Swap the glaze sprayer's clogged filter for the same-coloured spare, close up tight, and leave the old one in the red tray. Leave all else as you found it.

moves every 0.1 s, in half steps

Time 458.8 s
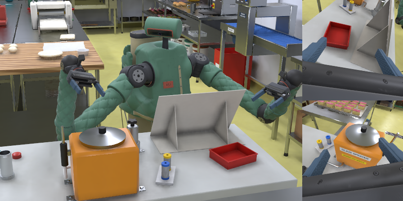C520 R443642656552534422428469438110e394737747 L630670706421543456452500588110e672728826

R501496504 L501496504
R501494504 L501494504
R501488504e502494499 L501488502e494492494
R499478502e502484499 L499480502e494482494
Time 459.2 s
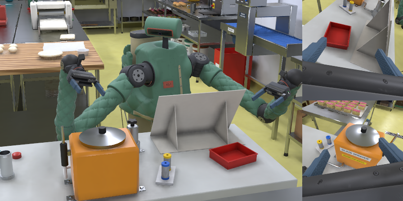C520 R443641656552535422428469438110e394736746 L630669706421543457452500588110e672727826

R499468504e502474501 L499470504e494472495
R501460504e502468501 L499462504e496464495
R501454504e502460499 L501456504e496458493
R501446502e499452498 L501448504e495452491
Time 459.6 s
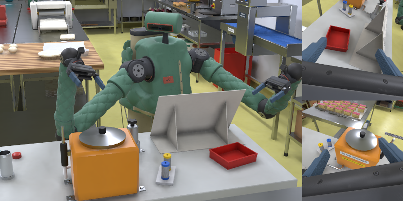C520 R443633656552534422428469438110e394729746 L630661706421543457452500588110e672720826

R501440504e497446497 L501440504e495446489
R499444504e498450499 L499442502e495448491
R499450504e500456500 L501450502e496452493
R501452502e502458499 L501454502e496456493
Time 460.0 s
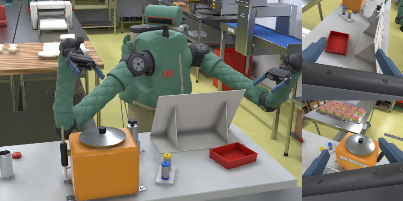C520 R442622656552535422428469438110e393718746 L630650706421544457452500588110e672709825

R501452504e502458499 L501454504e496458493
R501454504e502460499 L501456504e494458494
R499454504e502460501 L499454504e494456494
R499452504e502458499 L499452504e496454493
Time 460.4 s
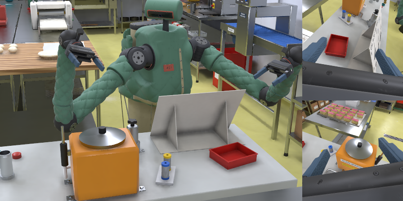C520 R442613656552535422428469438110e393709746 L629641706421543457452500588110e672701825

R501452504e502458499 L501452504e496454493
R501450504e500456500 L501452504e496454493
R501454504e502458499 L501456504e494456494
R499452504e502458499 L501454504e493456492
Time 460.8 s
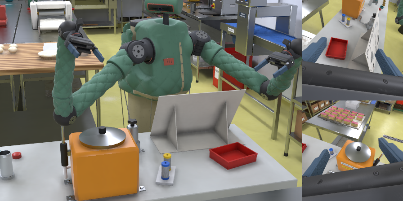C520 R443604656552535422428469438110e393700746 L630632706421544457452500588110e672691826

R501454504e502460499 L501454504e494456494
R501452504e500458500 L499452502e495454491
R501454504e502460499 L499454502e496456493
R499454504e502458499 L501454504e493456492
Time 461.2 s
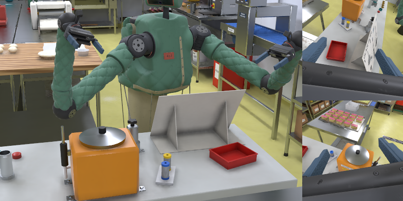C520 R443595656552535422428469438110e393691746 L629623706421543457452500588110e672682825

R501454504e502458499 L501454504e494456494
R501452504e502458499 L501454504e494456494
R501452504e502456499 L499454504e496454493
R499450504e500456500 L501452504e495454491
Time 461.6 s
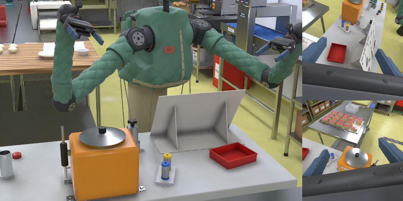C520 R443586656552535422428469438110e393682746 L629614706421543457452500588110e672673826

R499456504e502460499 L501456504e493456492
R499454504e502458499 L501454504e493456492
R501454504e502458499 L499454504e493456492
R501454504e502458499 L499456504e494456494
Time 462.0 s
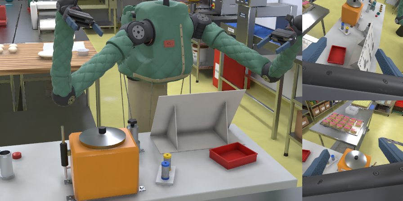C520 R443577656552535422428469438110e393673746 L629605706421544457452500588110e672665826

R501458504e504464501 L501460504e494458495
R502468506e505472503 L501468504e494464495
R501478504e504482501 L501478504e494476494
R501486504 L501488504
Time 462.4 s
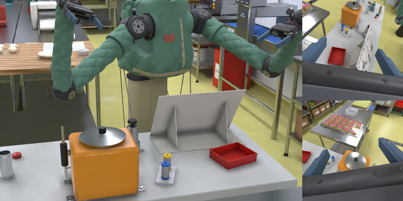C520 R443572656552535422428469438110e394667747 L629600706421544457452500588110e672658826

hold
hold
hold
hold
hold
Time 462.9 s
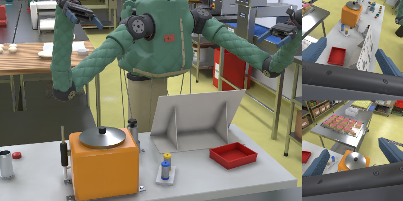C520 R443572656552535422428469438110e394667747 L630599706421544457452500588110e672657826

B499497500
B498491500
B496486501
B495480501
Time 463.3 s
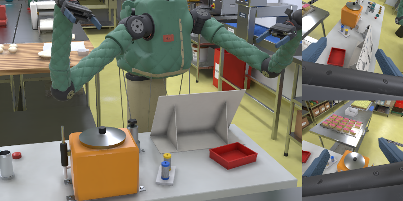C520 R440572655552535422428469438110e391667745 L627600705421543456452500588110e669657825

B494474501
B492469501
B491465501
B490461501
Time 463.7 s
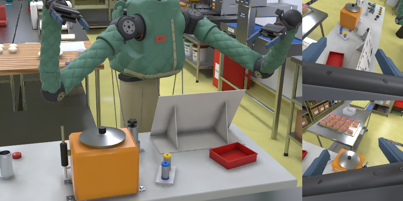C520 R428572650553535422428469438110e380667741 L615599701421544456452500588110e657657821

B489456502
B488454502
L499496502 B488452502
B487450501
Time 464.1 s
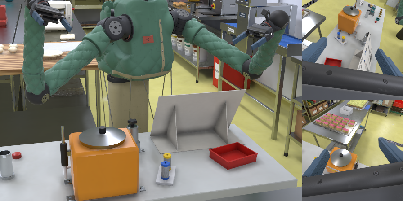C520 R411572643553535422428469437110e362667733 L598599695422544456451500587110e639657815

B487448502
B487448502
B487449502
B487450501
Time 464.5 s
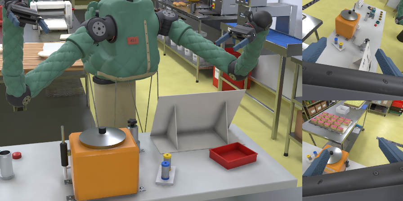C520 R392572634553535423429469437110e342667724 L578599687422544455451500587110e619657808

R502494506 B488452501
B489454502
B489457502
B490460501
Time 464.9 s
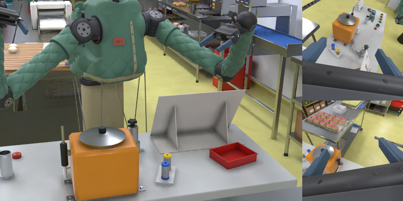C520 R374572627554535423429469437110e324666716 L560599681422544455450500587110e600657802

B491465501
B492470501
B493474501
B495480501
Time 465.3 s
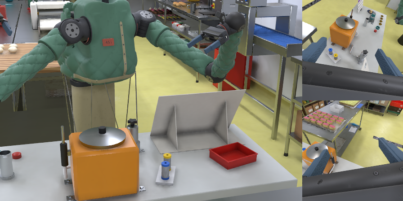C520 R362572622554535423429469436110e311666711 L548599676422544455450500587110e588657797

B497486501
B498492500
hold
hold
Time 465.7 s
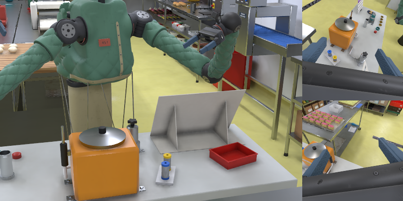C520 R359572620554535423429469436110e308666710 L544599674422544455450500587110e584658796

hold
hold
hold
R514504510504504499500 L490500503498498492500
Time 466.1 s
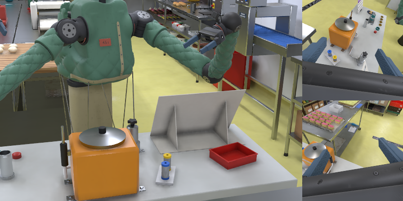C520 R359572620554535423429469436110e308667710 L545599675422543455450500587110e584657796

R536512521508510498500 L485504505495498485500
R561520530512516498500 L478506504492496475500
R574530536516520497500 L472510504493496469500
R581540540518522497500 L466512506491494465500
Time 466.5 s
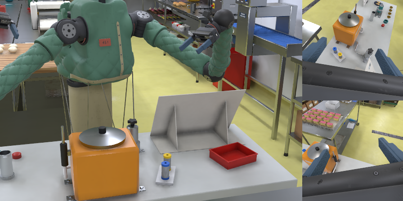C520 R370577625546540421422476442110e307667710 L540602675431554451449513585110e586655797

R581550538518522497500e505500496 L462514505491496463500
R581560538518520497500e509504495 L457516505490498461500
R574566536518518497500e511508497 L459516502491498463500
R569574534518518497500e512514498 L457518505491500463500
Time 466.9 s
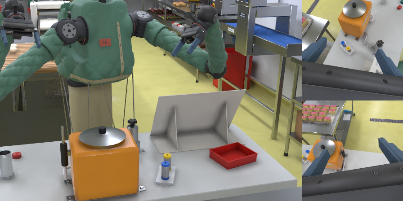C520 R386589632535549420414485452110e308668710 L532606675449566445453532582110e588651797

R564578533516518497500e515520502 L458522506492502461500
R560584532514516498500e517530507 L456526507494504460500
R552586528512512498500e510530514 L456526505495506462460
R545592524510510499500e480512525 L454532506495508464460
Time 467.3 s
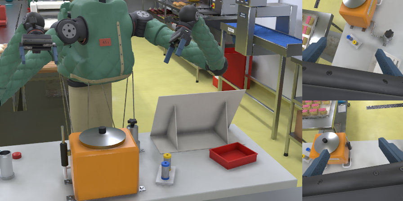C520 R399608637527557422408491461110e311673712 L522611675467575443466548581110e589646795

R540596521510510499500e477512528 L450536507497510463460
R538598522508510500500 L448538509500514465460
R538598522508510498500 L450544509504518465500
R537598520508510498500 L452552508507522469500
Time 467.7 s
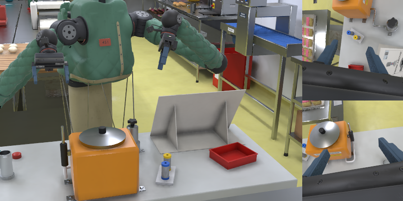C520 R407628641522561424405494468110e309678718 L512620676482581444488554583064e587642792

R537600520510510499500 L450554509510526470500
R537598520510510499500 L453558510511528476500
R537596520508510498500e493510517 L457558511514528479500
R536596521508508498500e490504514 L460560512518528484500
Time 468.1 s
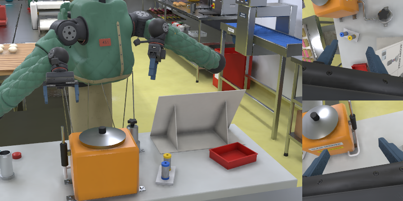C520 R415650644517566426403497475110e310686723 L502633678488588454514547587064e584641787

R534596521508508500500 L460558512521530485500
R536594521508508500500 L464560511521532487500e475498472
R535586519508508498500 L466560510521532487500
R526568515506506498500 L466560512521530487500
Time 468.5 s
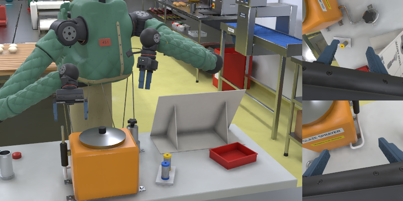C520 R422670648513570429402499481110e312692728 L494646679490595470538531587064e580640782

R516544512504504499500e506508500 L464560513521530487500
R508516506e499492490 L464556511521530487500
Re502494491 L466558510521530487500e465496467
R501496504500500500500 L467556510521528487500e473470466
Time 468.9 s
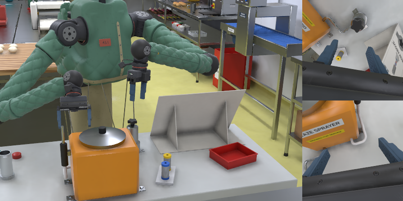C520 R424676649512571430401500483110e312692728 L487659681494599488559513580064e573640776

L472552511520526490500e476466468
L478538509514520492500e475480472
L486526508509514495500
L494510506505508496500
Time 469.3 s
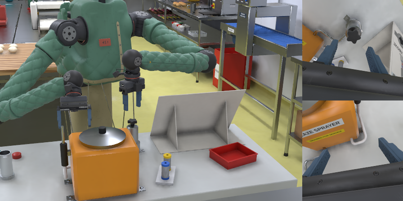C520 R424677649512571430401500483110e313692728 L482669682500600499571501571064e570636771

hold
hold
hold
L501496502
hold
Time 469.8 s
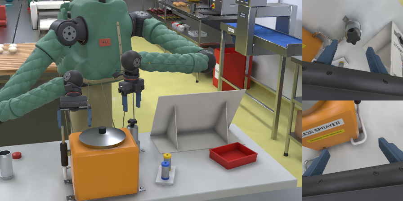C520 R424676649512571430401500483110e312692728 L482669682501600500572499570064e569635771

R499494504 L499494504
hold
R499494504
hold
L501496502
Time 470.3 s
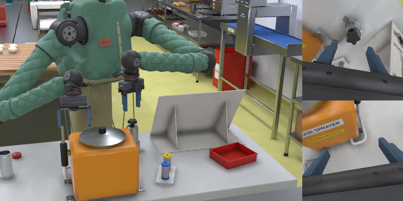C520 R424676649512571430401500483110e312692728 L482669683501600500572499570064e569635771

hold
L501500504500506500500
L501506504500514500500
L501514504499522502500
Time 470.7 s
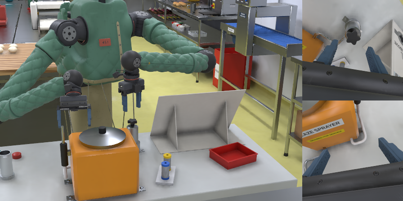C520 R424676649512571430401500483110e312692728 L482670683501600500575499566064e569635771

L499520504499528502500
L501524504500534500500
L501524502500536500500
L501526502498536501500
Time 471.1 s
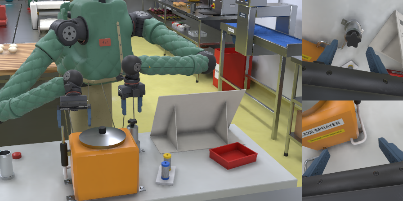C520 R424676649512571430401500483110e312692728 L482675683500600500588500547064e570637772

L501526504498534501500
L501530504500528500500
L501532504500520500500e496510499
L499536502500512500500
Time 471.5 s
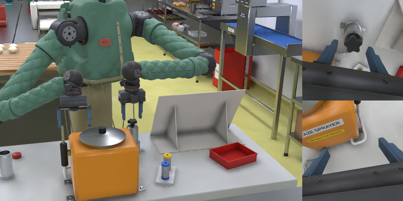C520 R424676649512571430401500483110e312692728 L482682683500600500596500528064e570639773

L501532502
L499522504
L501506504
hold
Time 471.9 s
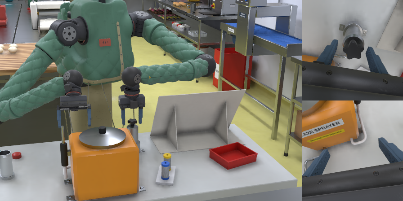C520 R424676649512571430401500483110e312692728 L482687683500600500597500526064e570641773

L501496502500500500463
hold
hold
hold
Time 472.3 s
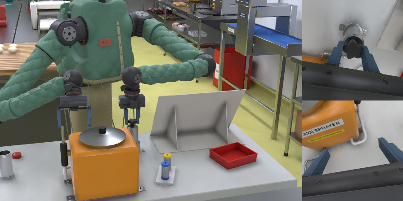C520 R424676649512571430401500483110e312692728 L482687683500600500597500526039e570641773

hold
hold
L501496502498454501500
L501496502500408500500
L501494502500388500500e485532500
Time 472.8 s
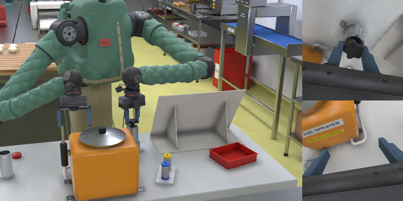C520 R424676649512571430401500483110e312692728 L482687682500600500577500563039e569644774

L501494502500384500500
L501494502500388500500
L501492502500386500500e481534499
L501492504501386502500e481532499
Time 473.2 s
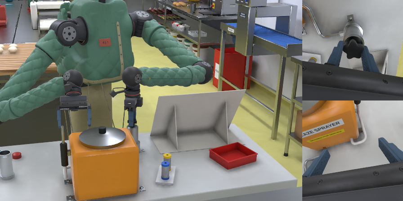C520 R424676649512571430401500483110e312692728 L482687682500600500507500600039e567651775

L501492504501392502500e481532499
L501490504500430500500e482524497
L501492504500474500500e488508493
hold
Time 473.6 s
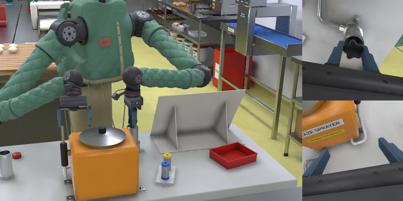C520 R424676649512571430401500483110e312692728 L482687682499600500466500594039e565656775

hold
L501496504
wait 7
L501496504500500500515
hold
hold
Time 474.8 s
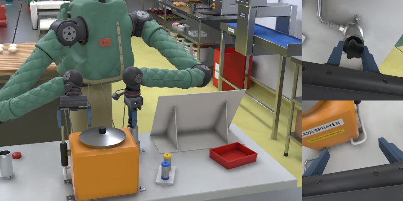C520 R424676649512571430401500483110e312692728 L482687682499600500466500594043e565656775

hold
hold
L499496502500528500500
L496494501500572500500
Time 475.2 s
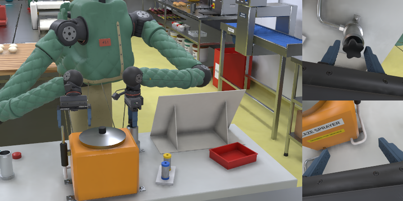C520 R424676649512571430401500483110e312692728 L482687682499600500472500596054e565655775

L496492501498602501500e507462488
L499494502498610501500e509460489
L499496504498610501500
L499498504500612500500
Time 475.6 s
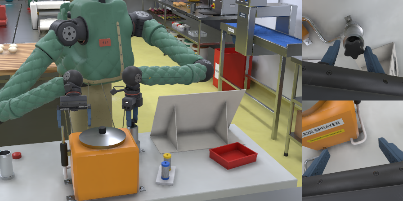C520 R424676649512571430401500483110e312692728 L482686682499600500547501588054e568648774

L499496504500610500500e503464489
L499496504499610498500
L499496504498610501500
L499498504500610500500
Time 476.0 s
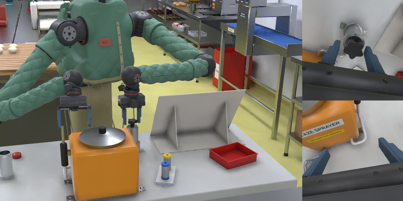C520 R424676649512571430401500483110e312692728 L481686683500600500596500528054e570641773

L501498504500612500500e500474492
L501496504498610501500
L502496506498612501500
L502498506500612500500
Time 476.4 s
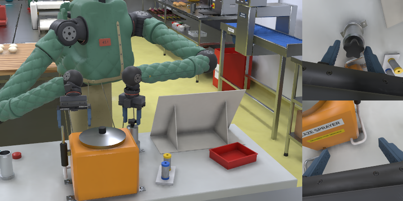C520 R424676649512571430401500483110e312692728 L482686683499600500586500449054e571636773

L501496504499610498500e497476490
L501496504500612500500
L501498504498612501500
L501498504498610501500e495480491
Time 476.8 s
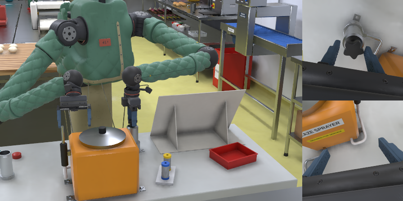C520 R424676649512571430401500483110e312692728 L482686683499600500523500403054e572631772

L501498504499610498500
L501496502499612498500
L501496502498612501500
L503496503498610501500
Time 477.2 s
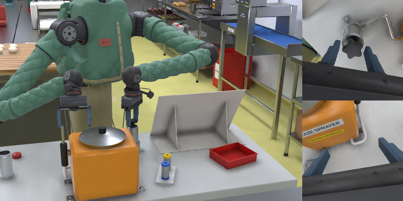C520 R424676649512571430401500483110e312692728 L482686683500600500446500416054e573627772

L503498503500612500500e496488495
L501498502500612500500
L500496500500612500500e493484492
L501496502498610501500
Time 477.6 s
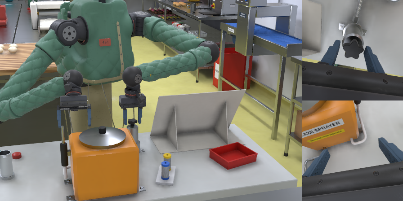C520 R424676649512571430401500483110e312692728 L482687683499600500402500481054e573623771

L501496502498612501500
L501498502498612501473
L501496502500584500500e491490490
L499496502500540500500
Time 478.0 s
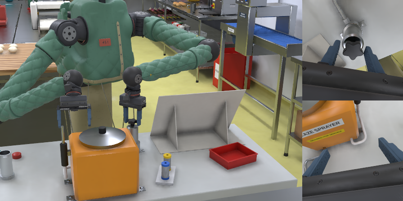C520 R424676649512571430401500483110e312692728 L482687683499600500414499552046e573621771

L497496503
L501496502
L499496502499472498500
L499496502500428500500
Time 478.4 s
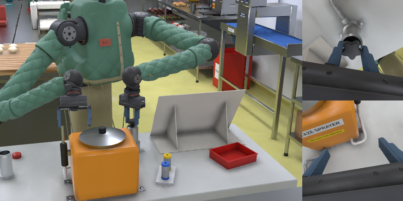C520 R424676649512571430401500483110e312692728 L482687683499600500413499550039e573620771

L499496502500398500500
L501496502500388500500e493516496
L501494502500388500500
L501494502500388500500
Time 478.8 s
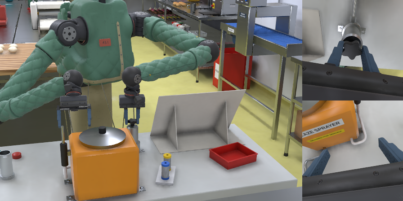C520 R424676649512571430401500483110e312692728 L482687682499600500403499476039e573623771

L501494502500388500500
L501494502500388500500e490518495
L501494502500390500500
L501494502501388502500
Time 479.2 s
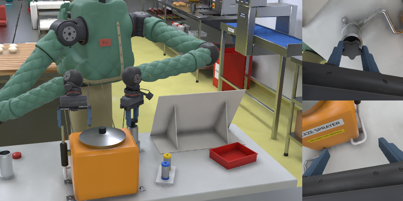C520 R424676649512571430401500483110e312692728 L482687682500600499450499413039e572626771

L501494502501388502500e491522497
L501494502501390502500
L499494504502390501500
L499492504501388502500
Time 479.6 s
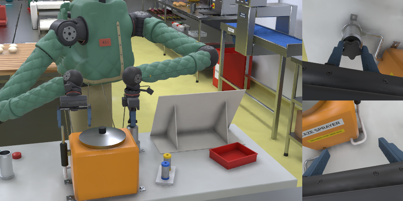C520 R424676649512571430401500483110e312692728 L482687682500600499529499404039e572631772

L499492504501390502500e491524498
L499492504501388502500e488522495
L499492504501390502500e489524497
L499492504501386502500e489528499
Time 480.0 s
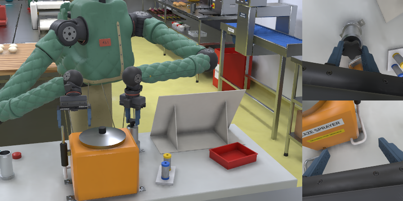C520 R424676649512571430401500483110e312692728 L483687682501600499589499454039e572635773

L499492504501388502500e487530498
L499492502501390504500e487530498
L499492502499388502500
L499492502499388502500
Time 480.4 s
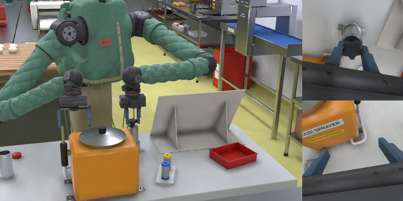C520 R424676649512571430401500483110e312692728 L483687683500600500595499532039e570640773

L499492502499388502500
L497490503499388502500e485532500
L499490502499390502500
L499490502498390501500
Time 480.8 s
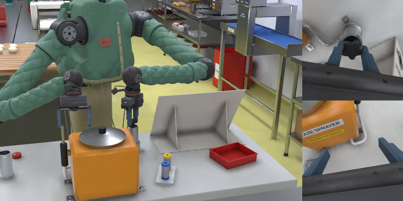C520 R424676649512571430401500483110e312692728 L482687683500600500542500591039e568647774

L499490502498390501500
L498490501498388501500e479536498
L499490502498416501500e482522495
L499490502498462501500
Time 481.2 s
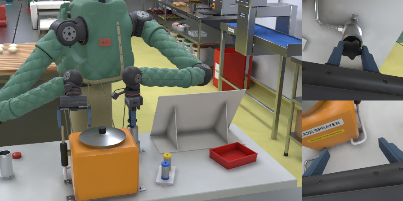C520 R424676649512571430401500483110e312692728 L482686683500600500469500595039e566655775

hold
hold
L501496504500500500500
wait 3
L501496504500500500515
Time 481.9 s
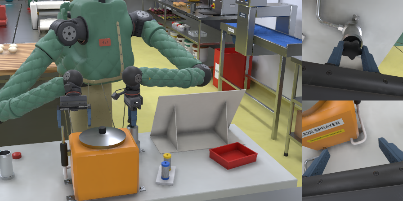C520 R424676649512571430401500483110e312692728 L482686683499600500466500594039e566655775

hold
hold
hold
hold
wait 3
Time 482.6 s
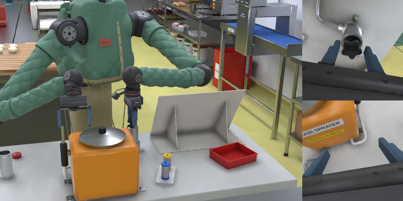C520 R424676649512571430401500483110e312692728 L482686683499600500466500594054e566655775

L499498502500504500500
L499494502498540501500
L501492502498582501500
L502492501500604500500e509460489
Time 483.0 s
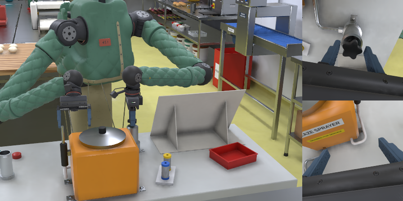C520 R424676649512571430401500483110e312692728 L482686683499600500494500600054e567652775

L503496503499612498500e509458489
L502496501498612501500
L501496504500610500500
L501496504500610500500e503468491
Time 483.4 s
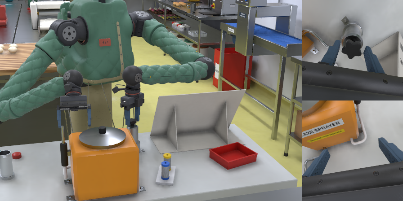C520 R424676649512571430401500483110e312692728 L482686683500600500568500574054e569645774

L502496501500612500500
L502498501500610500500
L501498502498612501500
L500496500498610501500e500474492
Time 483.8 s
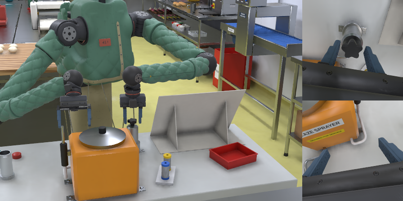C520 R424676649512571430401500483110e312692728 L482686683499600500600501502054e571639773

L500496500500612500500
L501496502499610498500
L499498502500612500500e498478492
L499496502498612501500
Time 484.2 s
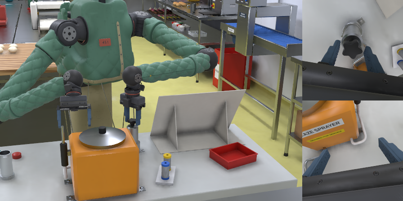C520 R424676649512571430401500483110e312692728 L482686682500600500570500429054e572633772

L499496502498610501500
L499496502500610500500
L499498502499612498500e493482490
L499498502498610499500
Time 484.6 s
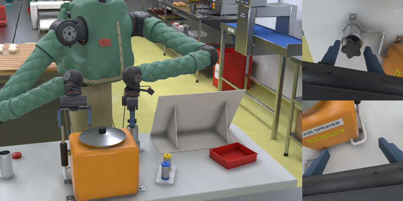C520 R424676649512571430401500483110e312692728 L482686682500600500496500400054e572629772

L499496502498610501500
L499496504500612500500e493486492
L499498504500610500500
L499498504500612500500
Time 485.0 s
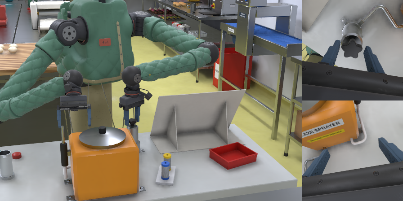C520 R424676649512571430401500483110e312692728 L482686682500600500426500433054e572625771

L499498504498610501500e493488492
L501496504498612501500
L501496504498610501500
L499498504500610500500
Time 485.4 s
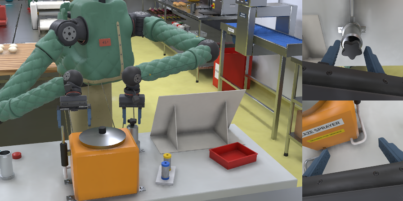C520 R424676649512571430401500483110e312692728 L482686683499600500400499507054e573622771

L499496504500606500473e494488494
L501496504498572501500
L505496503
L501498504500506500500
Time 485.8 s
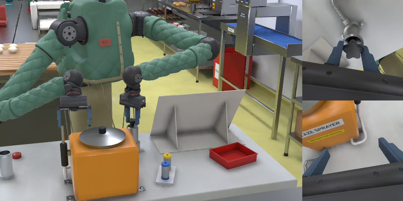C520 R424676649512571430401500483110e312692728 L482686682499600499417500556040e573619771

L501498504500494500500
L501498504500458500500
L502498506500416500500
L502498506500392500500e493518496
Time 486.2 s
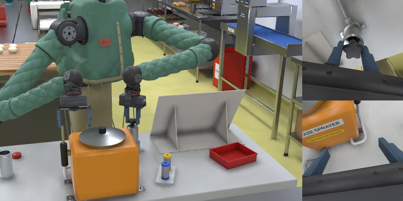C520 R424676649512571430401500483110e312692728 L482686682500600499405500530040e573621771

L500498506502388501500
L500498506502386501500
L498498507501390502500e490522495
L498496507501390502500
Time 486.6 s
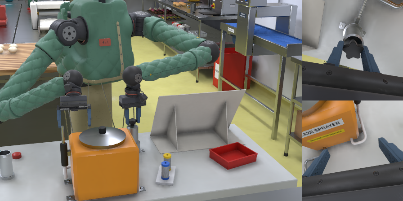C520 R424676649512571430401500483110e312692728 L483686683500600499413500451040e573624772

L497496505501390502500
L497496505501388502500e490520495
L497496505501388502500
L495496506501390502500
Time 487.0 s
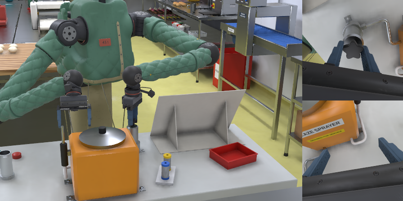C520 R424676649512571430401500483110e312692728 L483686683500600499474500403040e573627772

L495496504501388502500
L495496504501390502500e488524495
L497496503501388502500
L496496501501390502500
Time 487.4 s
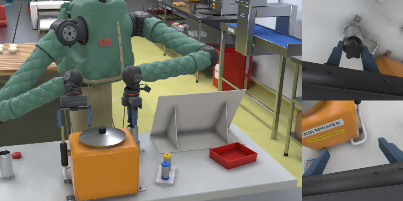C520 R424676649512571430401500483110e312692728 L482686683500600500552499414040e572631772

L496494501501388502500e489528497
L496494501501386502500
L496494501501390502500
L498494501499390502500e487530498
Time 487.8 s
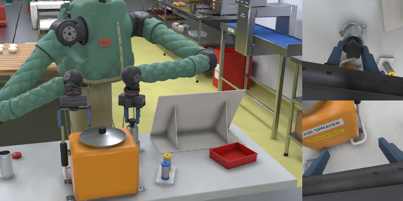C520 R424676649512571430401500483110e312692728 L482686683501600500598499479040e571636772

L498494499499388502500
L498494501499390502500
L500494500499388502500e487530500
L500494500499388502500
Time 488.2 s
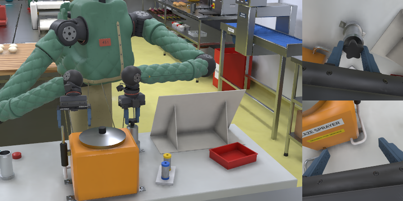C520 R424676649512571430401500483110e312692728 L482686683500600500583500556040e569642773

L500494500499390502500
L500492500499388502500
L502492499499388502500e483534499
L502492501498388501500e483532499
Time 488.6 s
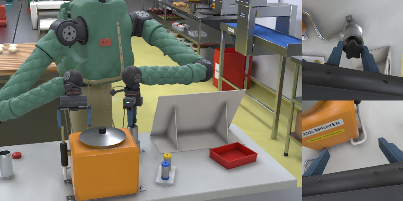C520 R424676649512571430401500483110e312692728 L482686682500600500517500599040e567649774

L502492501498394501500e481534499
L501492502498430501500e485522498
hold
hold
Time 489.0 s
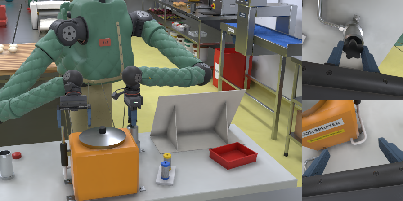C520 R424676649512571430401500483110e312692728 L482686682500600500466500594040e566653775

L501492502498500501500
L501496504500500500500
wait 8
L501496504500500500514
hold
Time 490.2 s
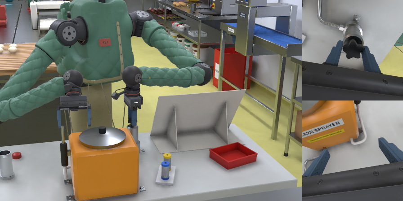C520 R424676649512571430401500483110e312692728 L482686682500600500466500594053e566653775

hold
hold
L499496502498524501500
L498496501498566501500
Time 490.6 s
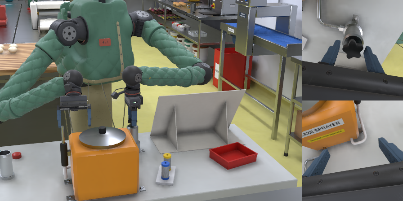C520 R424676649512571430401500483110e312692728 L482686682499600500478500598054e566653775

L499494502498598501500e505468490
L499494502500608500500
L499494502500614500500
L499498504500610500500e503466489
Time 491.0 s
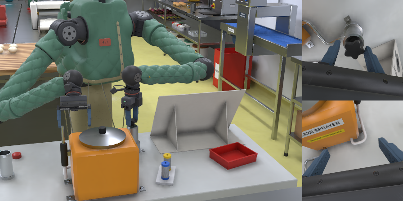C520 R424676649512571430401500483110e312692728 L482685682500600500554500584054e568646774

L499496504498612501500
L499496504498610501500
L499496504500612500500
L501498504500610500500e499472490
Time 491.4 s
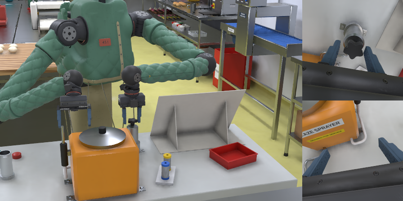C520 R424676649512571430401500483110e312692728 L481685682500600500598500520054e570640773

L501498504498610501500
L502496506498612501500
L500496506499612498500
L501496504499612498500e497474490
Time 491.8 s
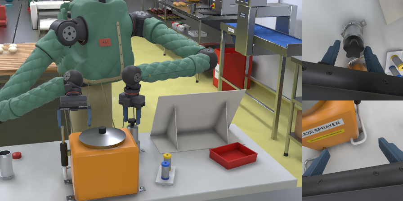C520 R424676649512571430401500483110e312692728 L482686683500600500582500443054e572634772

L501498504500610500500
L503496503500612500500
L501496504498610501500e496486493
L501498504498608501500
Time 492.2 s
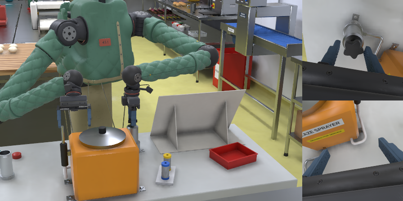C520 R424676649512571430401500483110e312692728 L482686683499600500515500401054e572629772

L501498504500610500500
L501496504500610500500e493482490
L501496502498610501500
L502498501498612501500
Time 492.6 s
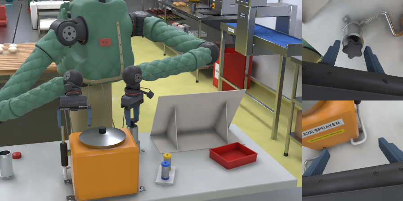C520 R424676649512571430401500483110e312692728 L482686683499600500439499421054e573625772

L501498502498610499500e493488492
L502496501498612499500
L501496502500612500500
L501498502500612500500e491494492
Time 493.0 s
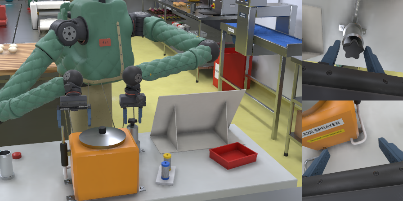C520 R424676649512571430401500483110e312692728 L482686683499600500401499489054e573622771

L501496502500610500500
L501496502498612501500
L499498502498588501473e491492490
L499496502500544500500
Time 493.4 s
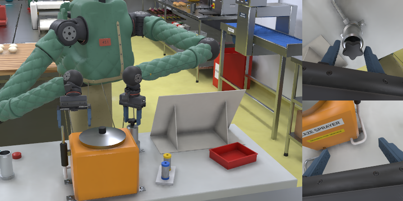C520 R424676649512571430401500483110e312692728 L482686682499600500416500555054e573620771

L497496505500512500500
hold
L499498504500476500500
L499498504500432500500
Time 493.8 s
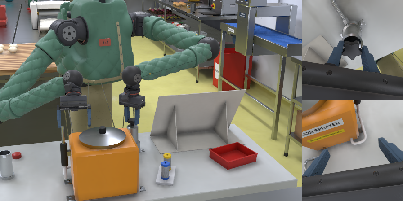C520 R424676649512571430401500483110e312692728 L482686683500600500411500545039e573619771

L499498504500400500500
L499496502500390500500e490520495
L499496502500386500500
L499496502500386500500e490520495
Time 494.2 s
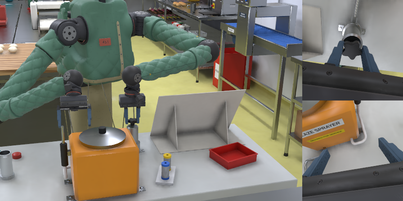C520 R424676649512571430401500483110e312692728 L482686682500600499405500468039e573622771

L499496502501386502500
L499496502501388502500e490520495
L499496502501388502500
L499496502501388502500
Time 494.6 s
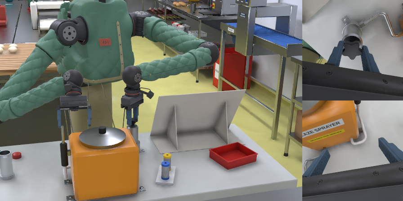C520 R424676649512571430401500483110e312692728 L482686682500600499456499410039e573625771

L499496502501386502500e490520495
L499494502501384502500
L499494502501388502500
L499494502501388502500
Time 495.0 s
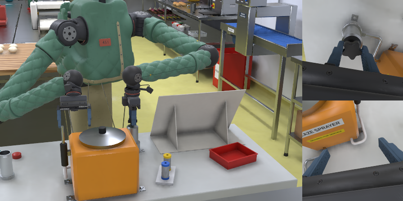C520 R424676649512571430401500483110e312692728 L483686682500600499535499406039e572629772

L499494502501386502500e491524498
L499494502501388502500
L499494502501388502500
L499494502501386502500e489528497
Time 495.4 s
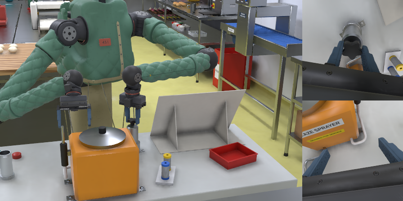C520 R424676649512571430401500483110e312692728 L483686683501600500592499460039e572633772

L499494502501386502500
L499494502499386502500
L499494502499386502500e487532500
L499492502499388502500
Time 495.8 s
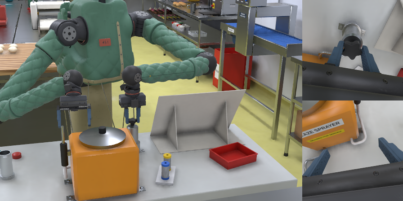C520 R424676649512571430401500483110e312692728 L482686683500600500592499539039e571639773

L499492502499386502500
L499492502499386502500e487530500
L499492502499388502500
L499492502498390501500
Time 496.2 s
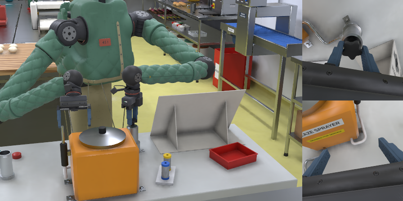C520 R424676649512571430401500483110e312692728 L482686683500600500534500594039e569645774

L499492502498390501500
L499492502498390501500e481534499
L499492502498412501500e485524498
L501492504498456501500
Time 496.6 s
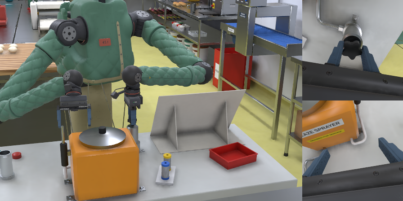C520 R424676649512571430401500483110e312692728 L482686683499600500467500594039e567652775

hold
L501492504
hold
L501496504500500500500
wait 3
L501496504500500500500
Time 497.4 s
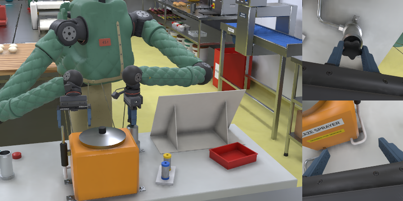C520 R424676649512571430401500483110e312692728 L482686683499600499465500594039e567653775

hold
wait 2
L501496504500500500515
hold
hold
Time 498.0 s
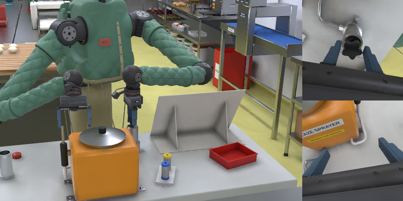C520 R424676649512571430401500483110e312692728 L482685683499600499464500593054e567653775

hold
L499498502500512500500
L499496504499550498500
L501494504499586498500
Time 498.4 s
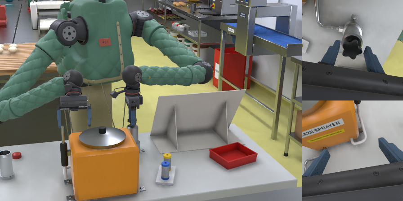C520 R424676649512571430401500483110e312692728 L482685683500600499487501599054e567651775

L503492503500604500500e507462489
L503496503500610500500e507460489
L503496503500610500500
L501498504500612500500
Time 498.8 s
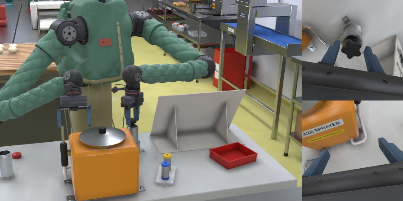C520 R424676649512571430401500483110e312692728 L482685683500600500562500579054e570644774

L501496502500612500500
L501498502498612501500e502472491
L502496501498610501500
L502496501500610500500
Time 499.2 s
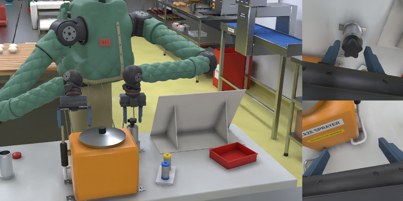C520 R424676649512571430401500483110e312692728 L483685683499600499600501510054e571638773

L500496500500612500500e495476489
L498498501500612500500
L499496502498610501500
L499498502498610501500
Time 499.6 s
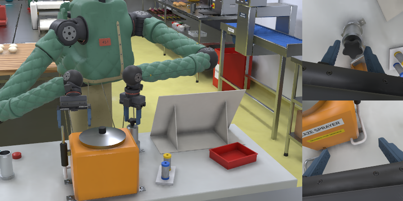C520 R424676649512571430401500483110e312692728 L482685682499600500576501435054e572633772

L501496502498612499500e495478489
L501496502499610498500
L499496502500612500500
L499498502500610500500e490486488
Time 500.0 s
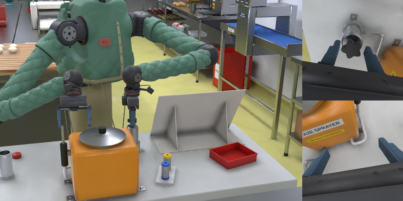C520 R424676649512571430401500483110e312692728 L482686682499600500505500400054e572628772

L499496502498610501500
L499496502498612501500
L499500504500610500500e493486492
L499498504499612498500
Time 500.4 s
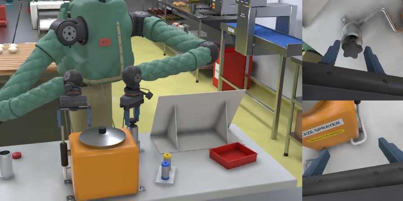C520 R424676649512571430401500483110e312692728 L482686682500600500431500427054e572625771

L499496504498612499500
L499496504498610501500
L501498504500612500500e494490494
L499498504500610500500
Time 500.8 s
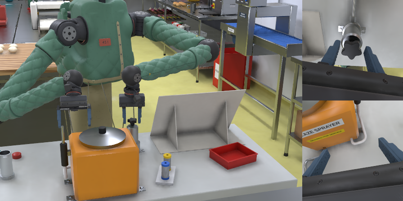C520 R424676649512571430401500483110e312692728 L482686683500600500400500499054e573621771

L499496504498610501500
L502496506498604501473e494494494
L503496503500568500500
L502496501500526500500
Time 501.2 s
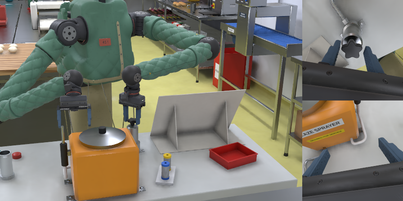C520 R424676649512571430401500483110e312692728 L482686683500600500417500556043e573619771

L502498501
L501498504500492500500
L501498504500454500500
L501498504500414500500
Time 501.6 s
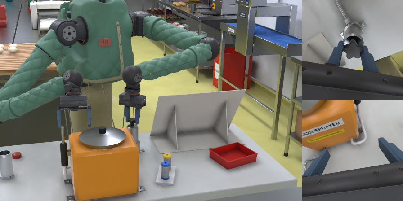C520 R424676649512571430401500483110e312692728 L482686682500600500407500538038e573619771

L502496506501392502500e495514497
L500496506501386502500
L500496506500390500500
L500496506501388502500
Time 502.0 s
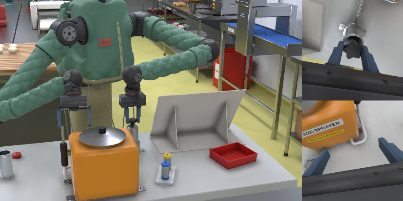C520 R424676649512571430401500483110e312692728 L483685683500600499408500460038e573622771

L497496505501386502500e490520495
L497496505501388502500
L497496505501388502500
L497496505501390502500
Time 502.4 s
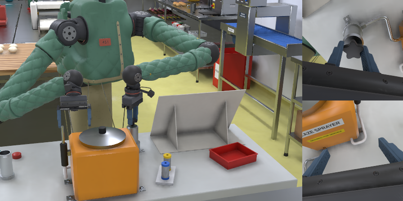C520 R424676649512571430401500483110e312692728 L483685683500600500467500406038e573625772

L497496505501388502500e490520495
L497494503501388502500
L497494503501388502500
L497494503501390502500
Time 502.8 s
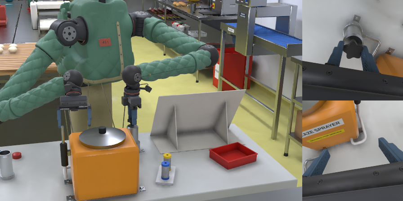C520 R424676649512571430401500483110e312692728 L482685683500600500545500411038e573629772

L496494501499390502500e491524498
L496494501499388502500
L496494501501390502500
L498494501499390502500e489526497
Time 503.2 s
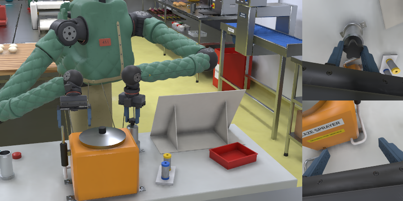C520 R424676649512571430401500483110e312692728 L482685683500600500595500470038e571633772

L498494501499386502500
L498494501499386502500
L500492500499388502500
L500492500499390502500e487528498
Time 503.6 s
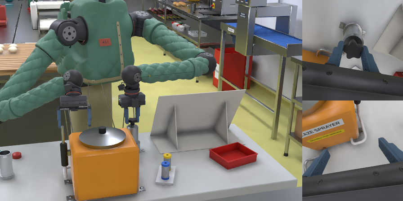C520 R424676649512571430401500483110e312692728 L482685683500600500587500549038e570639773

L500492500499388502500e487526498
L500492500499390502500e484528496
L500492500499386502500e485534500
L502492501498390501500
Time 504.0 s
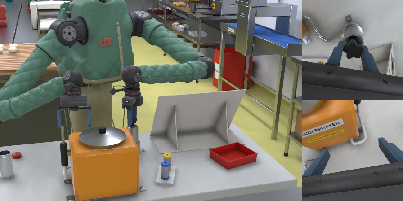C520 R424676649512571430401500483110e312692728 L482685682500600500525500597038e569644773

L502492501498390501500
L502492501499394502500
L501492502498430501500e487520498
hold
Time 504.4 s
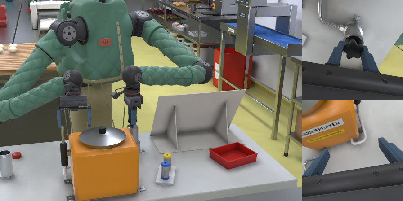C520 R424676649512571430401500483110e312692728 L482685682500600500466500594038e567651774

hold
hold
L501496504500500500500
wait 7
L501496504500500500516
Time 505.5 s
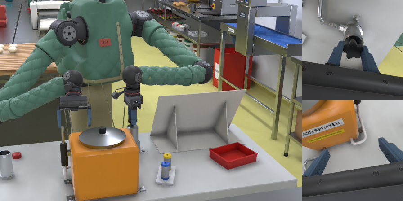C520 R424676649512571430401500483110e312692728 L482685682500600500466500594038e567651774

hold
hold
hold
hold
L499496502498526501500
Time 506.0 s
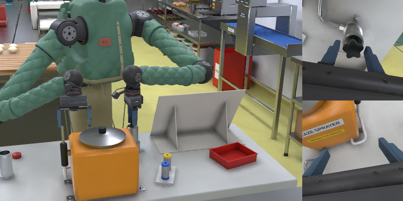C520 R424676649512571430401500483110e312692728 L482685682500600500466500594054e567651774

L498494501498566501500
L499494502500594500500
L499496502500604500500e503466489
L499498504500606500500
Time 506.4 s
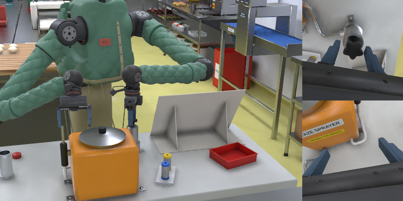C520 R424676649512571430401500483110e312692728 L482685682500600500524500597054e568646774

L499498504498604501500
L499498504498604501500e502474491
L501498504498604501500
L501498504500602500500
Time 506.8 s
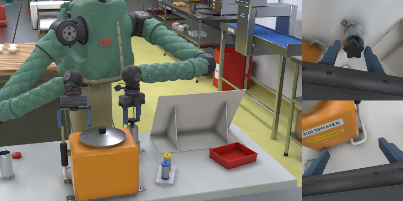C520 R424676649512571430401500483110e312692728 L482685682499600499584501554054e570640773

L499498504500602500473e497476490
L501496504500578500500
L503496503499538498500
L503498503
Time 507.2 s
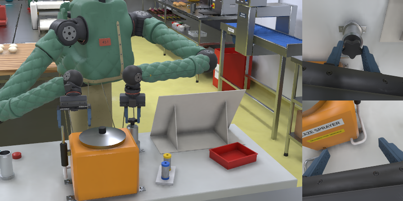C520 R424676649512571430401500483110e312692728 L483685682500600500600500504040e571635773

L499498504
L499498504501472502500
L499496504501432502500
L499496504500406500500
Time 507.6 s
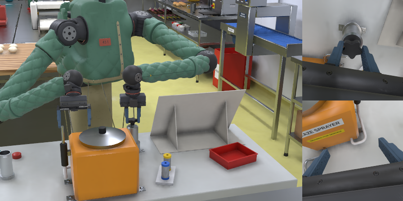C520 R424676649512571430401500483110e312692728 L483685683500600500597500524039e571637773

L497496505500396500500e489526499
L497494505501392502500
L497494505501394502500
L497494505500392500500
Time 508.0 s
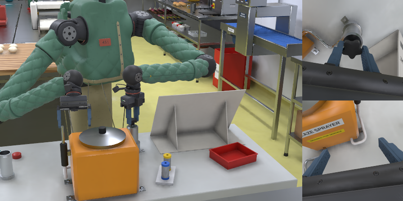C520 R424676649512571430401500483110e312692728 L483685683500600500554500584039e570643774

L497492503500396500500e482530497
L497494503500394500500e482530497
L497496503501394502500
L499496502500420500500
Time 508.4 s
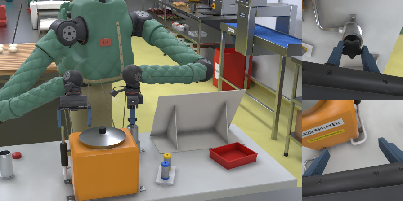C520 R424676649512571430401500483110e312692728 L482684683500600500482500598039e567649774

L499496502498462501500
hold
hold
L499494502
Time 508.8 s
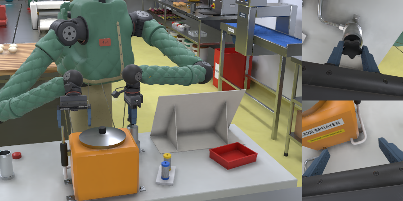C520 R424676649512571430401500483110e312692728 L482684683500600499466500594039e567651775

L499478502
L499458502e496476487
L504438505498502499500
R502496506 L511430509495506497500
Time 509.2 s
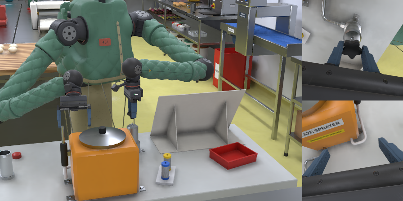C520 R424676649512571430401500483110e312692728 L482676683500600498467502594039e568647774

R516498518500498500500 L524426516486512494500
R535500533500496500500e521508487 L536422521478516490500
R558502553500492500500e516486470 L544424526474520489500
R574506565500488500500e526492467 L544424526474522489500
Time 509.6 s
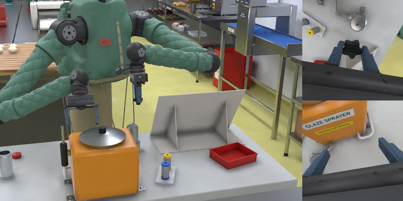C520 R433677657515571431402500479110e315692725 L490660687505598482479519596039e576638778

R581508574500486500500e537496464 L541426525474520489500
R586510578500486500474e547502461 L541424525473520487500
R586508578500486500500e551494455 L541424525471522488500
R589510580500486500500e561502459 L542422527471522488500
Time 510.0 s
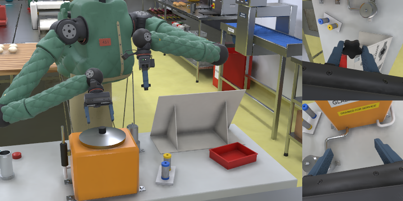C520 R451680672521571432405500470084e323691717 L498645692509592462497539592039e587630787

R589510580500486500500e564500456 L540424528474520489500
R589508580502486499500e564480441 L540422528473520487500
R583506575502486499500e560460430 L537428524474520489500
R575506569502486499500e559456434 L534432523476520490500
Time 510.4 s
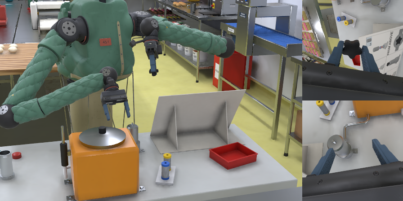C520 R469682687528570435408500461084e336687706 L507630697509582443513555582039e596623798

R561506555502490499500e553466448 L527446519481516491500
R541504540500492500500e541478464 L517462514486510494500
R521502521e523488480 L507480508
R507498508 L502490506
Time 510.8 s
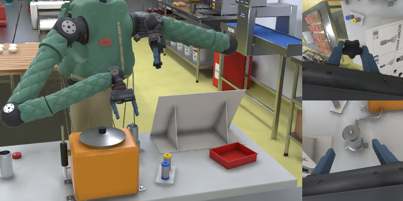C520 R477683694531570436410500456084e344682698 L510624698508577436520561576039e601620804

R501496502502500499500
hold
hold
hold
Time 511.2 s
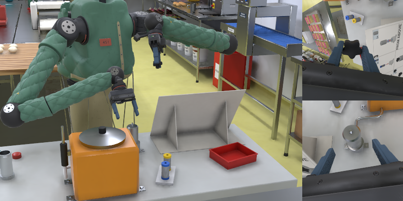C520 R477683694531571437410500456084e345682698 L510624699509577437520561577039e601620804

hold
R501498504
R501498504 L501498504
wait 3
R507510489500500500496e500488492
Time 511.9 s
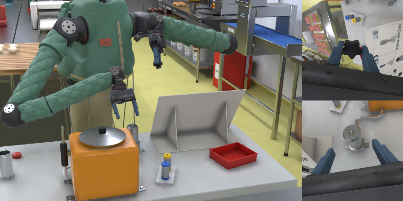C520 R477683694531571437410500456084e345682698 L510624699508577437520561577039e601620805

R513526475e495476485
R521544458e496464478
R525556451e498458473
R523552453e503462476
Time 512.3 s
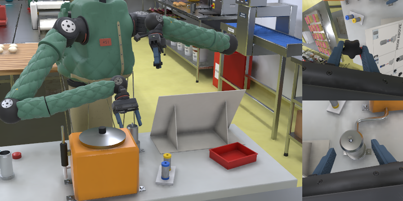C520 R481694684531571436410500457080e344675694 L510624699509577437520561577039e601620805

R519542461e506470479
R516532470e509476483
R512524478e510482486
R507512489e508492493
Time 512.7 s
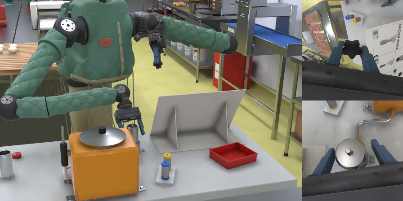C520 R484701678531571437410500457080e344670690 L510624699508577437520561577039e601620805

Re508498498 L499496504
hold
R499496504498500501466
hold
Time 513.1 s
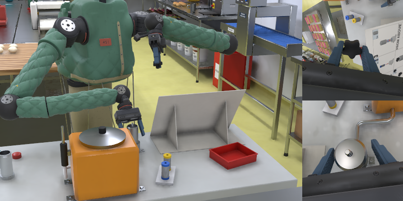C520 R484701678531571436410500456080e344669690 L510624699508577437520561577039e601620805

hold
hold
hold
hold
hold
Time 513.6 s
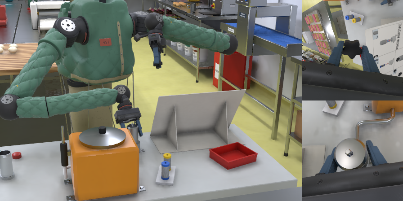C520 R484701678531571436410500456050e344669690 L510624699508577437520561577039e601620805

hold
hold
R501498502500500500493
R501498502500500500504
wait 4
R501480502
R501458502
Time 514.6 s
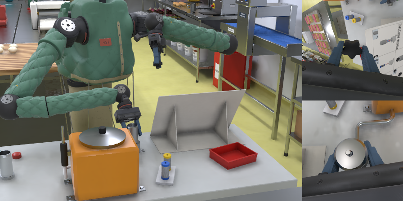C520 R484699678531571436410500456051e344669690 L510624699508577437520561577039e601620805

R501430504
R499410504
R499402504e518468478
R501408504e520466477
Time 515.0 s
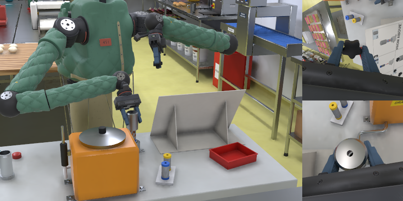C520 R484682678531571436410500456051e346664686 L510624699508577436520561577039e601620805

R501426504
R501452504
R501474502
hold
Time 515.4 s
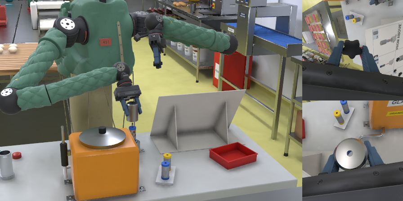C520 R484674678531571436410500456051e348660684 L510624699508577437520561577039e601620805

hold
hold
R501494504e502490493
Re502472487
Re503458482
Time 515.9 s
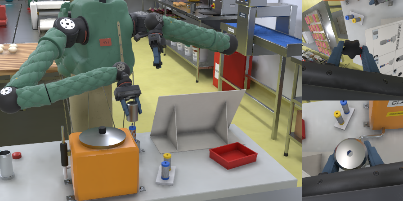C520 R484673678531571436410500457051e348657682 L510624699508577437520561577039e601620805

Re501454481
Re501454483
Re501454483
Re504454484
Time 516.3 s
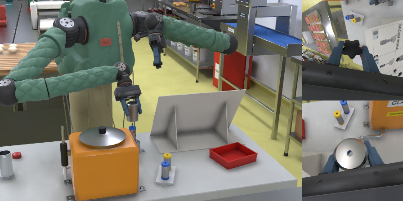C520 R484673678531570436410500457051e348647679 L510624699508577437520561577039e601620805

Re504456484
Re504456486
R499496504e507456488
Re507456488
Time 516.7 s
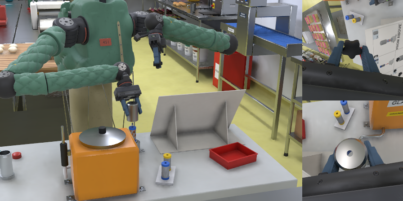C520 R485673678531571436410500456051e348637676 L510624699508577437520561577039e601620805

Re507456488
Re509456489
Re509454489
Re512456490
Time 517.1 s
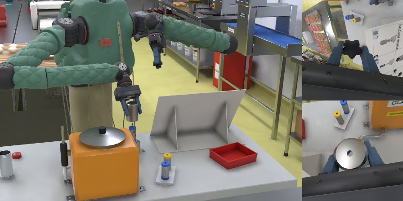C520 R484674678531571436410500456051e348627674 L510624699508577437520561577039e601620805

Re510458491
R499494502e510458493
R484494496e489468499
R467496487e463488509
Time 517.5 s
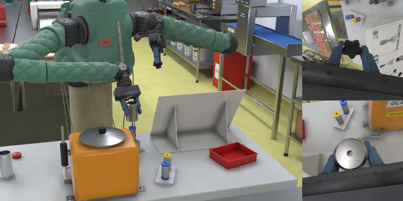C520 R483673677531571436410500456051e348619673 L510624699508577437520561577039e601620805

R444496475e435492520
R431496466e423492528
R426502464e416492532
R427514466e421498535
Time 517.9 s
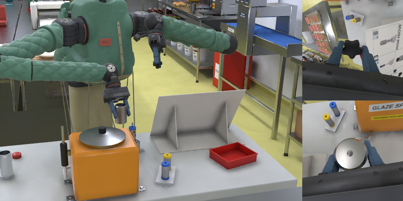C520 R470674670531571436410500456051e332617679 L510624699509577436520561577039e601620805

R439538470e436506530
R453560477
R471582486
R486594496
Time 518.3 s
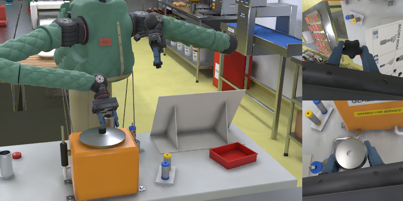C520 R459687665531571436410500456051e321620684 L510624699509577437520561577039e602620805

R499596502e521538494
R501596504e527538492
R499574504e521530494
R498554507e517524495
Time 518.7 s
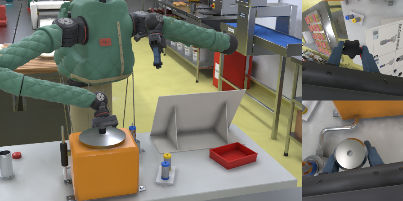C520 R459707664531571436410500456051e324627684 L510624699508577437520561577039e601620805

R502536506e527498486
R501528504e539468476
R501514502e533462477
hold
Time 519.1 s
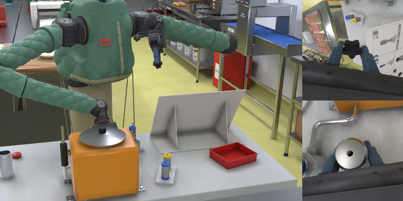C520 R459713665531570436410500456051e329623681 L510624699508577437520561577039e601620805

R499498502
hold
R499496502500500500500
hold
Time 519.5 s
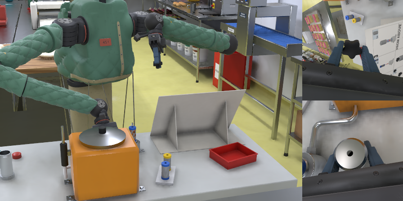C520 R459713665531570436410500456051e329623681 L510624699508577437520561577039e601620805

hold
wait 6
R501496502500500500529
hold
hold
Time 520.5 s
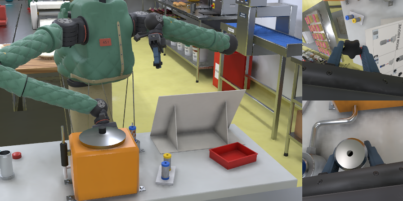C520 R459713664531571436410500456061e329623681 L510624699508577437520561577039e601620805

hold
hold
hold
R497492509
R492480521
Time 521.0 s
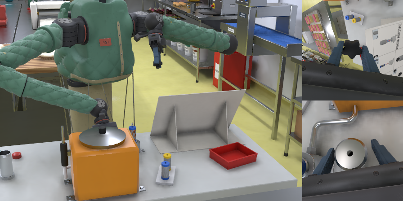C520 R459713665531571436410500456080e328623681 L510624699508577437520561577039e601620805

R484464536
R476444553
R475430564e480478508
R489426568
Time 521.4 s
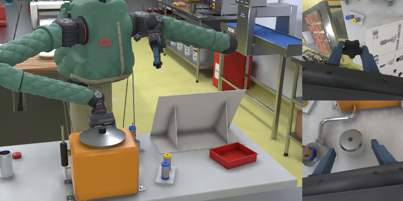C520 R455703675531570436410500456080e323620683 L510624699508577437520561577039e601620805

R518434566
R559450555
R588464542e613504451
R595472538e623500452
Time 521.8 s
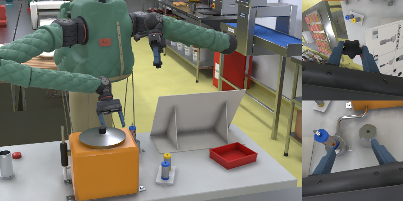C520 R464692686531571436410500456080e335619677 L510624699509577437520561577039e601620805

R581472534e608496463
R559478528
R531484518500502500500
R514490510
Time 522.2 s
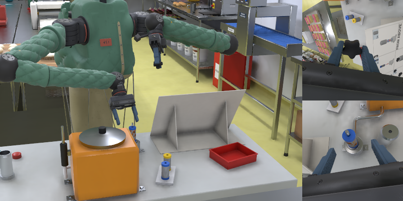C520 R477689690530571436410500457080e351619672 L510624699508577437520561577039e601620804

R504496505500500500500
hold
hold
hold
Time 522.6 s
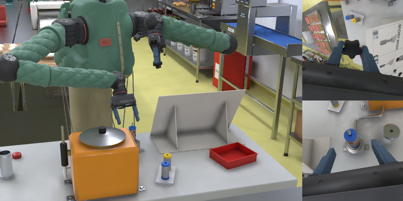C520 R478688691531571436410500457080e353619672 L510624699509577437520561577039e601620805

R506508492500500500478
R511522482
R518536469
R522546462
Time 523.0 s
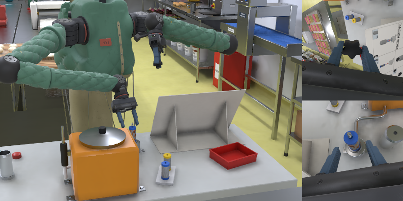C520 R480693687530571436410500457058e353621672 L510624699508577436520561577039e601620805

R520542463500498500500e514512498
R518536469
R514526477
R509520483
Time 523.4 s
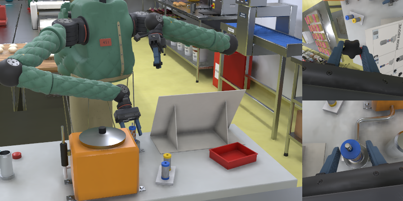C520 R484702679531571437410500456058e355623671 L510624699508577437520561577039e601620805

R505510490
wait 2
R501496504500500500460
R501496504500500500460
R501496504500500500460
hold
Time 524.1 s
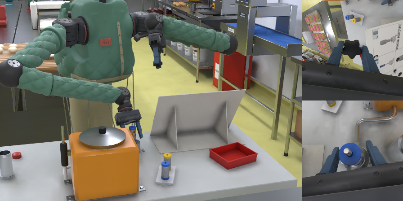C520 R485703678531571437410500456058e356624671 L510624699508577437520561577039e601620805

hold
hold
R499498502498500501472
hold
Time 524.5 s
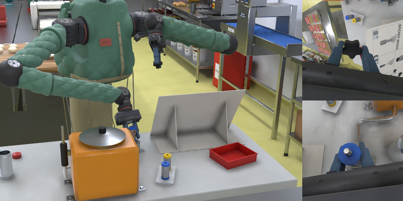C520 R485703678531571437410500456029e356624671 L510624699508577437520561577039e601620805

hold
R501498504
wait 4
R501482502
R501462502e503480497
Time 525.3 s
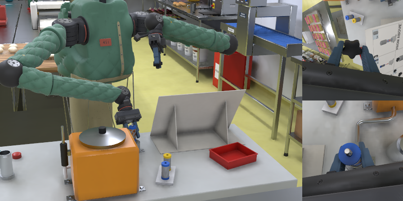C520 R485701678531571436410500456028e356624671 L510624699508577437520561577039e601620805

R501436502e499466496
R499420504e493466498
R499412504e491464498
R501414502e498460499
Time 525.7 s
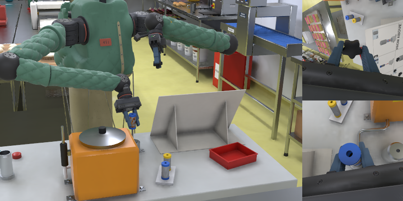C520 R485685678531571436410500456028e354616671 L510624699508577437520561577039e601620805

R501434502
R501454502
R502476501
hold
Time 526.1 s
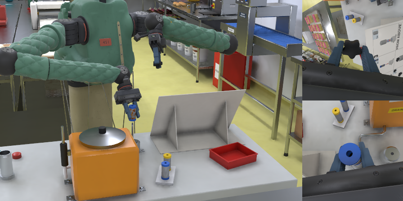C520 R485678678531571436410500456028e352611671 L510624699508577437520561577039e601620805

hold
R499498504
hold
hold
R509496487500494500500
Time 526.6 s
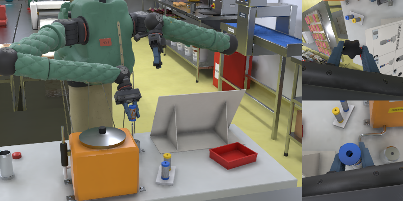C520 R485678678531571436410500456028e352611671 L510624699508577437520561577039e601620805

R519496467500484500500
R530498447500476500500e487494504
R542498437499468498500e490486503
R555498433501462498500
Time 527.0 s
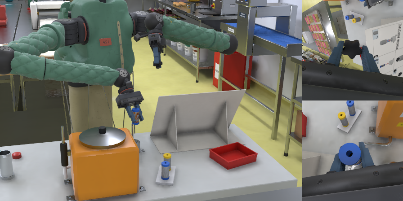C520 R490678667540571442418500443028e349609672 L510624699509577437520561577039e601620805

R563498439501462498500
R574498448500462500500e533490490
R581500459499462498500e550488487
R594502472499460498500e568490484
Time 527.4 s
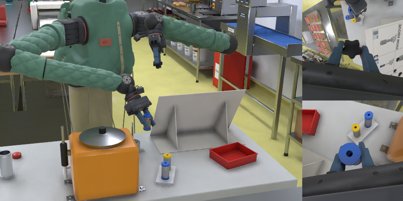C520 R505679655555571456437500423028e354607671 L510624699509577437520561577039e601620805

R602506484499462498500e585492483
R610506496500464500500e599490482 Le497502497
R613508508500466500500e610490485
R612508518499468498500e616492490
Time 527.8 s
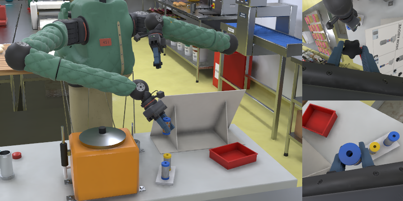C520 R527682653564571472459501409028e371604668 L510624699509577437520561577039e601619805

R613504522498470499500e617490494
R610508525498472501500e621492499
R610508525500472500500e625490504
R608510524499472498500e622498509
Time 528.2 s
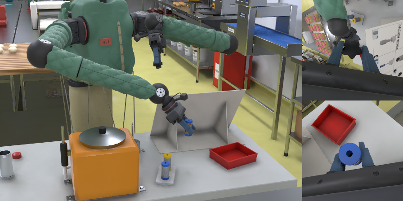C520 R551684656569571486479500402028e393601667 L510624699508577437520561577039e601619804

R609508523499472498500e619508514
R608508524500472500500
R610508525500470500500
R606508524499472498500
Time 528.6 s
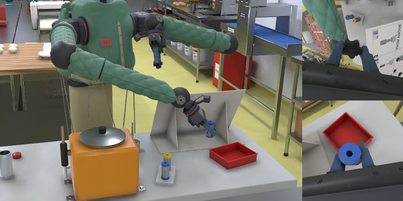C520 R574687660570571501500501400028e415605670 L510624699508577436520561577039e601619804

R602514526499472498500
R590530521499476498500
R570546516499482498500
R539550511500490500500
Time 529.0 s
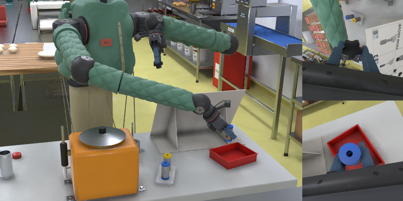C520 R593693664570571513518501402028e433622676 L510624699508577436520561577039e601619804

R512542507498496501500
R499522502
hold
hold
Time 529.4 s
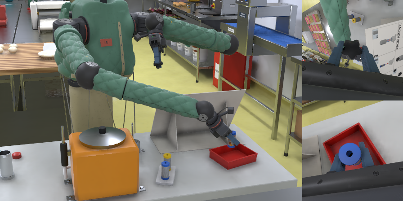C520 R596700664569571514520500402028e436627677 L510624699508577436520561577039e601619804

hold
hold
hold
R496496501
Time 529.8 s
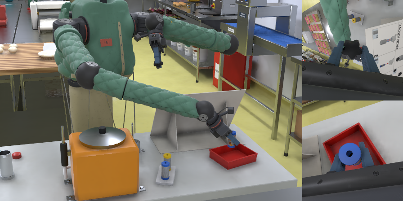C520 R596700664569571514520500402028e436627677 L510624699508577436520561577039e601619804

hold
hold
hold
R497512503
R497532503
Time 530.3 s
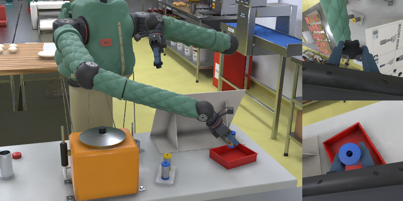C520 R595700664569571514520500402028e436627677 L510624699508577436520561577039e601619804

R497550503
R499554502
R498546501
R497532503
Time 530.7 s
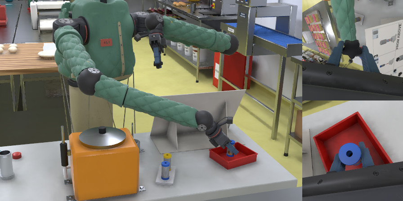C520 R595712664569571514520501402028e437635679 L510624699508577436520561577039e601619804

R496522501
R497518503
hold
R499500502
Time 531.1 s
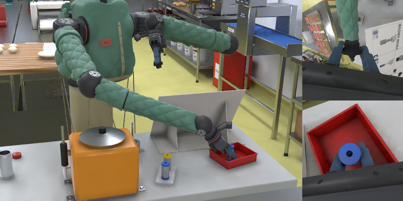C520 R595716665569571514520500402028e438638680 L510624699508577436520561577039e601619804

hold
hold
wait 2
R498494501500500500521
hold
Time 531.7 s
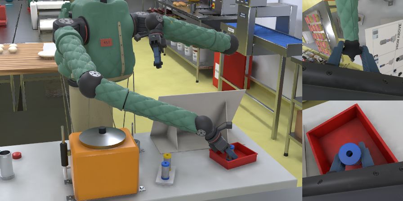C520 R595716664569571514520500402028e438638680 L510624699508577436520561577039e601619804

R499496502
hold
R494486502
R490466501
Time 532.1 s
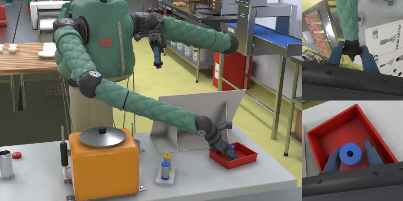C520 R595716664569571514520501402049e437638680 L510624699508577436520561577039e601619804

R485438498e494474494
R478414496e488460487
R469404493500504500508e478450482
R458416486500514500500
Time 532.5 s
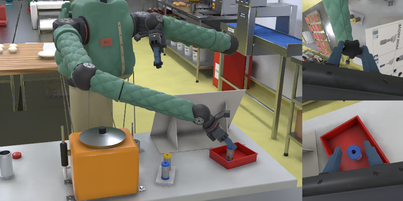C520 R591701663569571513519500402049e431626676 L510624699508577436520561577039e601619804

R449436478500526500500
R446466473500534500500
R445490471501536502500
R445498471501536502500e486450496
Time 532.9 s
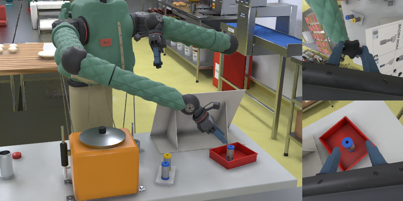C520 R580693658571571498497500400057e423607671 L510624699508577436520561577039e601619804

R444500473501538502500e482476495
R442502474502538501500e479496494
R442502474502538501500
R441498470501540502500
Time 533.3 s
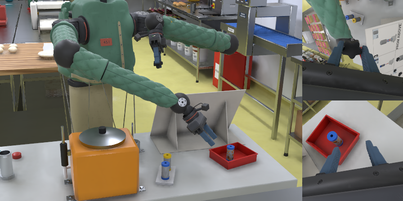C520 R568693651567571480470501405057e414602669 L510623699508577436520561577039e601619804

R442504474501540502500e473532494
R443498471500538500500e477524494
R441500472501538502500
R444500473501538502500
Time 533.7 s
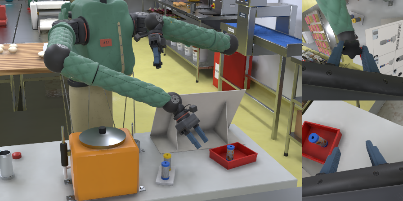C520 R556694645558572462445502417057e406607668 L510624699508577437520561577039e601620804

R444498473501538502500
R442500474500538500500e489516499
R440498474500540500500
R439500472499540502500
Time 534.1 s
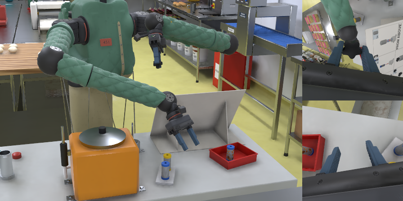C520 R544694638546572448423502436057e399609667 L510624699508577436520561577039e601619804

R442502476501538502500
R442500476501538502500e500514500
R440500474501538502500e498510501
R440498474501538502500e504510501
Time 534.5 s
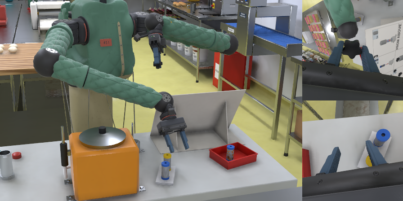C520 R531695633529573438409502459057e396611667 L510624699508577437520561577039e601619804

R442498476501536502500e504510501
R444500479499536502500e504514501
R453496483499530502500e511512501
R465496488501524502500e511512501
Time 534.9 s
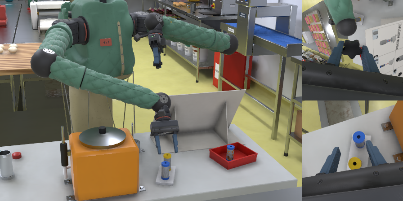C520 R520695628512573433402501483057e393611667 L510624699508577437520561577039e601619804

R479496494500514500500e511506501
R491498498500506500500e511508501
hold
hold
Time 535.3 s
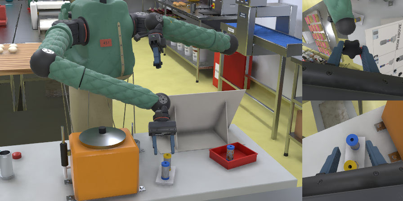C520 R517696627508574433401501489057e393611667 L510624699508577436520561577039e601620804

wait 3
R501498504
hold
R501496504
hold
hold
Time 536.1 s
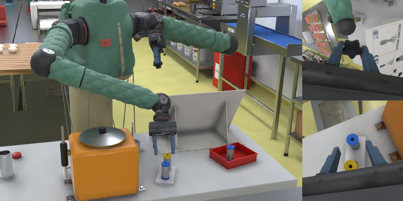C520 R517695627508574433401501489057e393611667 L510624699508577437520561577039e601620804

R500502500504500501500
R501506496513500502500
R502514491522500504500
R503518489528498504500
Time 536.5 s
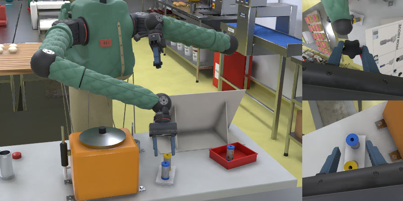C520 R517697625507579439401500489057e393612667 L510624699508577437520561577039e601620804

R504524486530498503500
R503526482533500505500
R502530485528500504500
R502528487522500504500
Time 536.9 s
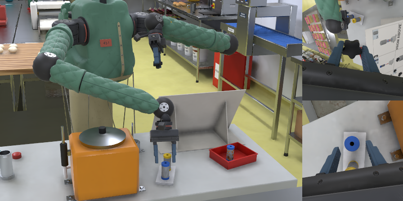C520 R518704621505591458401500489057e395615667 L510624699508577437520561577039e601620804

R502534487515500502500e535528506
R502540487509500502500e540530507
R500538487
R501530489
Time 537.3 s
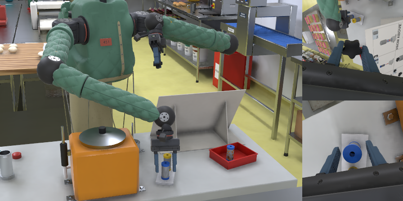C520 R518712618503594466401500489057e399619668 L510624699508577437520561577039e601619804

R501516496
R501502502500498500500
hold
R501494502500500500460
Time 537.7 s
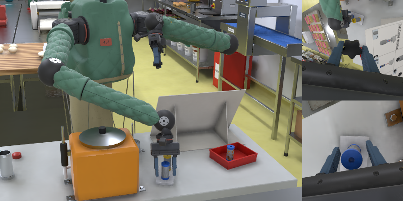C520 R518715617504594466401499488057e400621668 L510624699508577437520561577039e601619804

hold
hold
hold
hold
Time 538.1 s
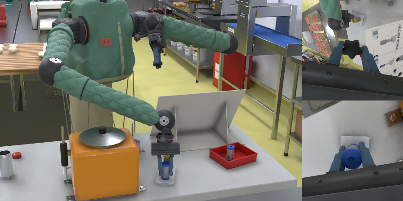C520 R518715617504594466401500488030e400621668 L510624699508577437520561577039e601619804

hold
R499488502
R499478502
R501466504
R501456504
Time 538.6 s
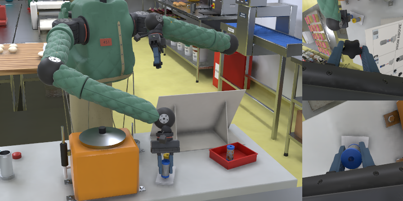C520 R518711617504594466401500488030e399619668 L510624699508577437520561577039e601619804

R501432504
R497412505
R489400520500494500500e491458497
R478408538500488500500
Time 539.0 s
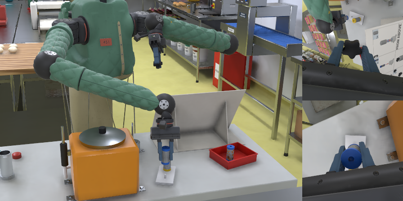C520 R517696618504594466401500487030e395611667 L510624699508577437520561577039e601619805

R467424562500480500500
R455452580502474499500
R450460590502470499500
R451466592501470502500e440486503 Le500508500
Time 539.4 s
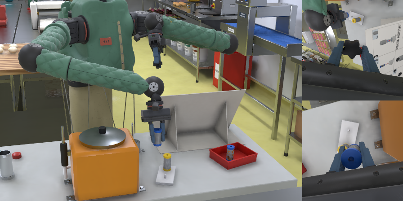C520 R509683633511594467405500470030e380605667 L510624699508577436520561577039e601619805

R451464594501470502500e445482504
R451464594502470501500e445486506
R451464592502470499500e442492507
R449468593500472500500e444496509 Le498514499
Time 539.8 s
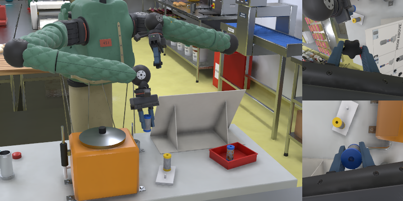C520 R499677652517594470413500450030e365601669 L510624699508577437520561577039e601619805

R449466593500478500500e450494509
R449474595502486501500e459496508
R453482587502504501500e475498506
R457496580501522502500e494504502
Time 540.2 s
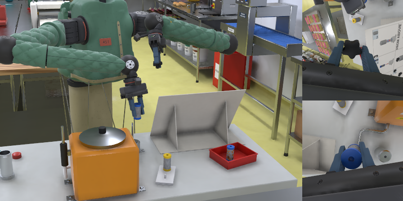C520 R488671671520594472418501443030e354599671 L510624699508577437520561577039e601620805

R469514562501528502500e503512497
R478528544501522502500e513520496
R489536524500512500500e513518496
R495536512500506500500e513520496
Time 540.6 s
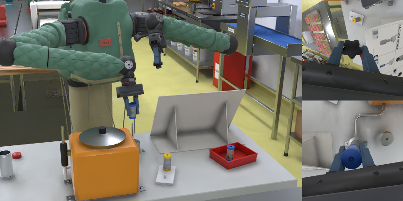C520 R483676680515594469410500456030e354601671 L510624699508577437520561577039e601620805

R499520504
hold
hold
hold
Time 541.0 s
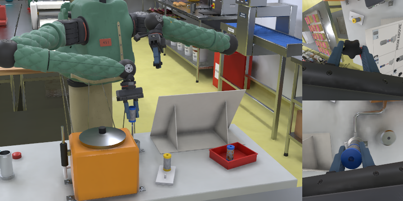C520 R483679680515594469410500457030e354603671 L510624699508577437520561577039e601620804

R502506506
R502514506
R501520504
R501520502
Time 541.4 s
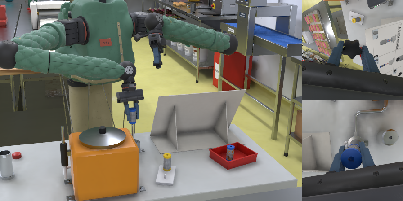C520 R483682681515594469410500457030e355604670 L510624699508577437520561577039e601620805

R499518502
R499514502
R499508504
hold
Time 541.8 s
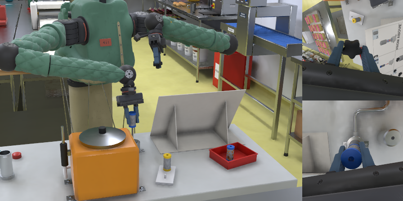C520 R483686680515594469410500457030e355606670 L510624699508577437520561577039e601620805

hold
R501496502
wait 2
R501514502
R501532502e516516497
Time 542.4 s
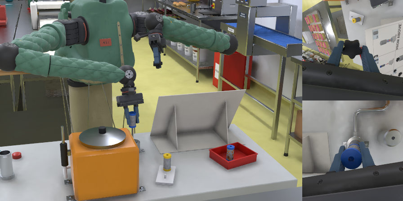C520 R483687680515594469410500457030e355607670 L510624699508577437520561577039e601620805

R501550504e518524497
R501554504e518526497
R499552502
R501540502
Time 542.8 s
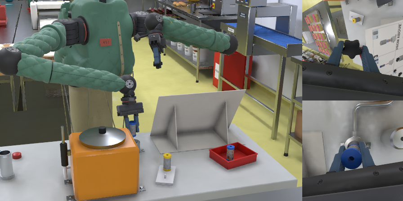C520 R483698680515594469410500457030e357611670 L510624699508577437520561577039e601620805

R501528502
R501526502
R501528502
hold
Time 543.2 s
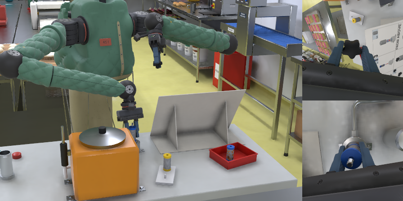C520 R483704680515594469410500457030e358614670 L510624699509577437520561577039e601620805

hold
hold
R499496504500500500500
hold
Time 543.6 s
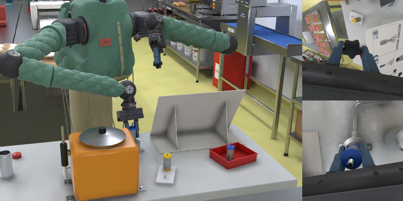C520 R483704680515594469410500457030e358614670 L510624699508577437520561577039e601620805

hold
hold
R501496502500500500532
hold
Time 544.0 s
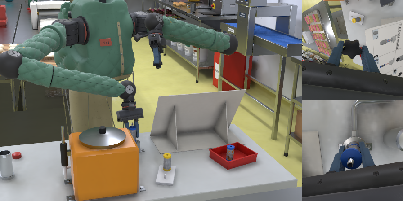C520 R483704680515594469410500457030e358614670 L510624699508577437520561577039e601620805

hold
hold
R499496504
R496488514496500499500
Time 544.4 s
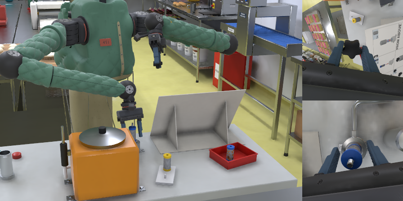C520 R483703680515594469410500457062e358614670 L510624699508577437520561577039e601620805

R492476523491500497500
R484456538483500493500
R474440552478500488522
R458440548473500487500e469492507
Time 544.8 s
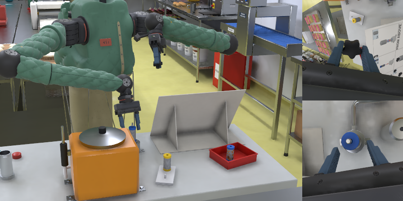C520 R480696687520589459410500457062e354613671 L510624699508577437520561577039e601620805

R445452531473500487500e452494513
R432480502476500489500e429504521
R420510472478500490500e407514532
R418526456481500491500e399518539
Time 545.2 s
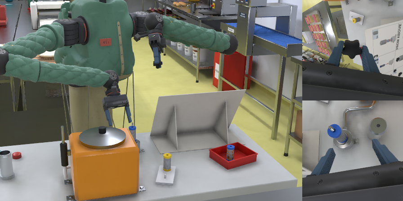C520 R466691688527578444410500457084e339613676 L510624699508577436520561577039e601620804

R422526457485500492500e402516542
R438520469488500495500e427512535
R456512478491500497500e453504525
R478506490e474502512
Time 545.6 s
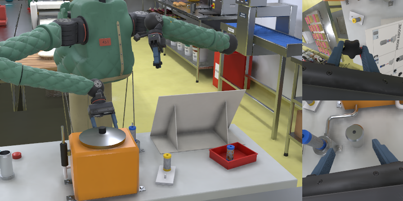C520 R453696681530572437410500457084e322615684 L510624699509577436520561577039e601620805

hold
R501496502
hold
hold
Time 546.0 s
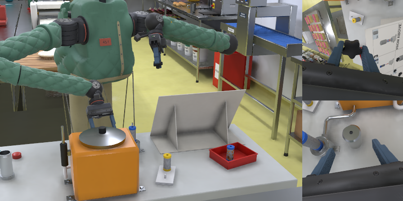C520 R452696680530571437410500457084e320616685 L510624699508577437520561577039e601620805

hold
R506510492498500501496
R514526477
R521544460
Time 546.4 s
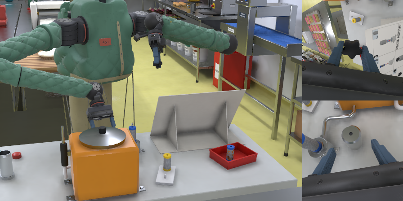C520 R453699678530571436410500457080e322617684 L510624699509577436520561577039e601620805

R525552453499500498500e535516483
R524550455e535514483
R520540463
R514530471
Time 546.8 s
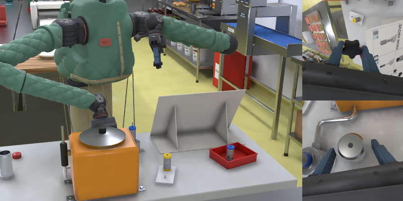C520 R458710668531571436410500457080e328620681 L510624698508577437520561577039e601620805

R513522479e521522494
R507510489
hold
hold
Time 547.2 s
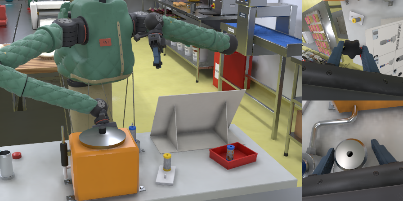C520 R459713664531571436410500457080e329622681 L510624699508577437520561577039e601620805

R501498504498500501465
hold
hold
hold
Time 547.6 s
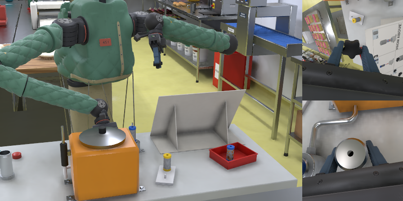C520 R459714664531570436410500457050e329622680 L510624699508577437520561577039e601620805

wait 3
R499496502500500500490
hold
R501496502
hold
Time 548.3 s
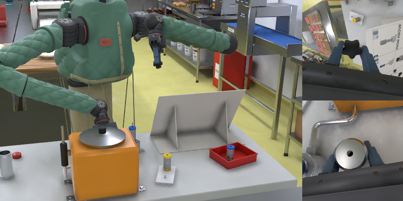C520 R459714664531570436410500457051e329622681 L510624699508577437520561577039e601620805

hold
hold
R499478502
R499456502
R501428504
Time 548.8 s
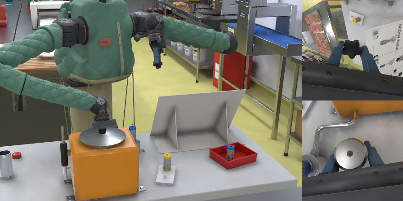C520 R459708664531571436410500457051e328621681 L510624699508577437520561577039e601620805

R502408506e488464502
R499396504e484456503
R501390504e489456503
R504390505
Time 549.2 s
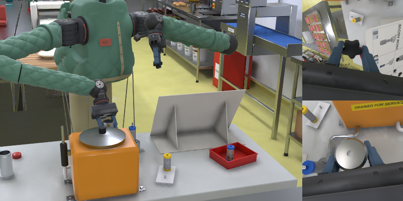C520 R459687665531570436410500457051e323613683 L510624699508577436520561577039e601620805

R508392506
R526412515
R543430525e548476473
R559456534e573482465
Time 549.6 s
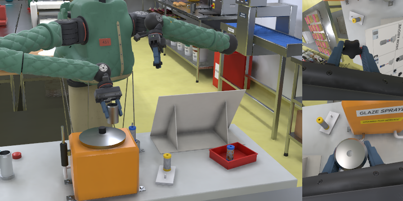C520 R465671668531570436410500457051e326607681 L510624699509577437520561577039e601620805

R566474539e587490463
R571486541e591500462
R569490540e588502467
R557504537e582506473
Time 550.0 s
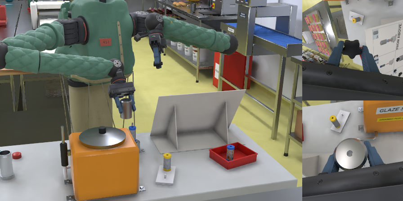C520 R480669675531570436410500457051e343605674 L510624699508577437520561577039e601620805

R545518530e573510478
R526528517
R511530509500498500500
R499518504
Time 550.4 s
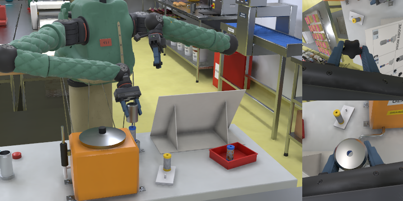C520 R484676678531571436410500456051e352608671 L510624699508577437520561577039e601620804

hold
hold
R502496506
hold
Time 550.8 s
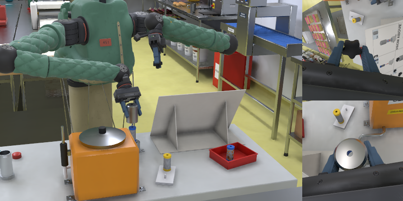C520 R484676678531570436410500456051e352609671 L510624699508577436520561577039e601620805

hold
R501518502
R501542502
R501566502e516534497
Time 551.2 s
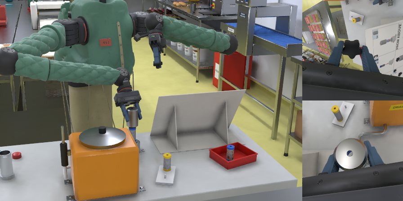C520 R485682678531570436410500456051e353611671 L510624699508577437520561577039e601620805

R501576502e520538498
R501568504e520534498
R501556504
R501532502
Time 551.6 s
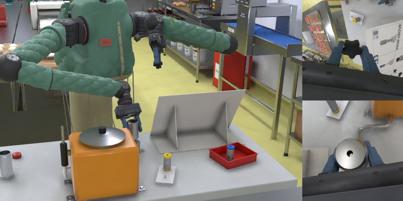C520 R485696677531571436410500456051e356618671 L510624699508577437520561577039e601620805

R499520504
R499510502
R501502502
hold
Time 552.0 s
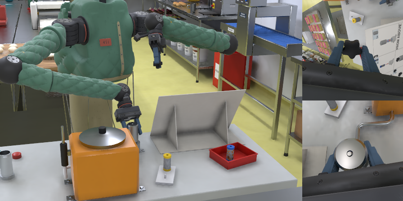C520 R485699678531570436410500456051e356620671 L510624699508577437520561577039e601620805

hold
R499500504
R499506504
R499510504
R501508502
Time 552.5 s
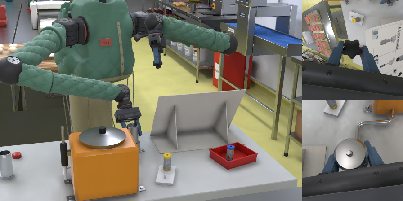C520 R484700678531571436410500456051e356621671 L510624699508577437520561577039e601620805

hold
hold
hold
R501498504500500500533
hold
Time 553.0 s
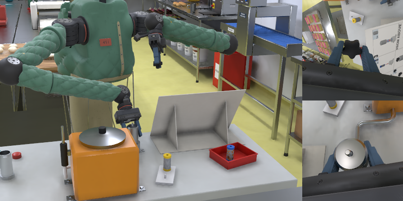C520 R485701678531570436410500456059e356622671 L510624699508577437520561577039e601620805

hold
hold
R497490509 L496504501502498501500
R490476522e502492499 L489516497507494502500
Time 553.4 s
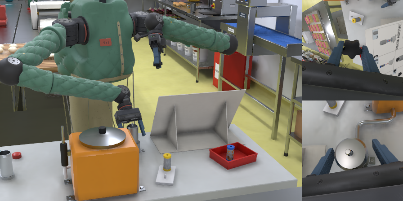C520 R484701678531571436410500456084e356622671 L510624699508577437519561577039e601620804

R482458537e496484499 L479532492512490505500
R474440554e494478500 L471548486519484509500
R459432552500502500500e478476504 L465560481524482511500
R443430534498506501500e457474509 L463566480526480511500
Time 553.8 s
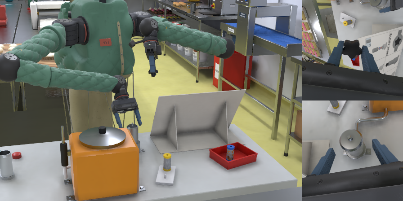C520 R479690687531570436410500456084e352617671 L504634695510585449508551586039e595624795

R428442503500508500500e431476521 L461568481527478513500
R419460466500512500500e404478529 L459566481527478513500
R417478440500514500500e400484537 L459566481527478513500
R418484431501514502500e403486540 L461564481526480511500
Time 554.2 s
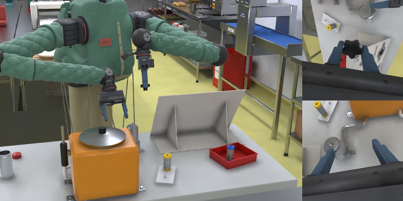C520 R463681682526570434407501464084e334612678 L495649690508594468490532594039e585631784

R418486431501512502500e407490545 L461566481526480511500
R416484429500514500500e406492549 L461564481527478513500
R415486432500514500500e411490550 L461564481527478513500
R417484433498514501500e423494549 L463564482524482511500
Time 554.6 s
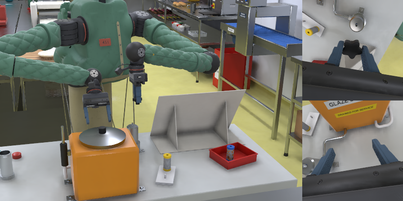C520 R445679666520571432404500473084e313609688 L487663685503599489473511596039e574640776

R421484434498514501500e430498546 L471562488519486507500
R425486437500512500500e440494543 L482556495510490505500
R433486445500510500500 L491550498505494503500
R450488461498508501500 L499544502
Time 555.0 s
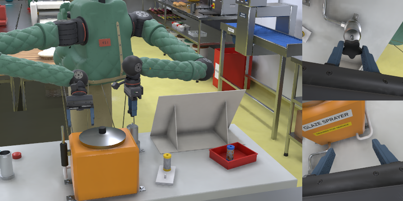C520 R428677653514571431402500481084e299608699 L482676683500600499465501594039e568647774

R473490479 L501526502
R489494493500502500500 L501510502
L501500502
hold
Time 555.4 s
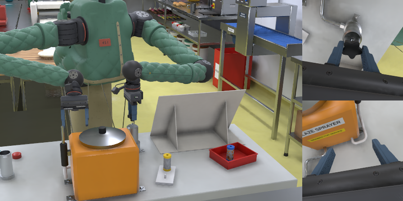C520 R425676650512571430401500483084e296608701 L482680683500600499465501594039e567649774

R501498504
L499500504
L499510504
L499516504
L499516504
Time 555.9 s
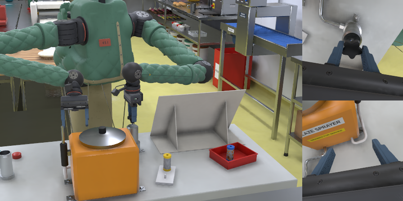C520 R425676650512571430401500483084e296609701 L482683683500600499465501594039e567651775

L501514504
L501512504
L501508504
hold
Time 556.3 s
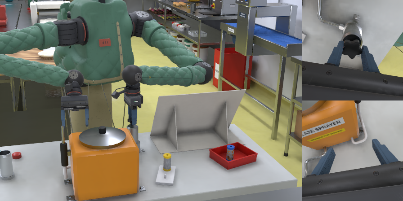C520 R425676650512571430401500483084e296608701 L482685683500600499465501594039e567652775

hold
hold
L501504504500540500500e501486496
L501504504500578500500
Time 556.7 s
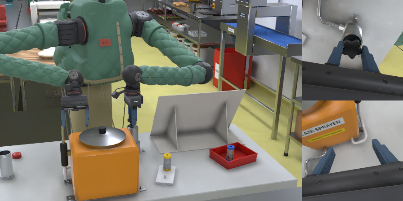C520 R425676650512571430401500483084e296608701 L482685683500600499475501597039e568651775

L502504501500596500500
L502504501500598500500e503472491
L502504501498598501500
L502504501498598499500
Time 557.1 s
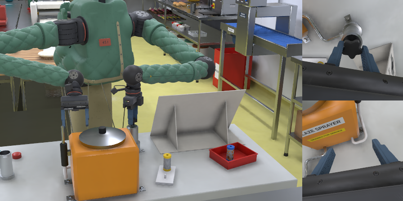C520 R425676650512571430401500483084e296608701 L483685683499600500542501591039e570644774

L500504500498600499500e499474490
L500504500498598501500
L500504500498596501500
L500504500498600501500
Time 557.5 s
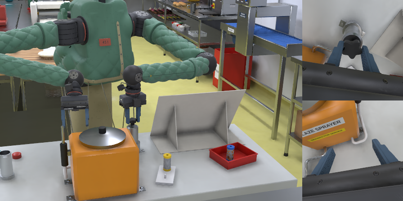C520 R425676650512571430401500483084e296608701 L483685683499600500591501541039e571639773

L498504501498598501500e497478490
L498504501498600501500
L498504501498598501500
L498504501498600501500
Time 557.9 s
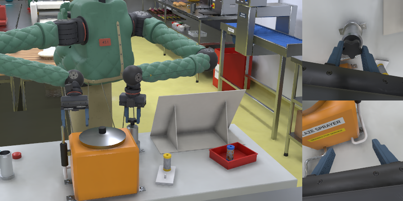C520 R425676650512571430401500483084e296608701 L483685682499600500596500472039e572634772

L496504501498598501500e496486493
L496504501498598501500
L496504501498600501500
L497504503498598501500
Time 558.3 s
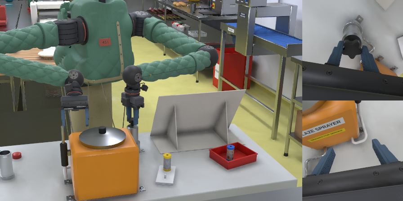C520 R425676650512571430401500483084e296608701 L482685682499600500556500417039e572630772

L497504503498600499500e493488492
L497504503498598499500
L495504504498600499500
L497504505498598499500e493490492
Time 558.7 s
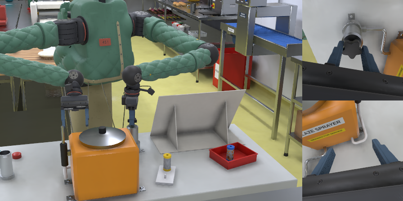C520 R425676650512571430401500483084e296608701 L482685682499600500488500401039e572626771

L497504505498598499500
L497504505498596501500
L497504505498600501500e494492494
L498504507498598501500
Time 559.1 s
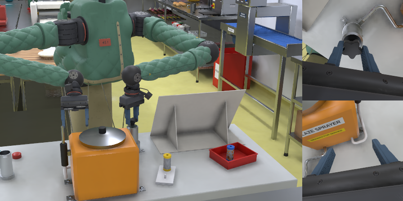C520 R425676650512571430401500483084e296608701 L482685683500600500427500432039e573623771

L498504507498600501500
L500504506498598501500
L500504506498596501500e497494497
L500504506498598501500
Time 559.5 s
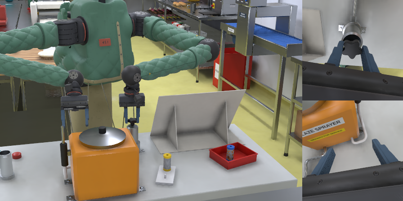C520 R425676650512571430401500483084e296608701 L482685683500600500400500496039e573620771

L500504506498598501500
L502504506498592501500
L500504506498560501500
L499504504500524500500
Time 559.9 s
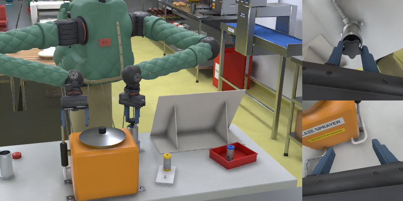C520 R425676650512571430401500483084e296608701 L482685683500600499415500553039e573619771

hold
L499504504
L501496504
hold
hold
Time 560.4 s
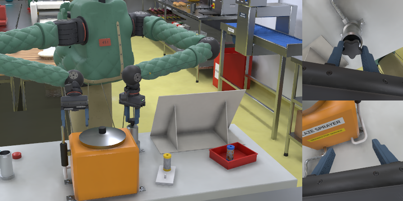C520 R425676650512571430401500483084e296608701 L482685683500600499416500554039e573619771

hold
L501496504500500500515
hold
hold
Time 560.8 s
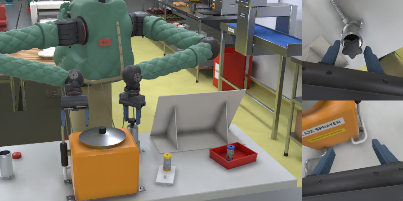C520 R425676650512571430401500483084e296608701 L482685683500600499416500554054e574619771

L499498502
hold
L499500502
L499504502500498500500
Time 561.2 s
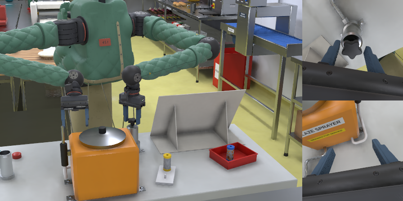C520 R425676650512571430401500483084e296608701 L482686683500600499416500554054e573619771

L499504502501464502500
L498500501501422502500
L500496500500396500500e489514493
L501496502500390500500
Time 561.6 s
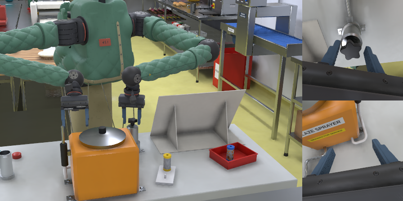C520 R425676650512571430401500483084e296608701 L482686683499600500400499500054e573621771

L501496502500388500500
L501496502500390500500
L501496502500388500500e490518495
L502498501501390502500
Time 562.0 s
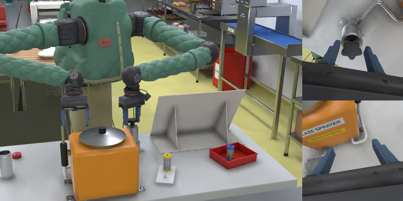C520 R425676650512571430401500483084e296608701 L482686682499600499431499428054e573624771

L502496501501388502500
L501498502500390500500e491522497
L501498504502390499500
L501496504502388499500e491520497
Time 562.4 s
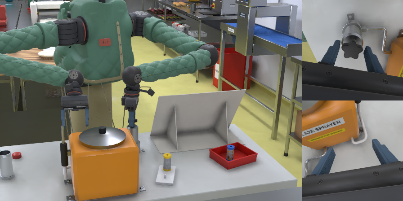C520 R425676650512571430401500483084e296608701 L482686682499600500504500400054e572628772

L503496503501388502500
L502496501500388500500
L501498504500390500500e488522495
L499498504500388500500
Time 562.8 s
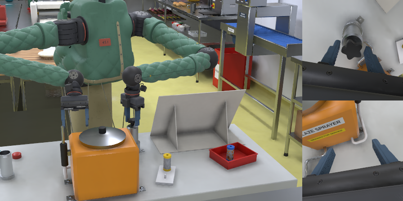C520 R425676650512571430401500483084e296608701 L482686682500600499575500434054e572632772

L501496504501388502500
L502498506501390502500e489526497
L502496506501390502500
L501496504500388500500
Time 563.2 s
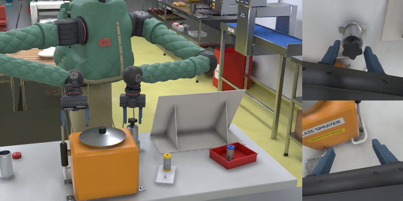C520 R425676650512571430401500483084e296608701 L483686683499600499600501509054e572637773

L499498504500388500500
L499498504501388502500e482532495
L499498504501388502500
L499496504500390500500
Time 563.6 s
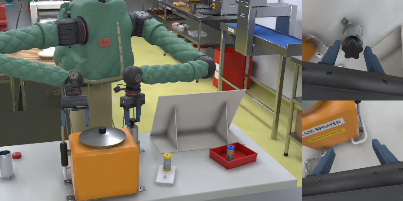C520 R425676650512571430401500483084e296608701 L482686683499600499563501578054e570644774

L497498505502388499500e480534498
L499496504501388502500
L499496504501390502500
L499498502500392500473e478534496
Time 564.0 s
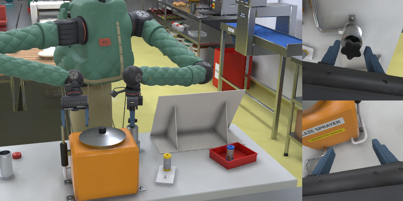C520 R425676650512571430401500483084e296608701 L482686683499600500487500599054e567652775

L498498501500426500500
L500496500500468500500
L499496504
L499496502500504500500
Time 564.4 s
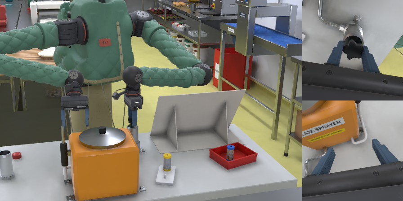C520 R425676650512571430401500483084e296608701 L482686682499600499464500593040e566654775

L499496502500538500500
L499496502500580500500
L499498502499606498500e504462486
L499498502499610498500
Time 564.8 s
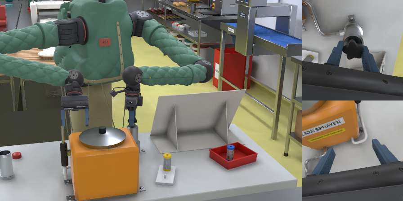C520 R425676650512571430401500483084e296608701 L482686682499600500520501598040e568650775

L497498503498614499500
L497498503498612501500
L497498503498612501500e503464489
L497498505498612501500
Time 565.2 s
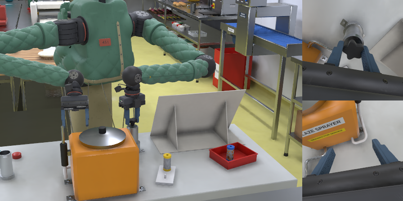C520 R425676650512571430401500483084e296608701 L482686682499600500585501553040e570642773

L497498505498612499500
L497498505498612499500
L497496505498612501500
L499496504500612500500e497476490
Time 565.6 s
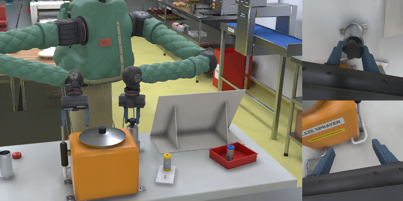C520 R425676650512571430401500483084e296608701 L482686683499600500597501475040e571637773

L499498504499610498500
L499498504498610499500
L499498504498612499500e498480492
L499498504498614499500
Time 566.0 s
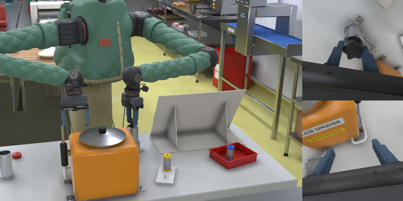C520 R425676650512571430401500483084e296608701 L482686683499600500549500413040e572631772

L499498504498612499500
L499498504498612499500e496482493
L501498504498612499500
L501498504498612501500
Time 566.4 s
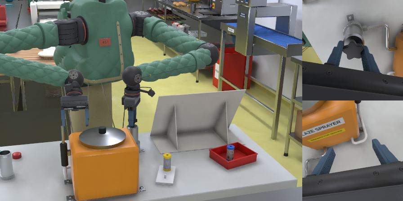C520 R425676650512571430401500483084e296608701 L482686683500600500471500404040e573627772

L501498502496610501500e496486493
L501498502496612501500
L501498502496612501500
L501498502498612501500
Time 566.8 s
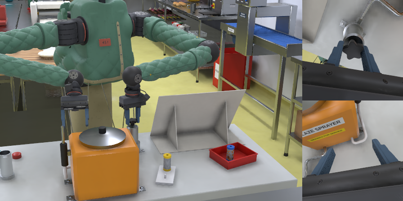C520 R425676650512571430401500483084e296608701 L482686683500600500411500455040e573623771

L501498502498612501500e494492494
L499498502498612501500
L499498502498610501500
L499498502498608501500e491496492
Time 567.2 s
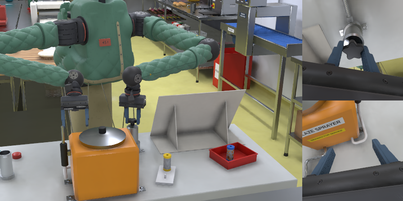C520 R425676650512571430401500483084e296608701 L483686683500600500406500533040e573620771

L499498502498576501500
L499498502499532502500
hold
hold
L499498502500500500514
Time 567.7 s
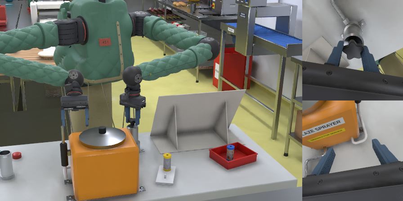C520 R425676650512571430401500483084e296608701 L482686682500600500416500555040e573619771

hold
hold
hold
L501496504498496501500
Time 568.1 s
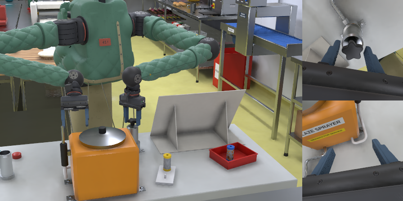C520 R425676650512571430401500483084e296608701 L482687682500600500416500555054e573619771

L503496503498462501500
L503496503501420502500e495512497
L501496504501394502500
L499496504500388500500
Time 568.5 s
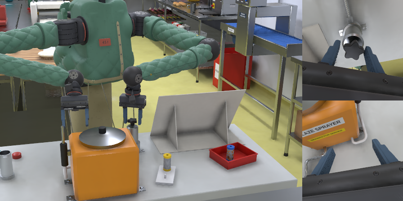C520 R425676650512571430401500483084e296608701 L483686683499600499401499510054e574621771

L500498506502390499500e490520495
L499496504501390502500
L499496504501388502500
L499498504500388500500e490520495
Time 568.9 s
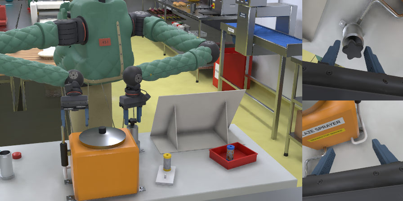C520 R425676650512571430401500483084e296608701 L482686683499600499424499435054e574625772

L499496504502390499500
L497496505500388500500
L497498505501390502500e490520495
L499498502501388502500
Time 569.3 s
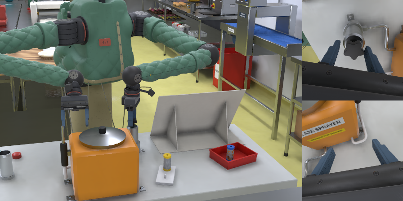C520 R425676650512571430401500483084e296608701 L482687683499600499494499400054e573628772

L501496502500388500500
L499498502502390499500
L499498502501390502500e486524494
L499498502501388502500
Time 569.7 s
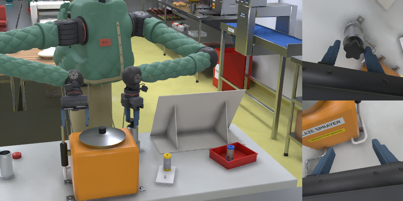C520 R425676650512571430401500483084e296608701 L482687683499600500569500427054e572632773

L501496502500390500500
L499498502500388500500
L499498502501390502500e486524494
L500496500501390502500
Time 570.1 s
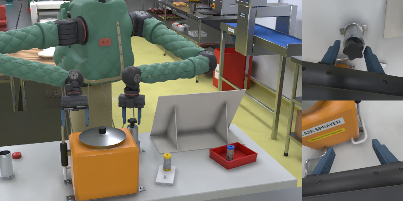C520 R425676650512571430401500483084e296608701 L481686683499600499600501499054e571637773

L502496499500388500500
L501498502500390500500
L501496504501388502500e482534497
L501498504501388502500
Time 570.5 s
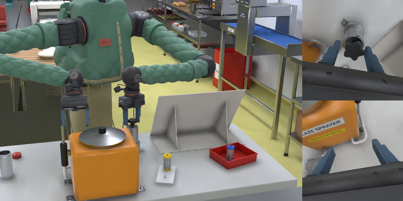C520 R425676650512571430401500483084e296608701 L482686682499600499570501571054e570643774

L502498501500388500500
L502498501500388500500e480534498
L503496503501388502500
L501496504501392502473e481534499
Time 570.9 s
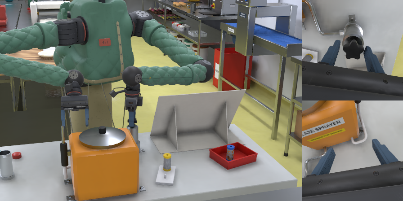C520 R425676650512571430401500483084e296608701 L482686682499600499497501600054e567650775

L499498504500426500500
L499496504500466500500
L498498507500494500500
L502498506500504500500
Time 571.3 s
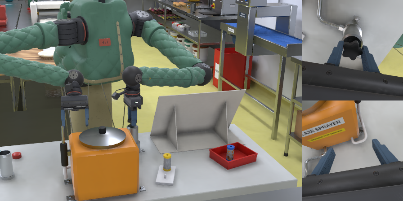C520 R425676650512571430401500483084e296608701 L482686683499600499463500593039e566654775

L502498506500538500500
L502498506499580498500
L502498506499606498500e507462489
L502498506499612498500
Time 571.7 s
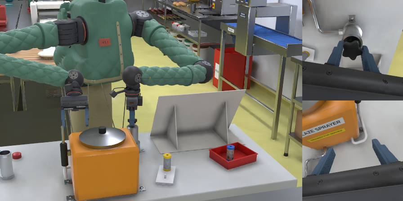C520 R425676650512571430401500483084e296608701 L482686683499600500509501600039e568649775

L503498503498614499500
L503498503498614499500e505466490
L503498503498614499500
L502498501498614501500
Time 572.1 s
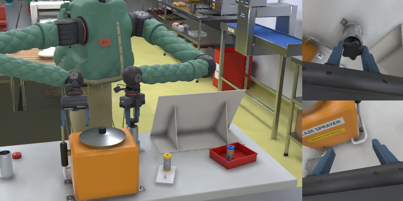C520 R425676650512571430401500483084e296608701 L482686683499600499579501561039e571642774

R501496502 L502498501500610500500e499472490
L502498501498612499500
L500498500498614499500
L500498500499612498500
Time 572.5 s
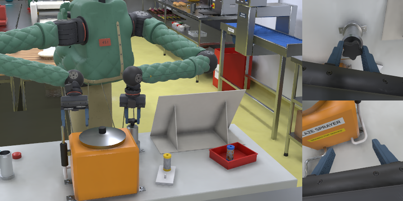C520 R425676650512571430401500483084e296608701 L482686683499600499599501486039e572636773

L500498500499612498500e494472487
L500498500498610499500
L498498501498614499500
L498498501498614499500
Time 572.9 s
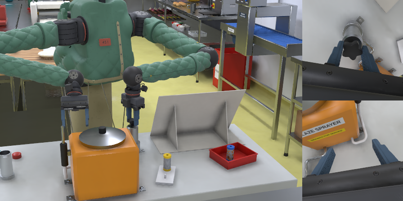C520 R425676650512571430401500483084e296608701 L482686683499600500558501418039e572631772

L498498501498612499500e492478488
L496498501498612499500
L496498501496612501500
L496498501496612501500
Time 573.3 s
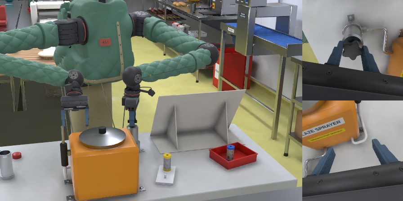C520 R425676650512571430401500483084e296608701 L482686682500600501481500402039e572627771

L497498503496612501500e493488492
L495498504496610501500
L495498504496612501500
L495498506498614501500e494492494
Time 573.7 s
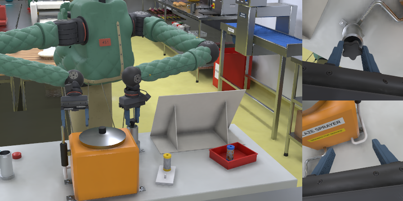C520 R425676650512571430401500483084e296608701 L482687682500600500416500445039e573623771

L495498506498614501500
L497498505499610502500e494492494
L498498507498614501500
L498498507498608501500
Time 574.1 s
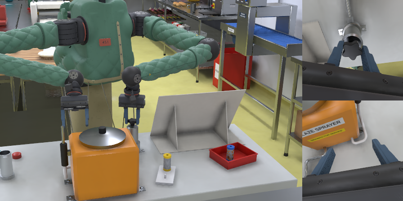C520 R425676650512571430401500483084e296608701 L482687682500600499403500523039e573620771

L498498507500576500500
L498498507500532500500
hold
hold
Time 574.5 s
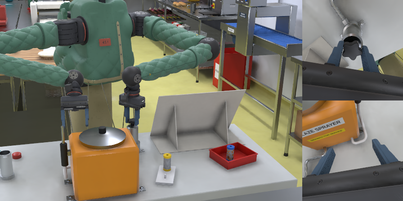C520 R425676650512571430401500483084e296608701 L482687683500600499416500554039e573619771

L501496504
hold
hold
hold
L501496504500500500500
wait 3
L501496504500500500515
hold
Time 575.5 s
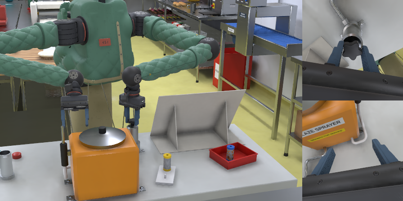C520 R425676650512571430401500483084e296608701 L482687683500600499416500555047e573619771

hold
hold
L501498502500494500500
L499498502500458500500
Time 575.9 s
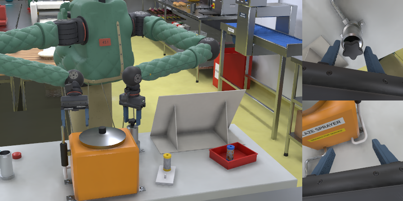C520 R425676650512571430401500483084e296608701 L482687683500600499414500551054e573619771

L497500503500418500500
L497498503501394502500e490522495
L499498502501388502500
L501496502500390500500e490518495
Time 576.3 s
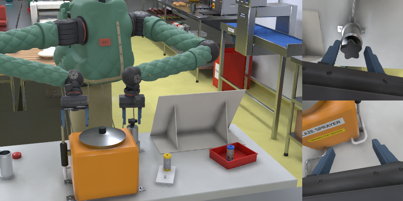C520 R425676650512571430401500483084e296608701 L482687683499600499402499479054e573623771

L501498502500388500500
L502496501500388500500e490518495
L502498501501388502500
L502496501501388502500
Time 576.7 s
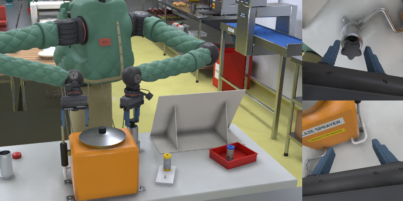C520 R425676650512571430401500483084e296608701 L482687682499600499449499414054e573626772

L501498504502388501500e490518495
L501498504502390499500
L501496502500388500500
L501496504500388500500
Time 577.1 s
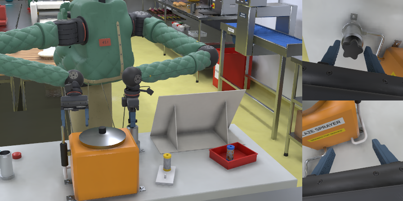C520 R425676650512571430401500483084e296608701 L482687682499600499527499404054e572630772

L503496503500390500500
L501498504501390502500e489526497
L501496504501390502500
L501498504500390500500
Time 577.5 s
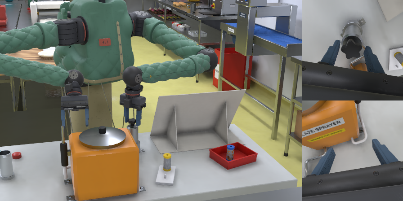C520 R425676650512571430401500483084e296608701 L482687682499600499588500452054e572634773

L502498506502388499500e486528496
L501496504501388502500
L499496504501388502500
L500498506501388502500e485532498
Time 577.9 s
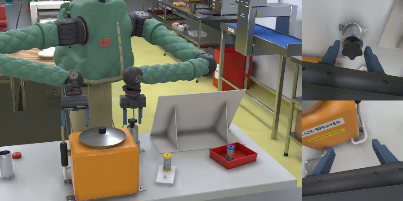C520 R425676650512571430401500483084e296608701 L482687683499600500595501530054e571641774

L499498504500388500500
L499498504500388500500
L497498505500388500500e480534496
L499496504500386500500
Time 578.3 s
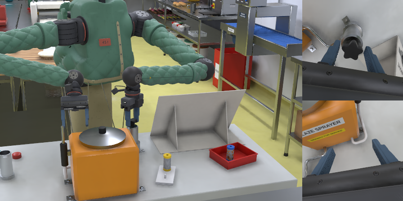C520 R425676650512571430401500483084e296608701 L482687683500600499544501590054e569647775

L499496504501386502500
L499498502501388502500e477540499
L499498502500394500473
L501496502500428500500
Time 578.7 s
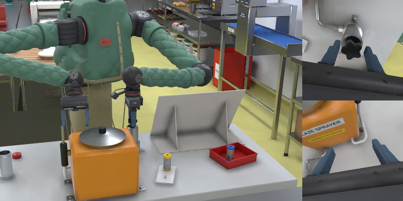C520 R425676650512571430401500483084e296608701 L482687683499600499469500595052e566655776

L501498502500472500500
L500496500
L499496502500506500500
L498496501500542500500e498480488
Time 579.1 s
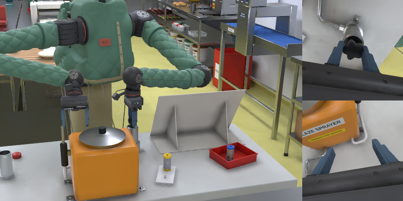C520 R425676650512571430401500483084e296608701 L482687682499600499468500595039e565656776

L498496501500584500500
L496496501499606498500
L497496503499612498500e504460486
L497496503498614501500
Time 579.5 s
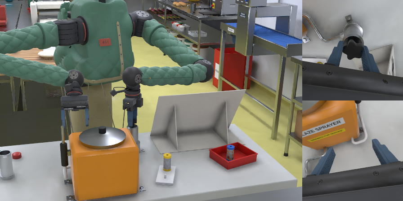C520 R425676650512571430401500483084e296608701 L482687682500600499541501591039e568649775

L497496503500610500500
L497496503500612500500e503468491
L497496505498614501500
L497496505498614501500
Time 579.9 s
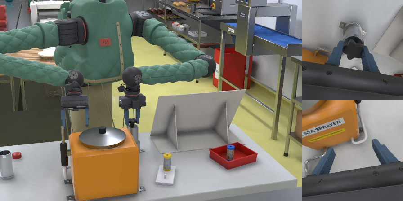C520 R425676650512571430401500483084e296608701 L482687682499600499594501534039e570642774

L497496505498612499500e499472490
L497496505498614499500
L497496505499612498500
L498496507499612498500e497474489
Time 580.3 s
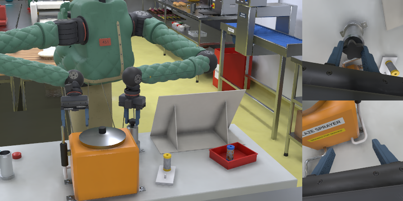C520 R425676650512571430401500483084e296608701 L482687683499600500589501455039e571636773

L500496506498612499500
L500496506498612499500
L500496506498612499500e498478492
L500496506498614499500
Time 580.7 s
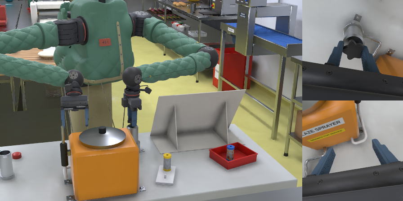C520 R425676650512571430401500483084e296608701 L482687683499600500529500404039e572631772

L501496504498612499500
L501496504498612499500
L501496504498612499500e496482493
L501496504498612501500
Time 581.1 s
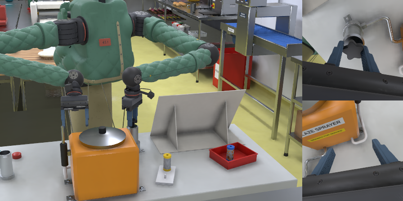C520 R425676650512571430401500483084e296608701 L482687683500600500451500413039e573627772

L501496504498612501500
L501496502498612501500e496488495
L501496502498612501500
L501496502498610501500
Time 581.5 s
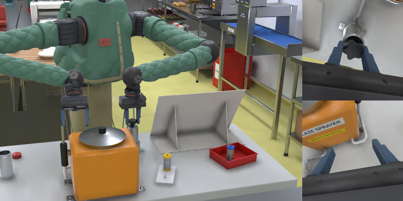C520 R425676650512571430401500483084e296608701 L482687683500600500403500476039e573623771

L501496502498612501500e494492494
L500496500498610501500
L500496500498608501500e491490490
L500496500498570501500
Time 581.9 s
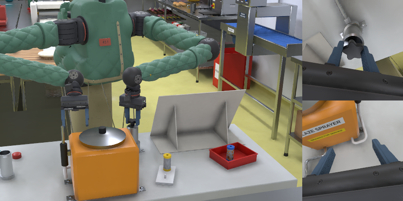C520 R425676650512571430401500483084e296608701 L483687683500600500413500550039e573620771

hold
hold
hold
L501496504500500500500
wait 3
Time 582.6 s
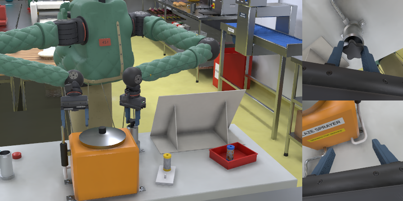C520 R425676650512571430401500483084e296608701 L482687683500600500416500555039e573619771

L501496502500500500515
hold
hold
L499498504
L499498504498486501500
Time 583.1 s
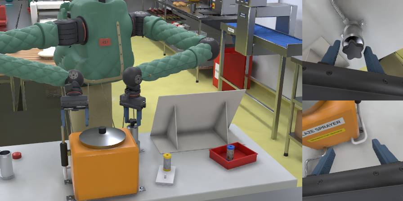C520 R425676650512571430401500483084e296608701 L482687683500600500416500555054e573619771

L499498502498446501500
L501496502500408500500
L499496504501392502500e493516496
L500496506501386502500
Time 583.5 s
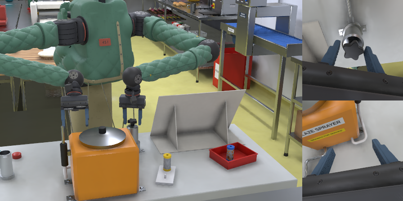C520 R425676650512571430401500483084e296608701 L482687683499600499400499502054e573622771

L500496506500386500500
L499498504502382499500e490520495
L499498502501382502500
L499498504501386502500
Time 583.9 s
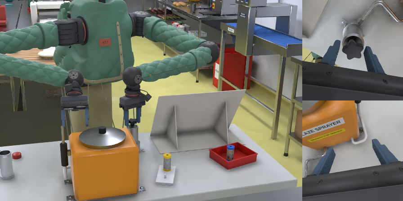C520 R425676650512571430401500483084e296608701 L482687683499600499431499428054e573625772

L499498504500384500500
L499496504502384499500e488520493
L499496502501384502500
L499496502500384500500
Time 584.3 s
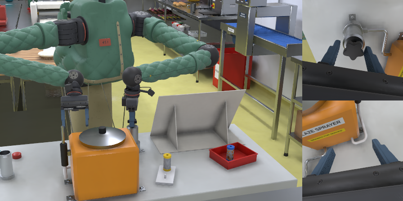C520 R425676650512571430401500483084e296608701 L482687683499600499509499400054e573629772

L499498502502386499500e486524494
L497498503501386502500
L499496502501386502500
L501498502500384500500e486528496
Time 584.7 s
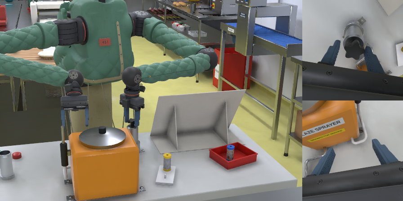C520 R425676650512571430401500483084e296608701 L482687683499600499579500439054e572635773

L501498502500384500500
L501496502500396500500
L501496502501434502500
hold
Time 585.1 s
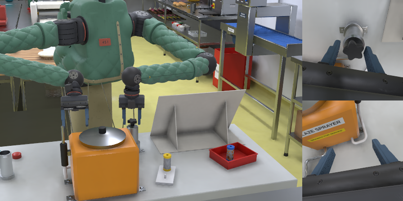C520 R425676650512571430401500483084e296608701 L481687683499600499600501504054e571640773

hold
L501496504500500500473
hold
hold
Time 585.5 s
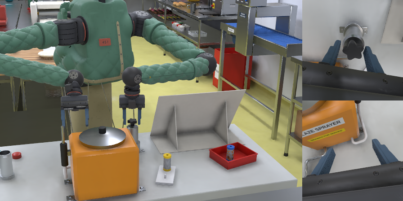C520 R425676650512571430401500483084e296608701 L482687683499600499600501506042e571640774

L499498502
hold
hold
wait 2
L497498503500512500500
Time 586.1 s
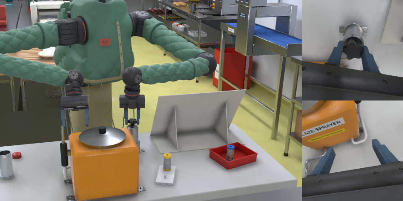C520 R425676650512571430401500483084e296608701 L482687683499600499600501505039e571640773

L497498505500550500500e495486491
L497498505500586500500
L497498505498604499500
L497498505498608499500e497478490
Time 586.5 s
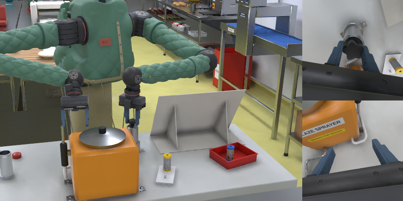C520 R425676650512571430401500483084e296608701 L482687683499600499585500448039e572636773

L499498504498610499500
L499498504498612499500
L499498504498610499500e495480491
L499498504498610499500
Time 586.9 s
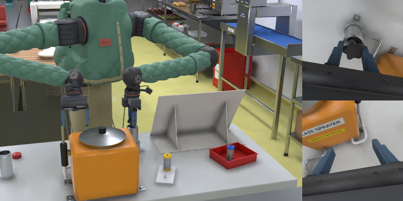C520 R425676650512571430401500483084e296608701 L482687683499600500523500403039e573631772

L499498504498610499500
L499498504498610499500
L499498504498610499500e496482493
L499498504498604501500
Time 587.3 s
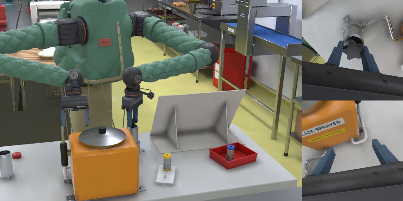C520 R425676650512571430401500483084e296608701 L482687683500600500448500414039e573626772

L499498504498580501500
L499498504498560501500
L499498504498548501500
L499498504498544501500
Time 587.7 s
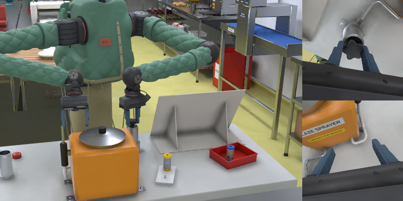C520 R425676650512571430401500483084e296608701 L482687683500600500417500444039e573624772

L499498504498544501500
L501498504498544501500e494496494
L501498504498544501500
L501498504500544500500
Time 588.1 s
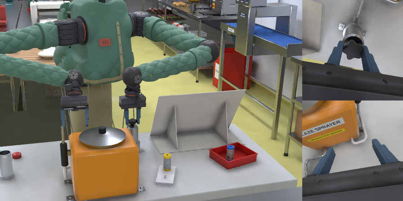C520 R425676650512571430401500483084e296608701 L482687683500600499404500472039e573623771

L501498504500546500500
L501498504500544500500
L501498504500546500500
L501498504500544500500
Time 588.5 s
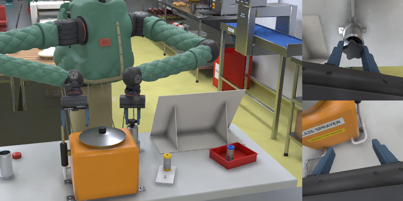C520 R425676650512571430401500483084e296608701 L482687683500600500400500502039e573622771

L501498504500534500500
L501498504500524500500e491498492
L501498504500520500500
L501496504500494500500
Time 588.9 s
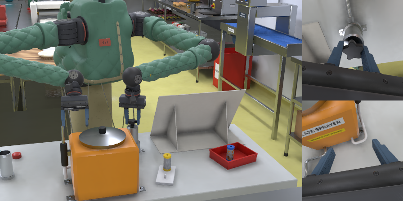C520 R425676650512571430401500483084e296608701 L482687683500600500401500515039e573621771

hold
hold
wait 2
L501496502500500500527
hold
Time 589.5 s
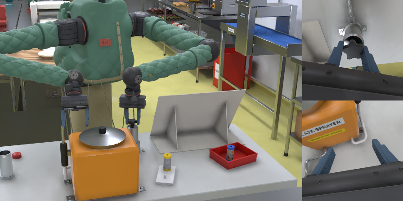C520 R425676650512571430401500483084e296608701 L482687683500600500401500510039e573621771

hold
hold
L499490504
L499472504
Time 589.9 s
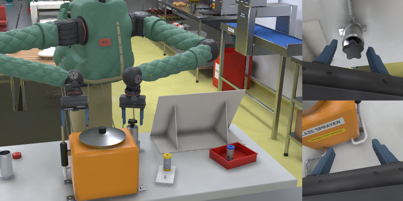C520 R425676650512571430401500483084e296608701 L483687683500600500401500510066e573621771

L500450506496500499500
L500428515489500499500
L499422525482500501500
L501434537473500502500
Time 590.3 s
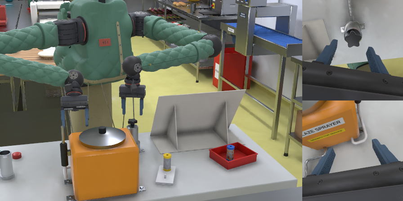C520 R425676650512571430401500483084e296608701 L482674685500600493401501510066e577615774

L503450543466500500500
L501464544464500498500
L501468544465500500500
L499468544465500500500
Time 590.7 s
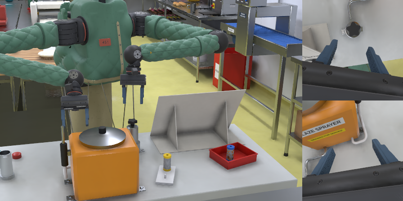C520 R425676650512571430401500483084e296608701 L483666693500595468401503510066e586612783

L501466544465500500500
L500468542466500500500
L500472535473500500500
L498478528479500500500
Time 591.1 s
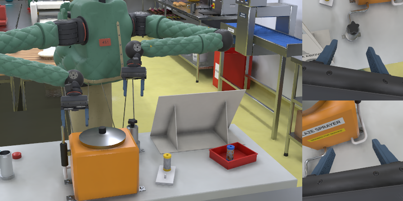C520 R425676650512571430401500483084e296608701 L483660701500585447401505509066e593612791

L499486517488500502500
hold
L499498504
hold
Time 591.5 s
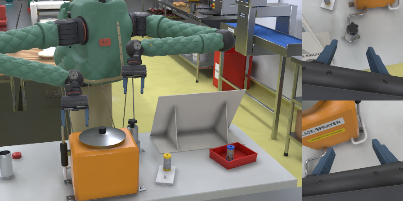C520 R425676650512571430401500483084e296608701 L482658703499582442400505509066e595613793

hold
L501496504
hold
hold
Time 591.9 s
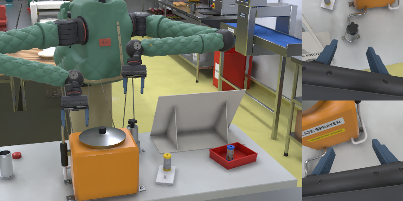C520 R425676650512571430401500483084e296608701 L483658703499582442400505509066e595613793

hold
hold
hold
hold
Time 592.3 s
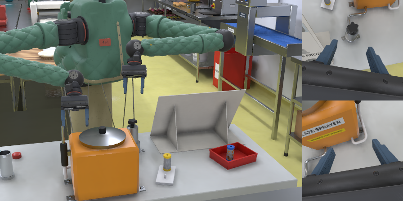C520 R425676650512571430401500483084e296608701 L483658703499582442400505509066e595613793

done
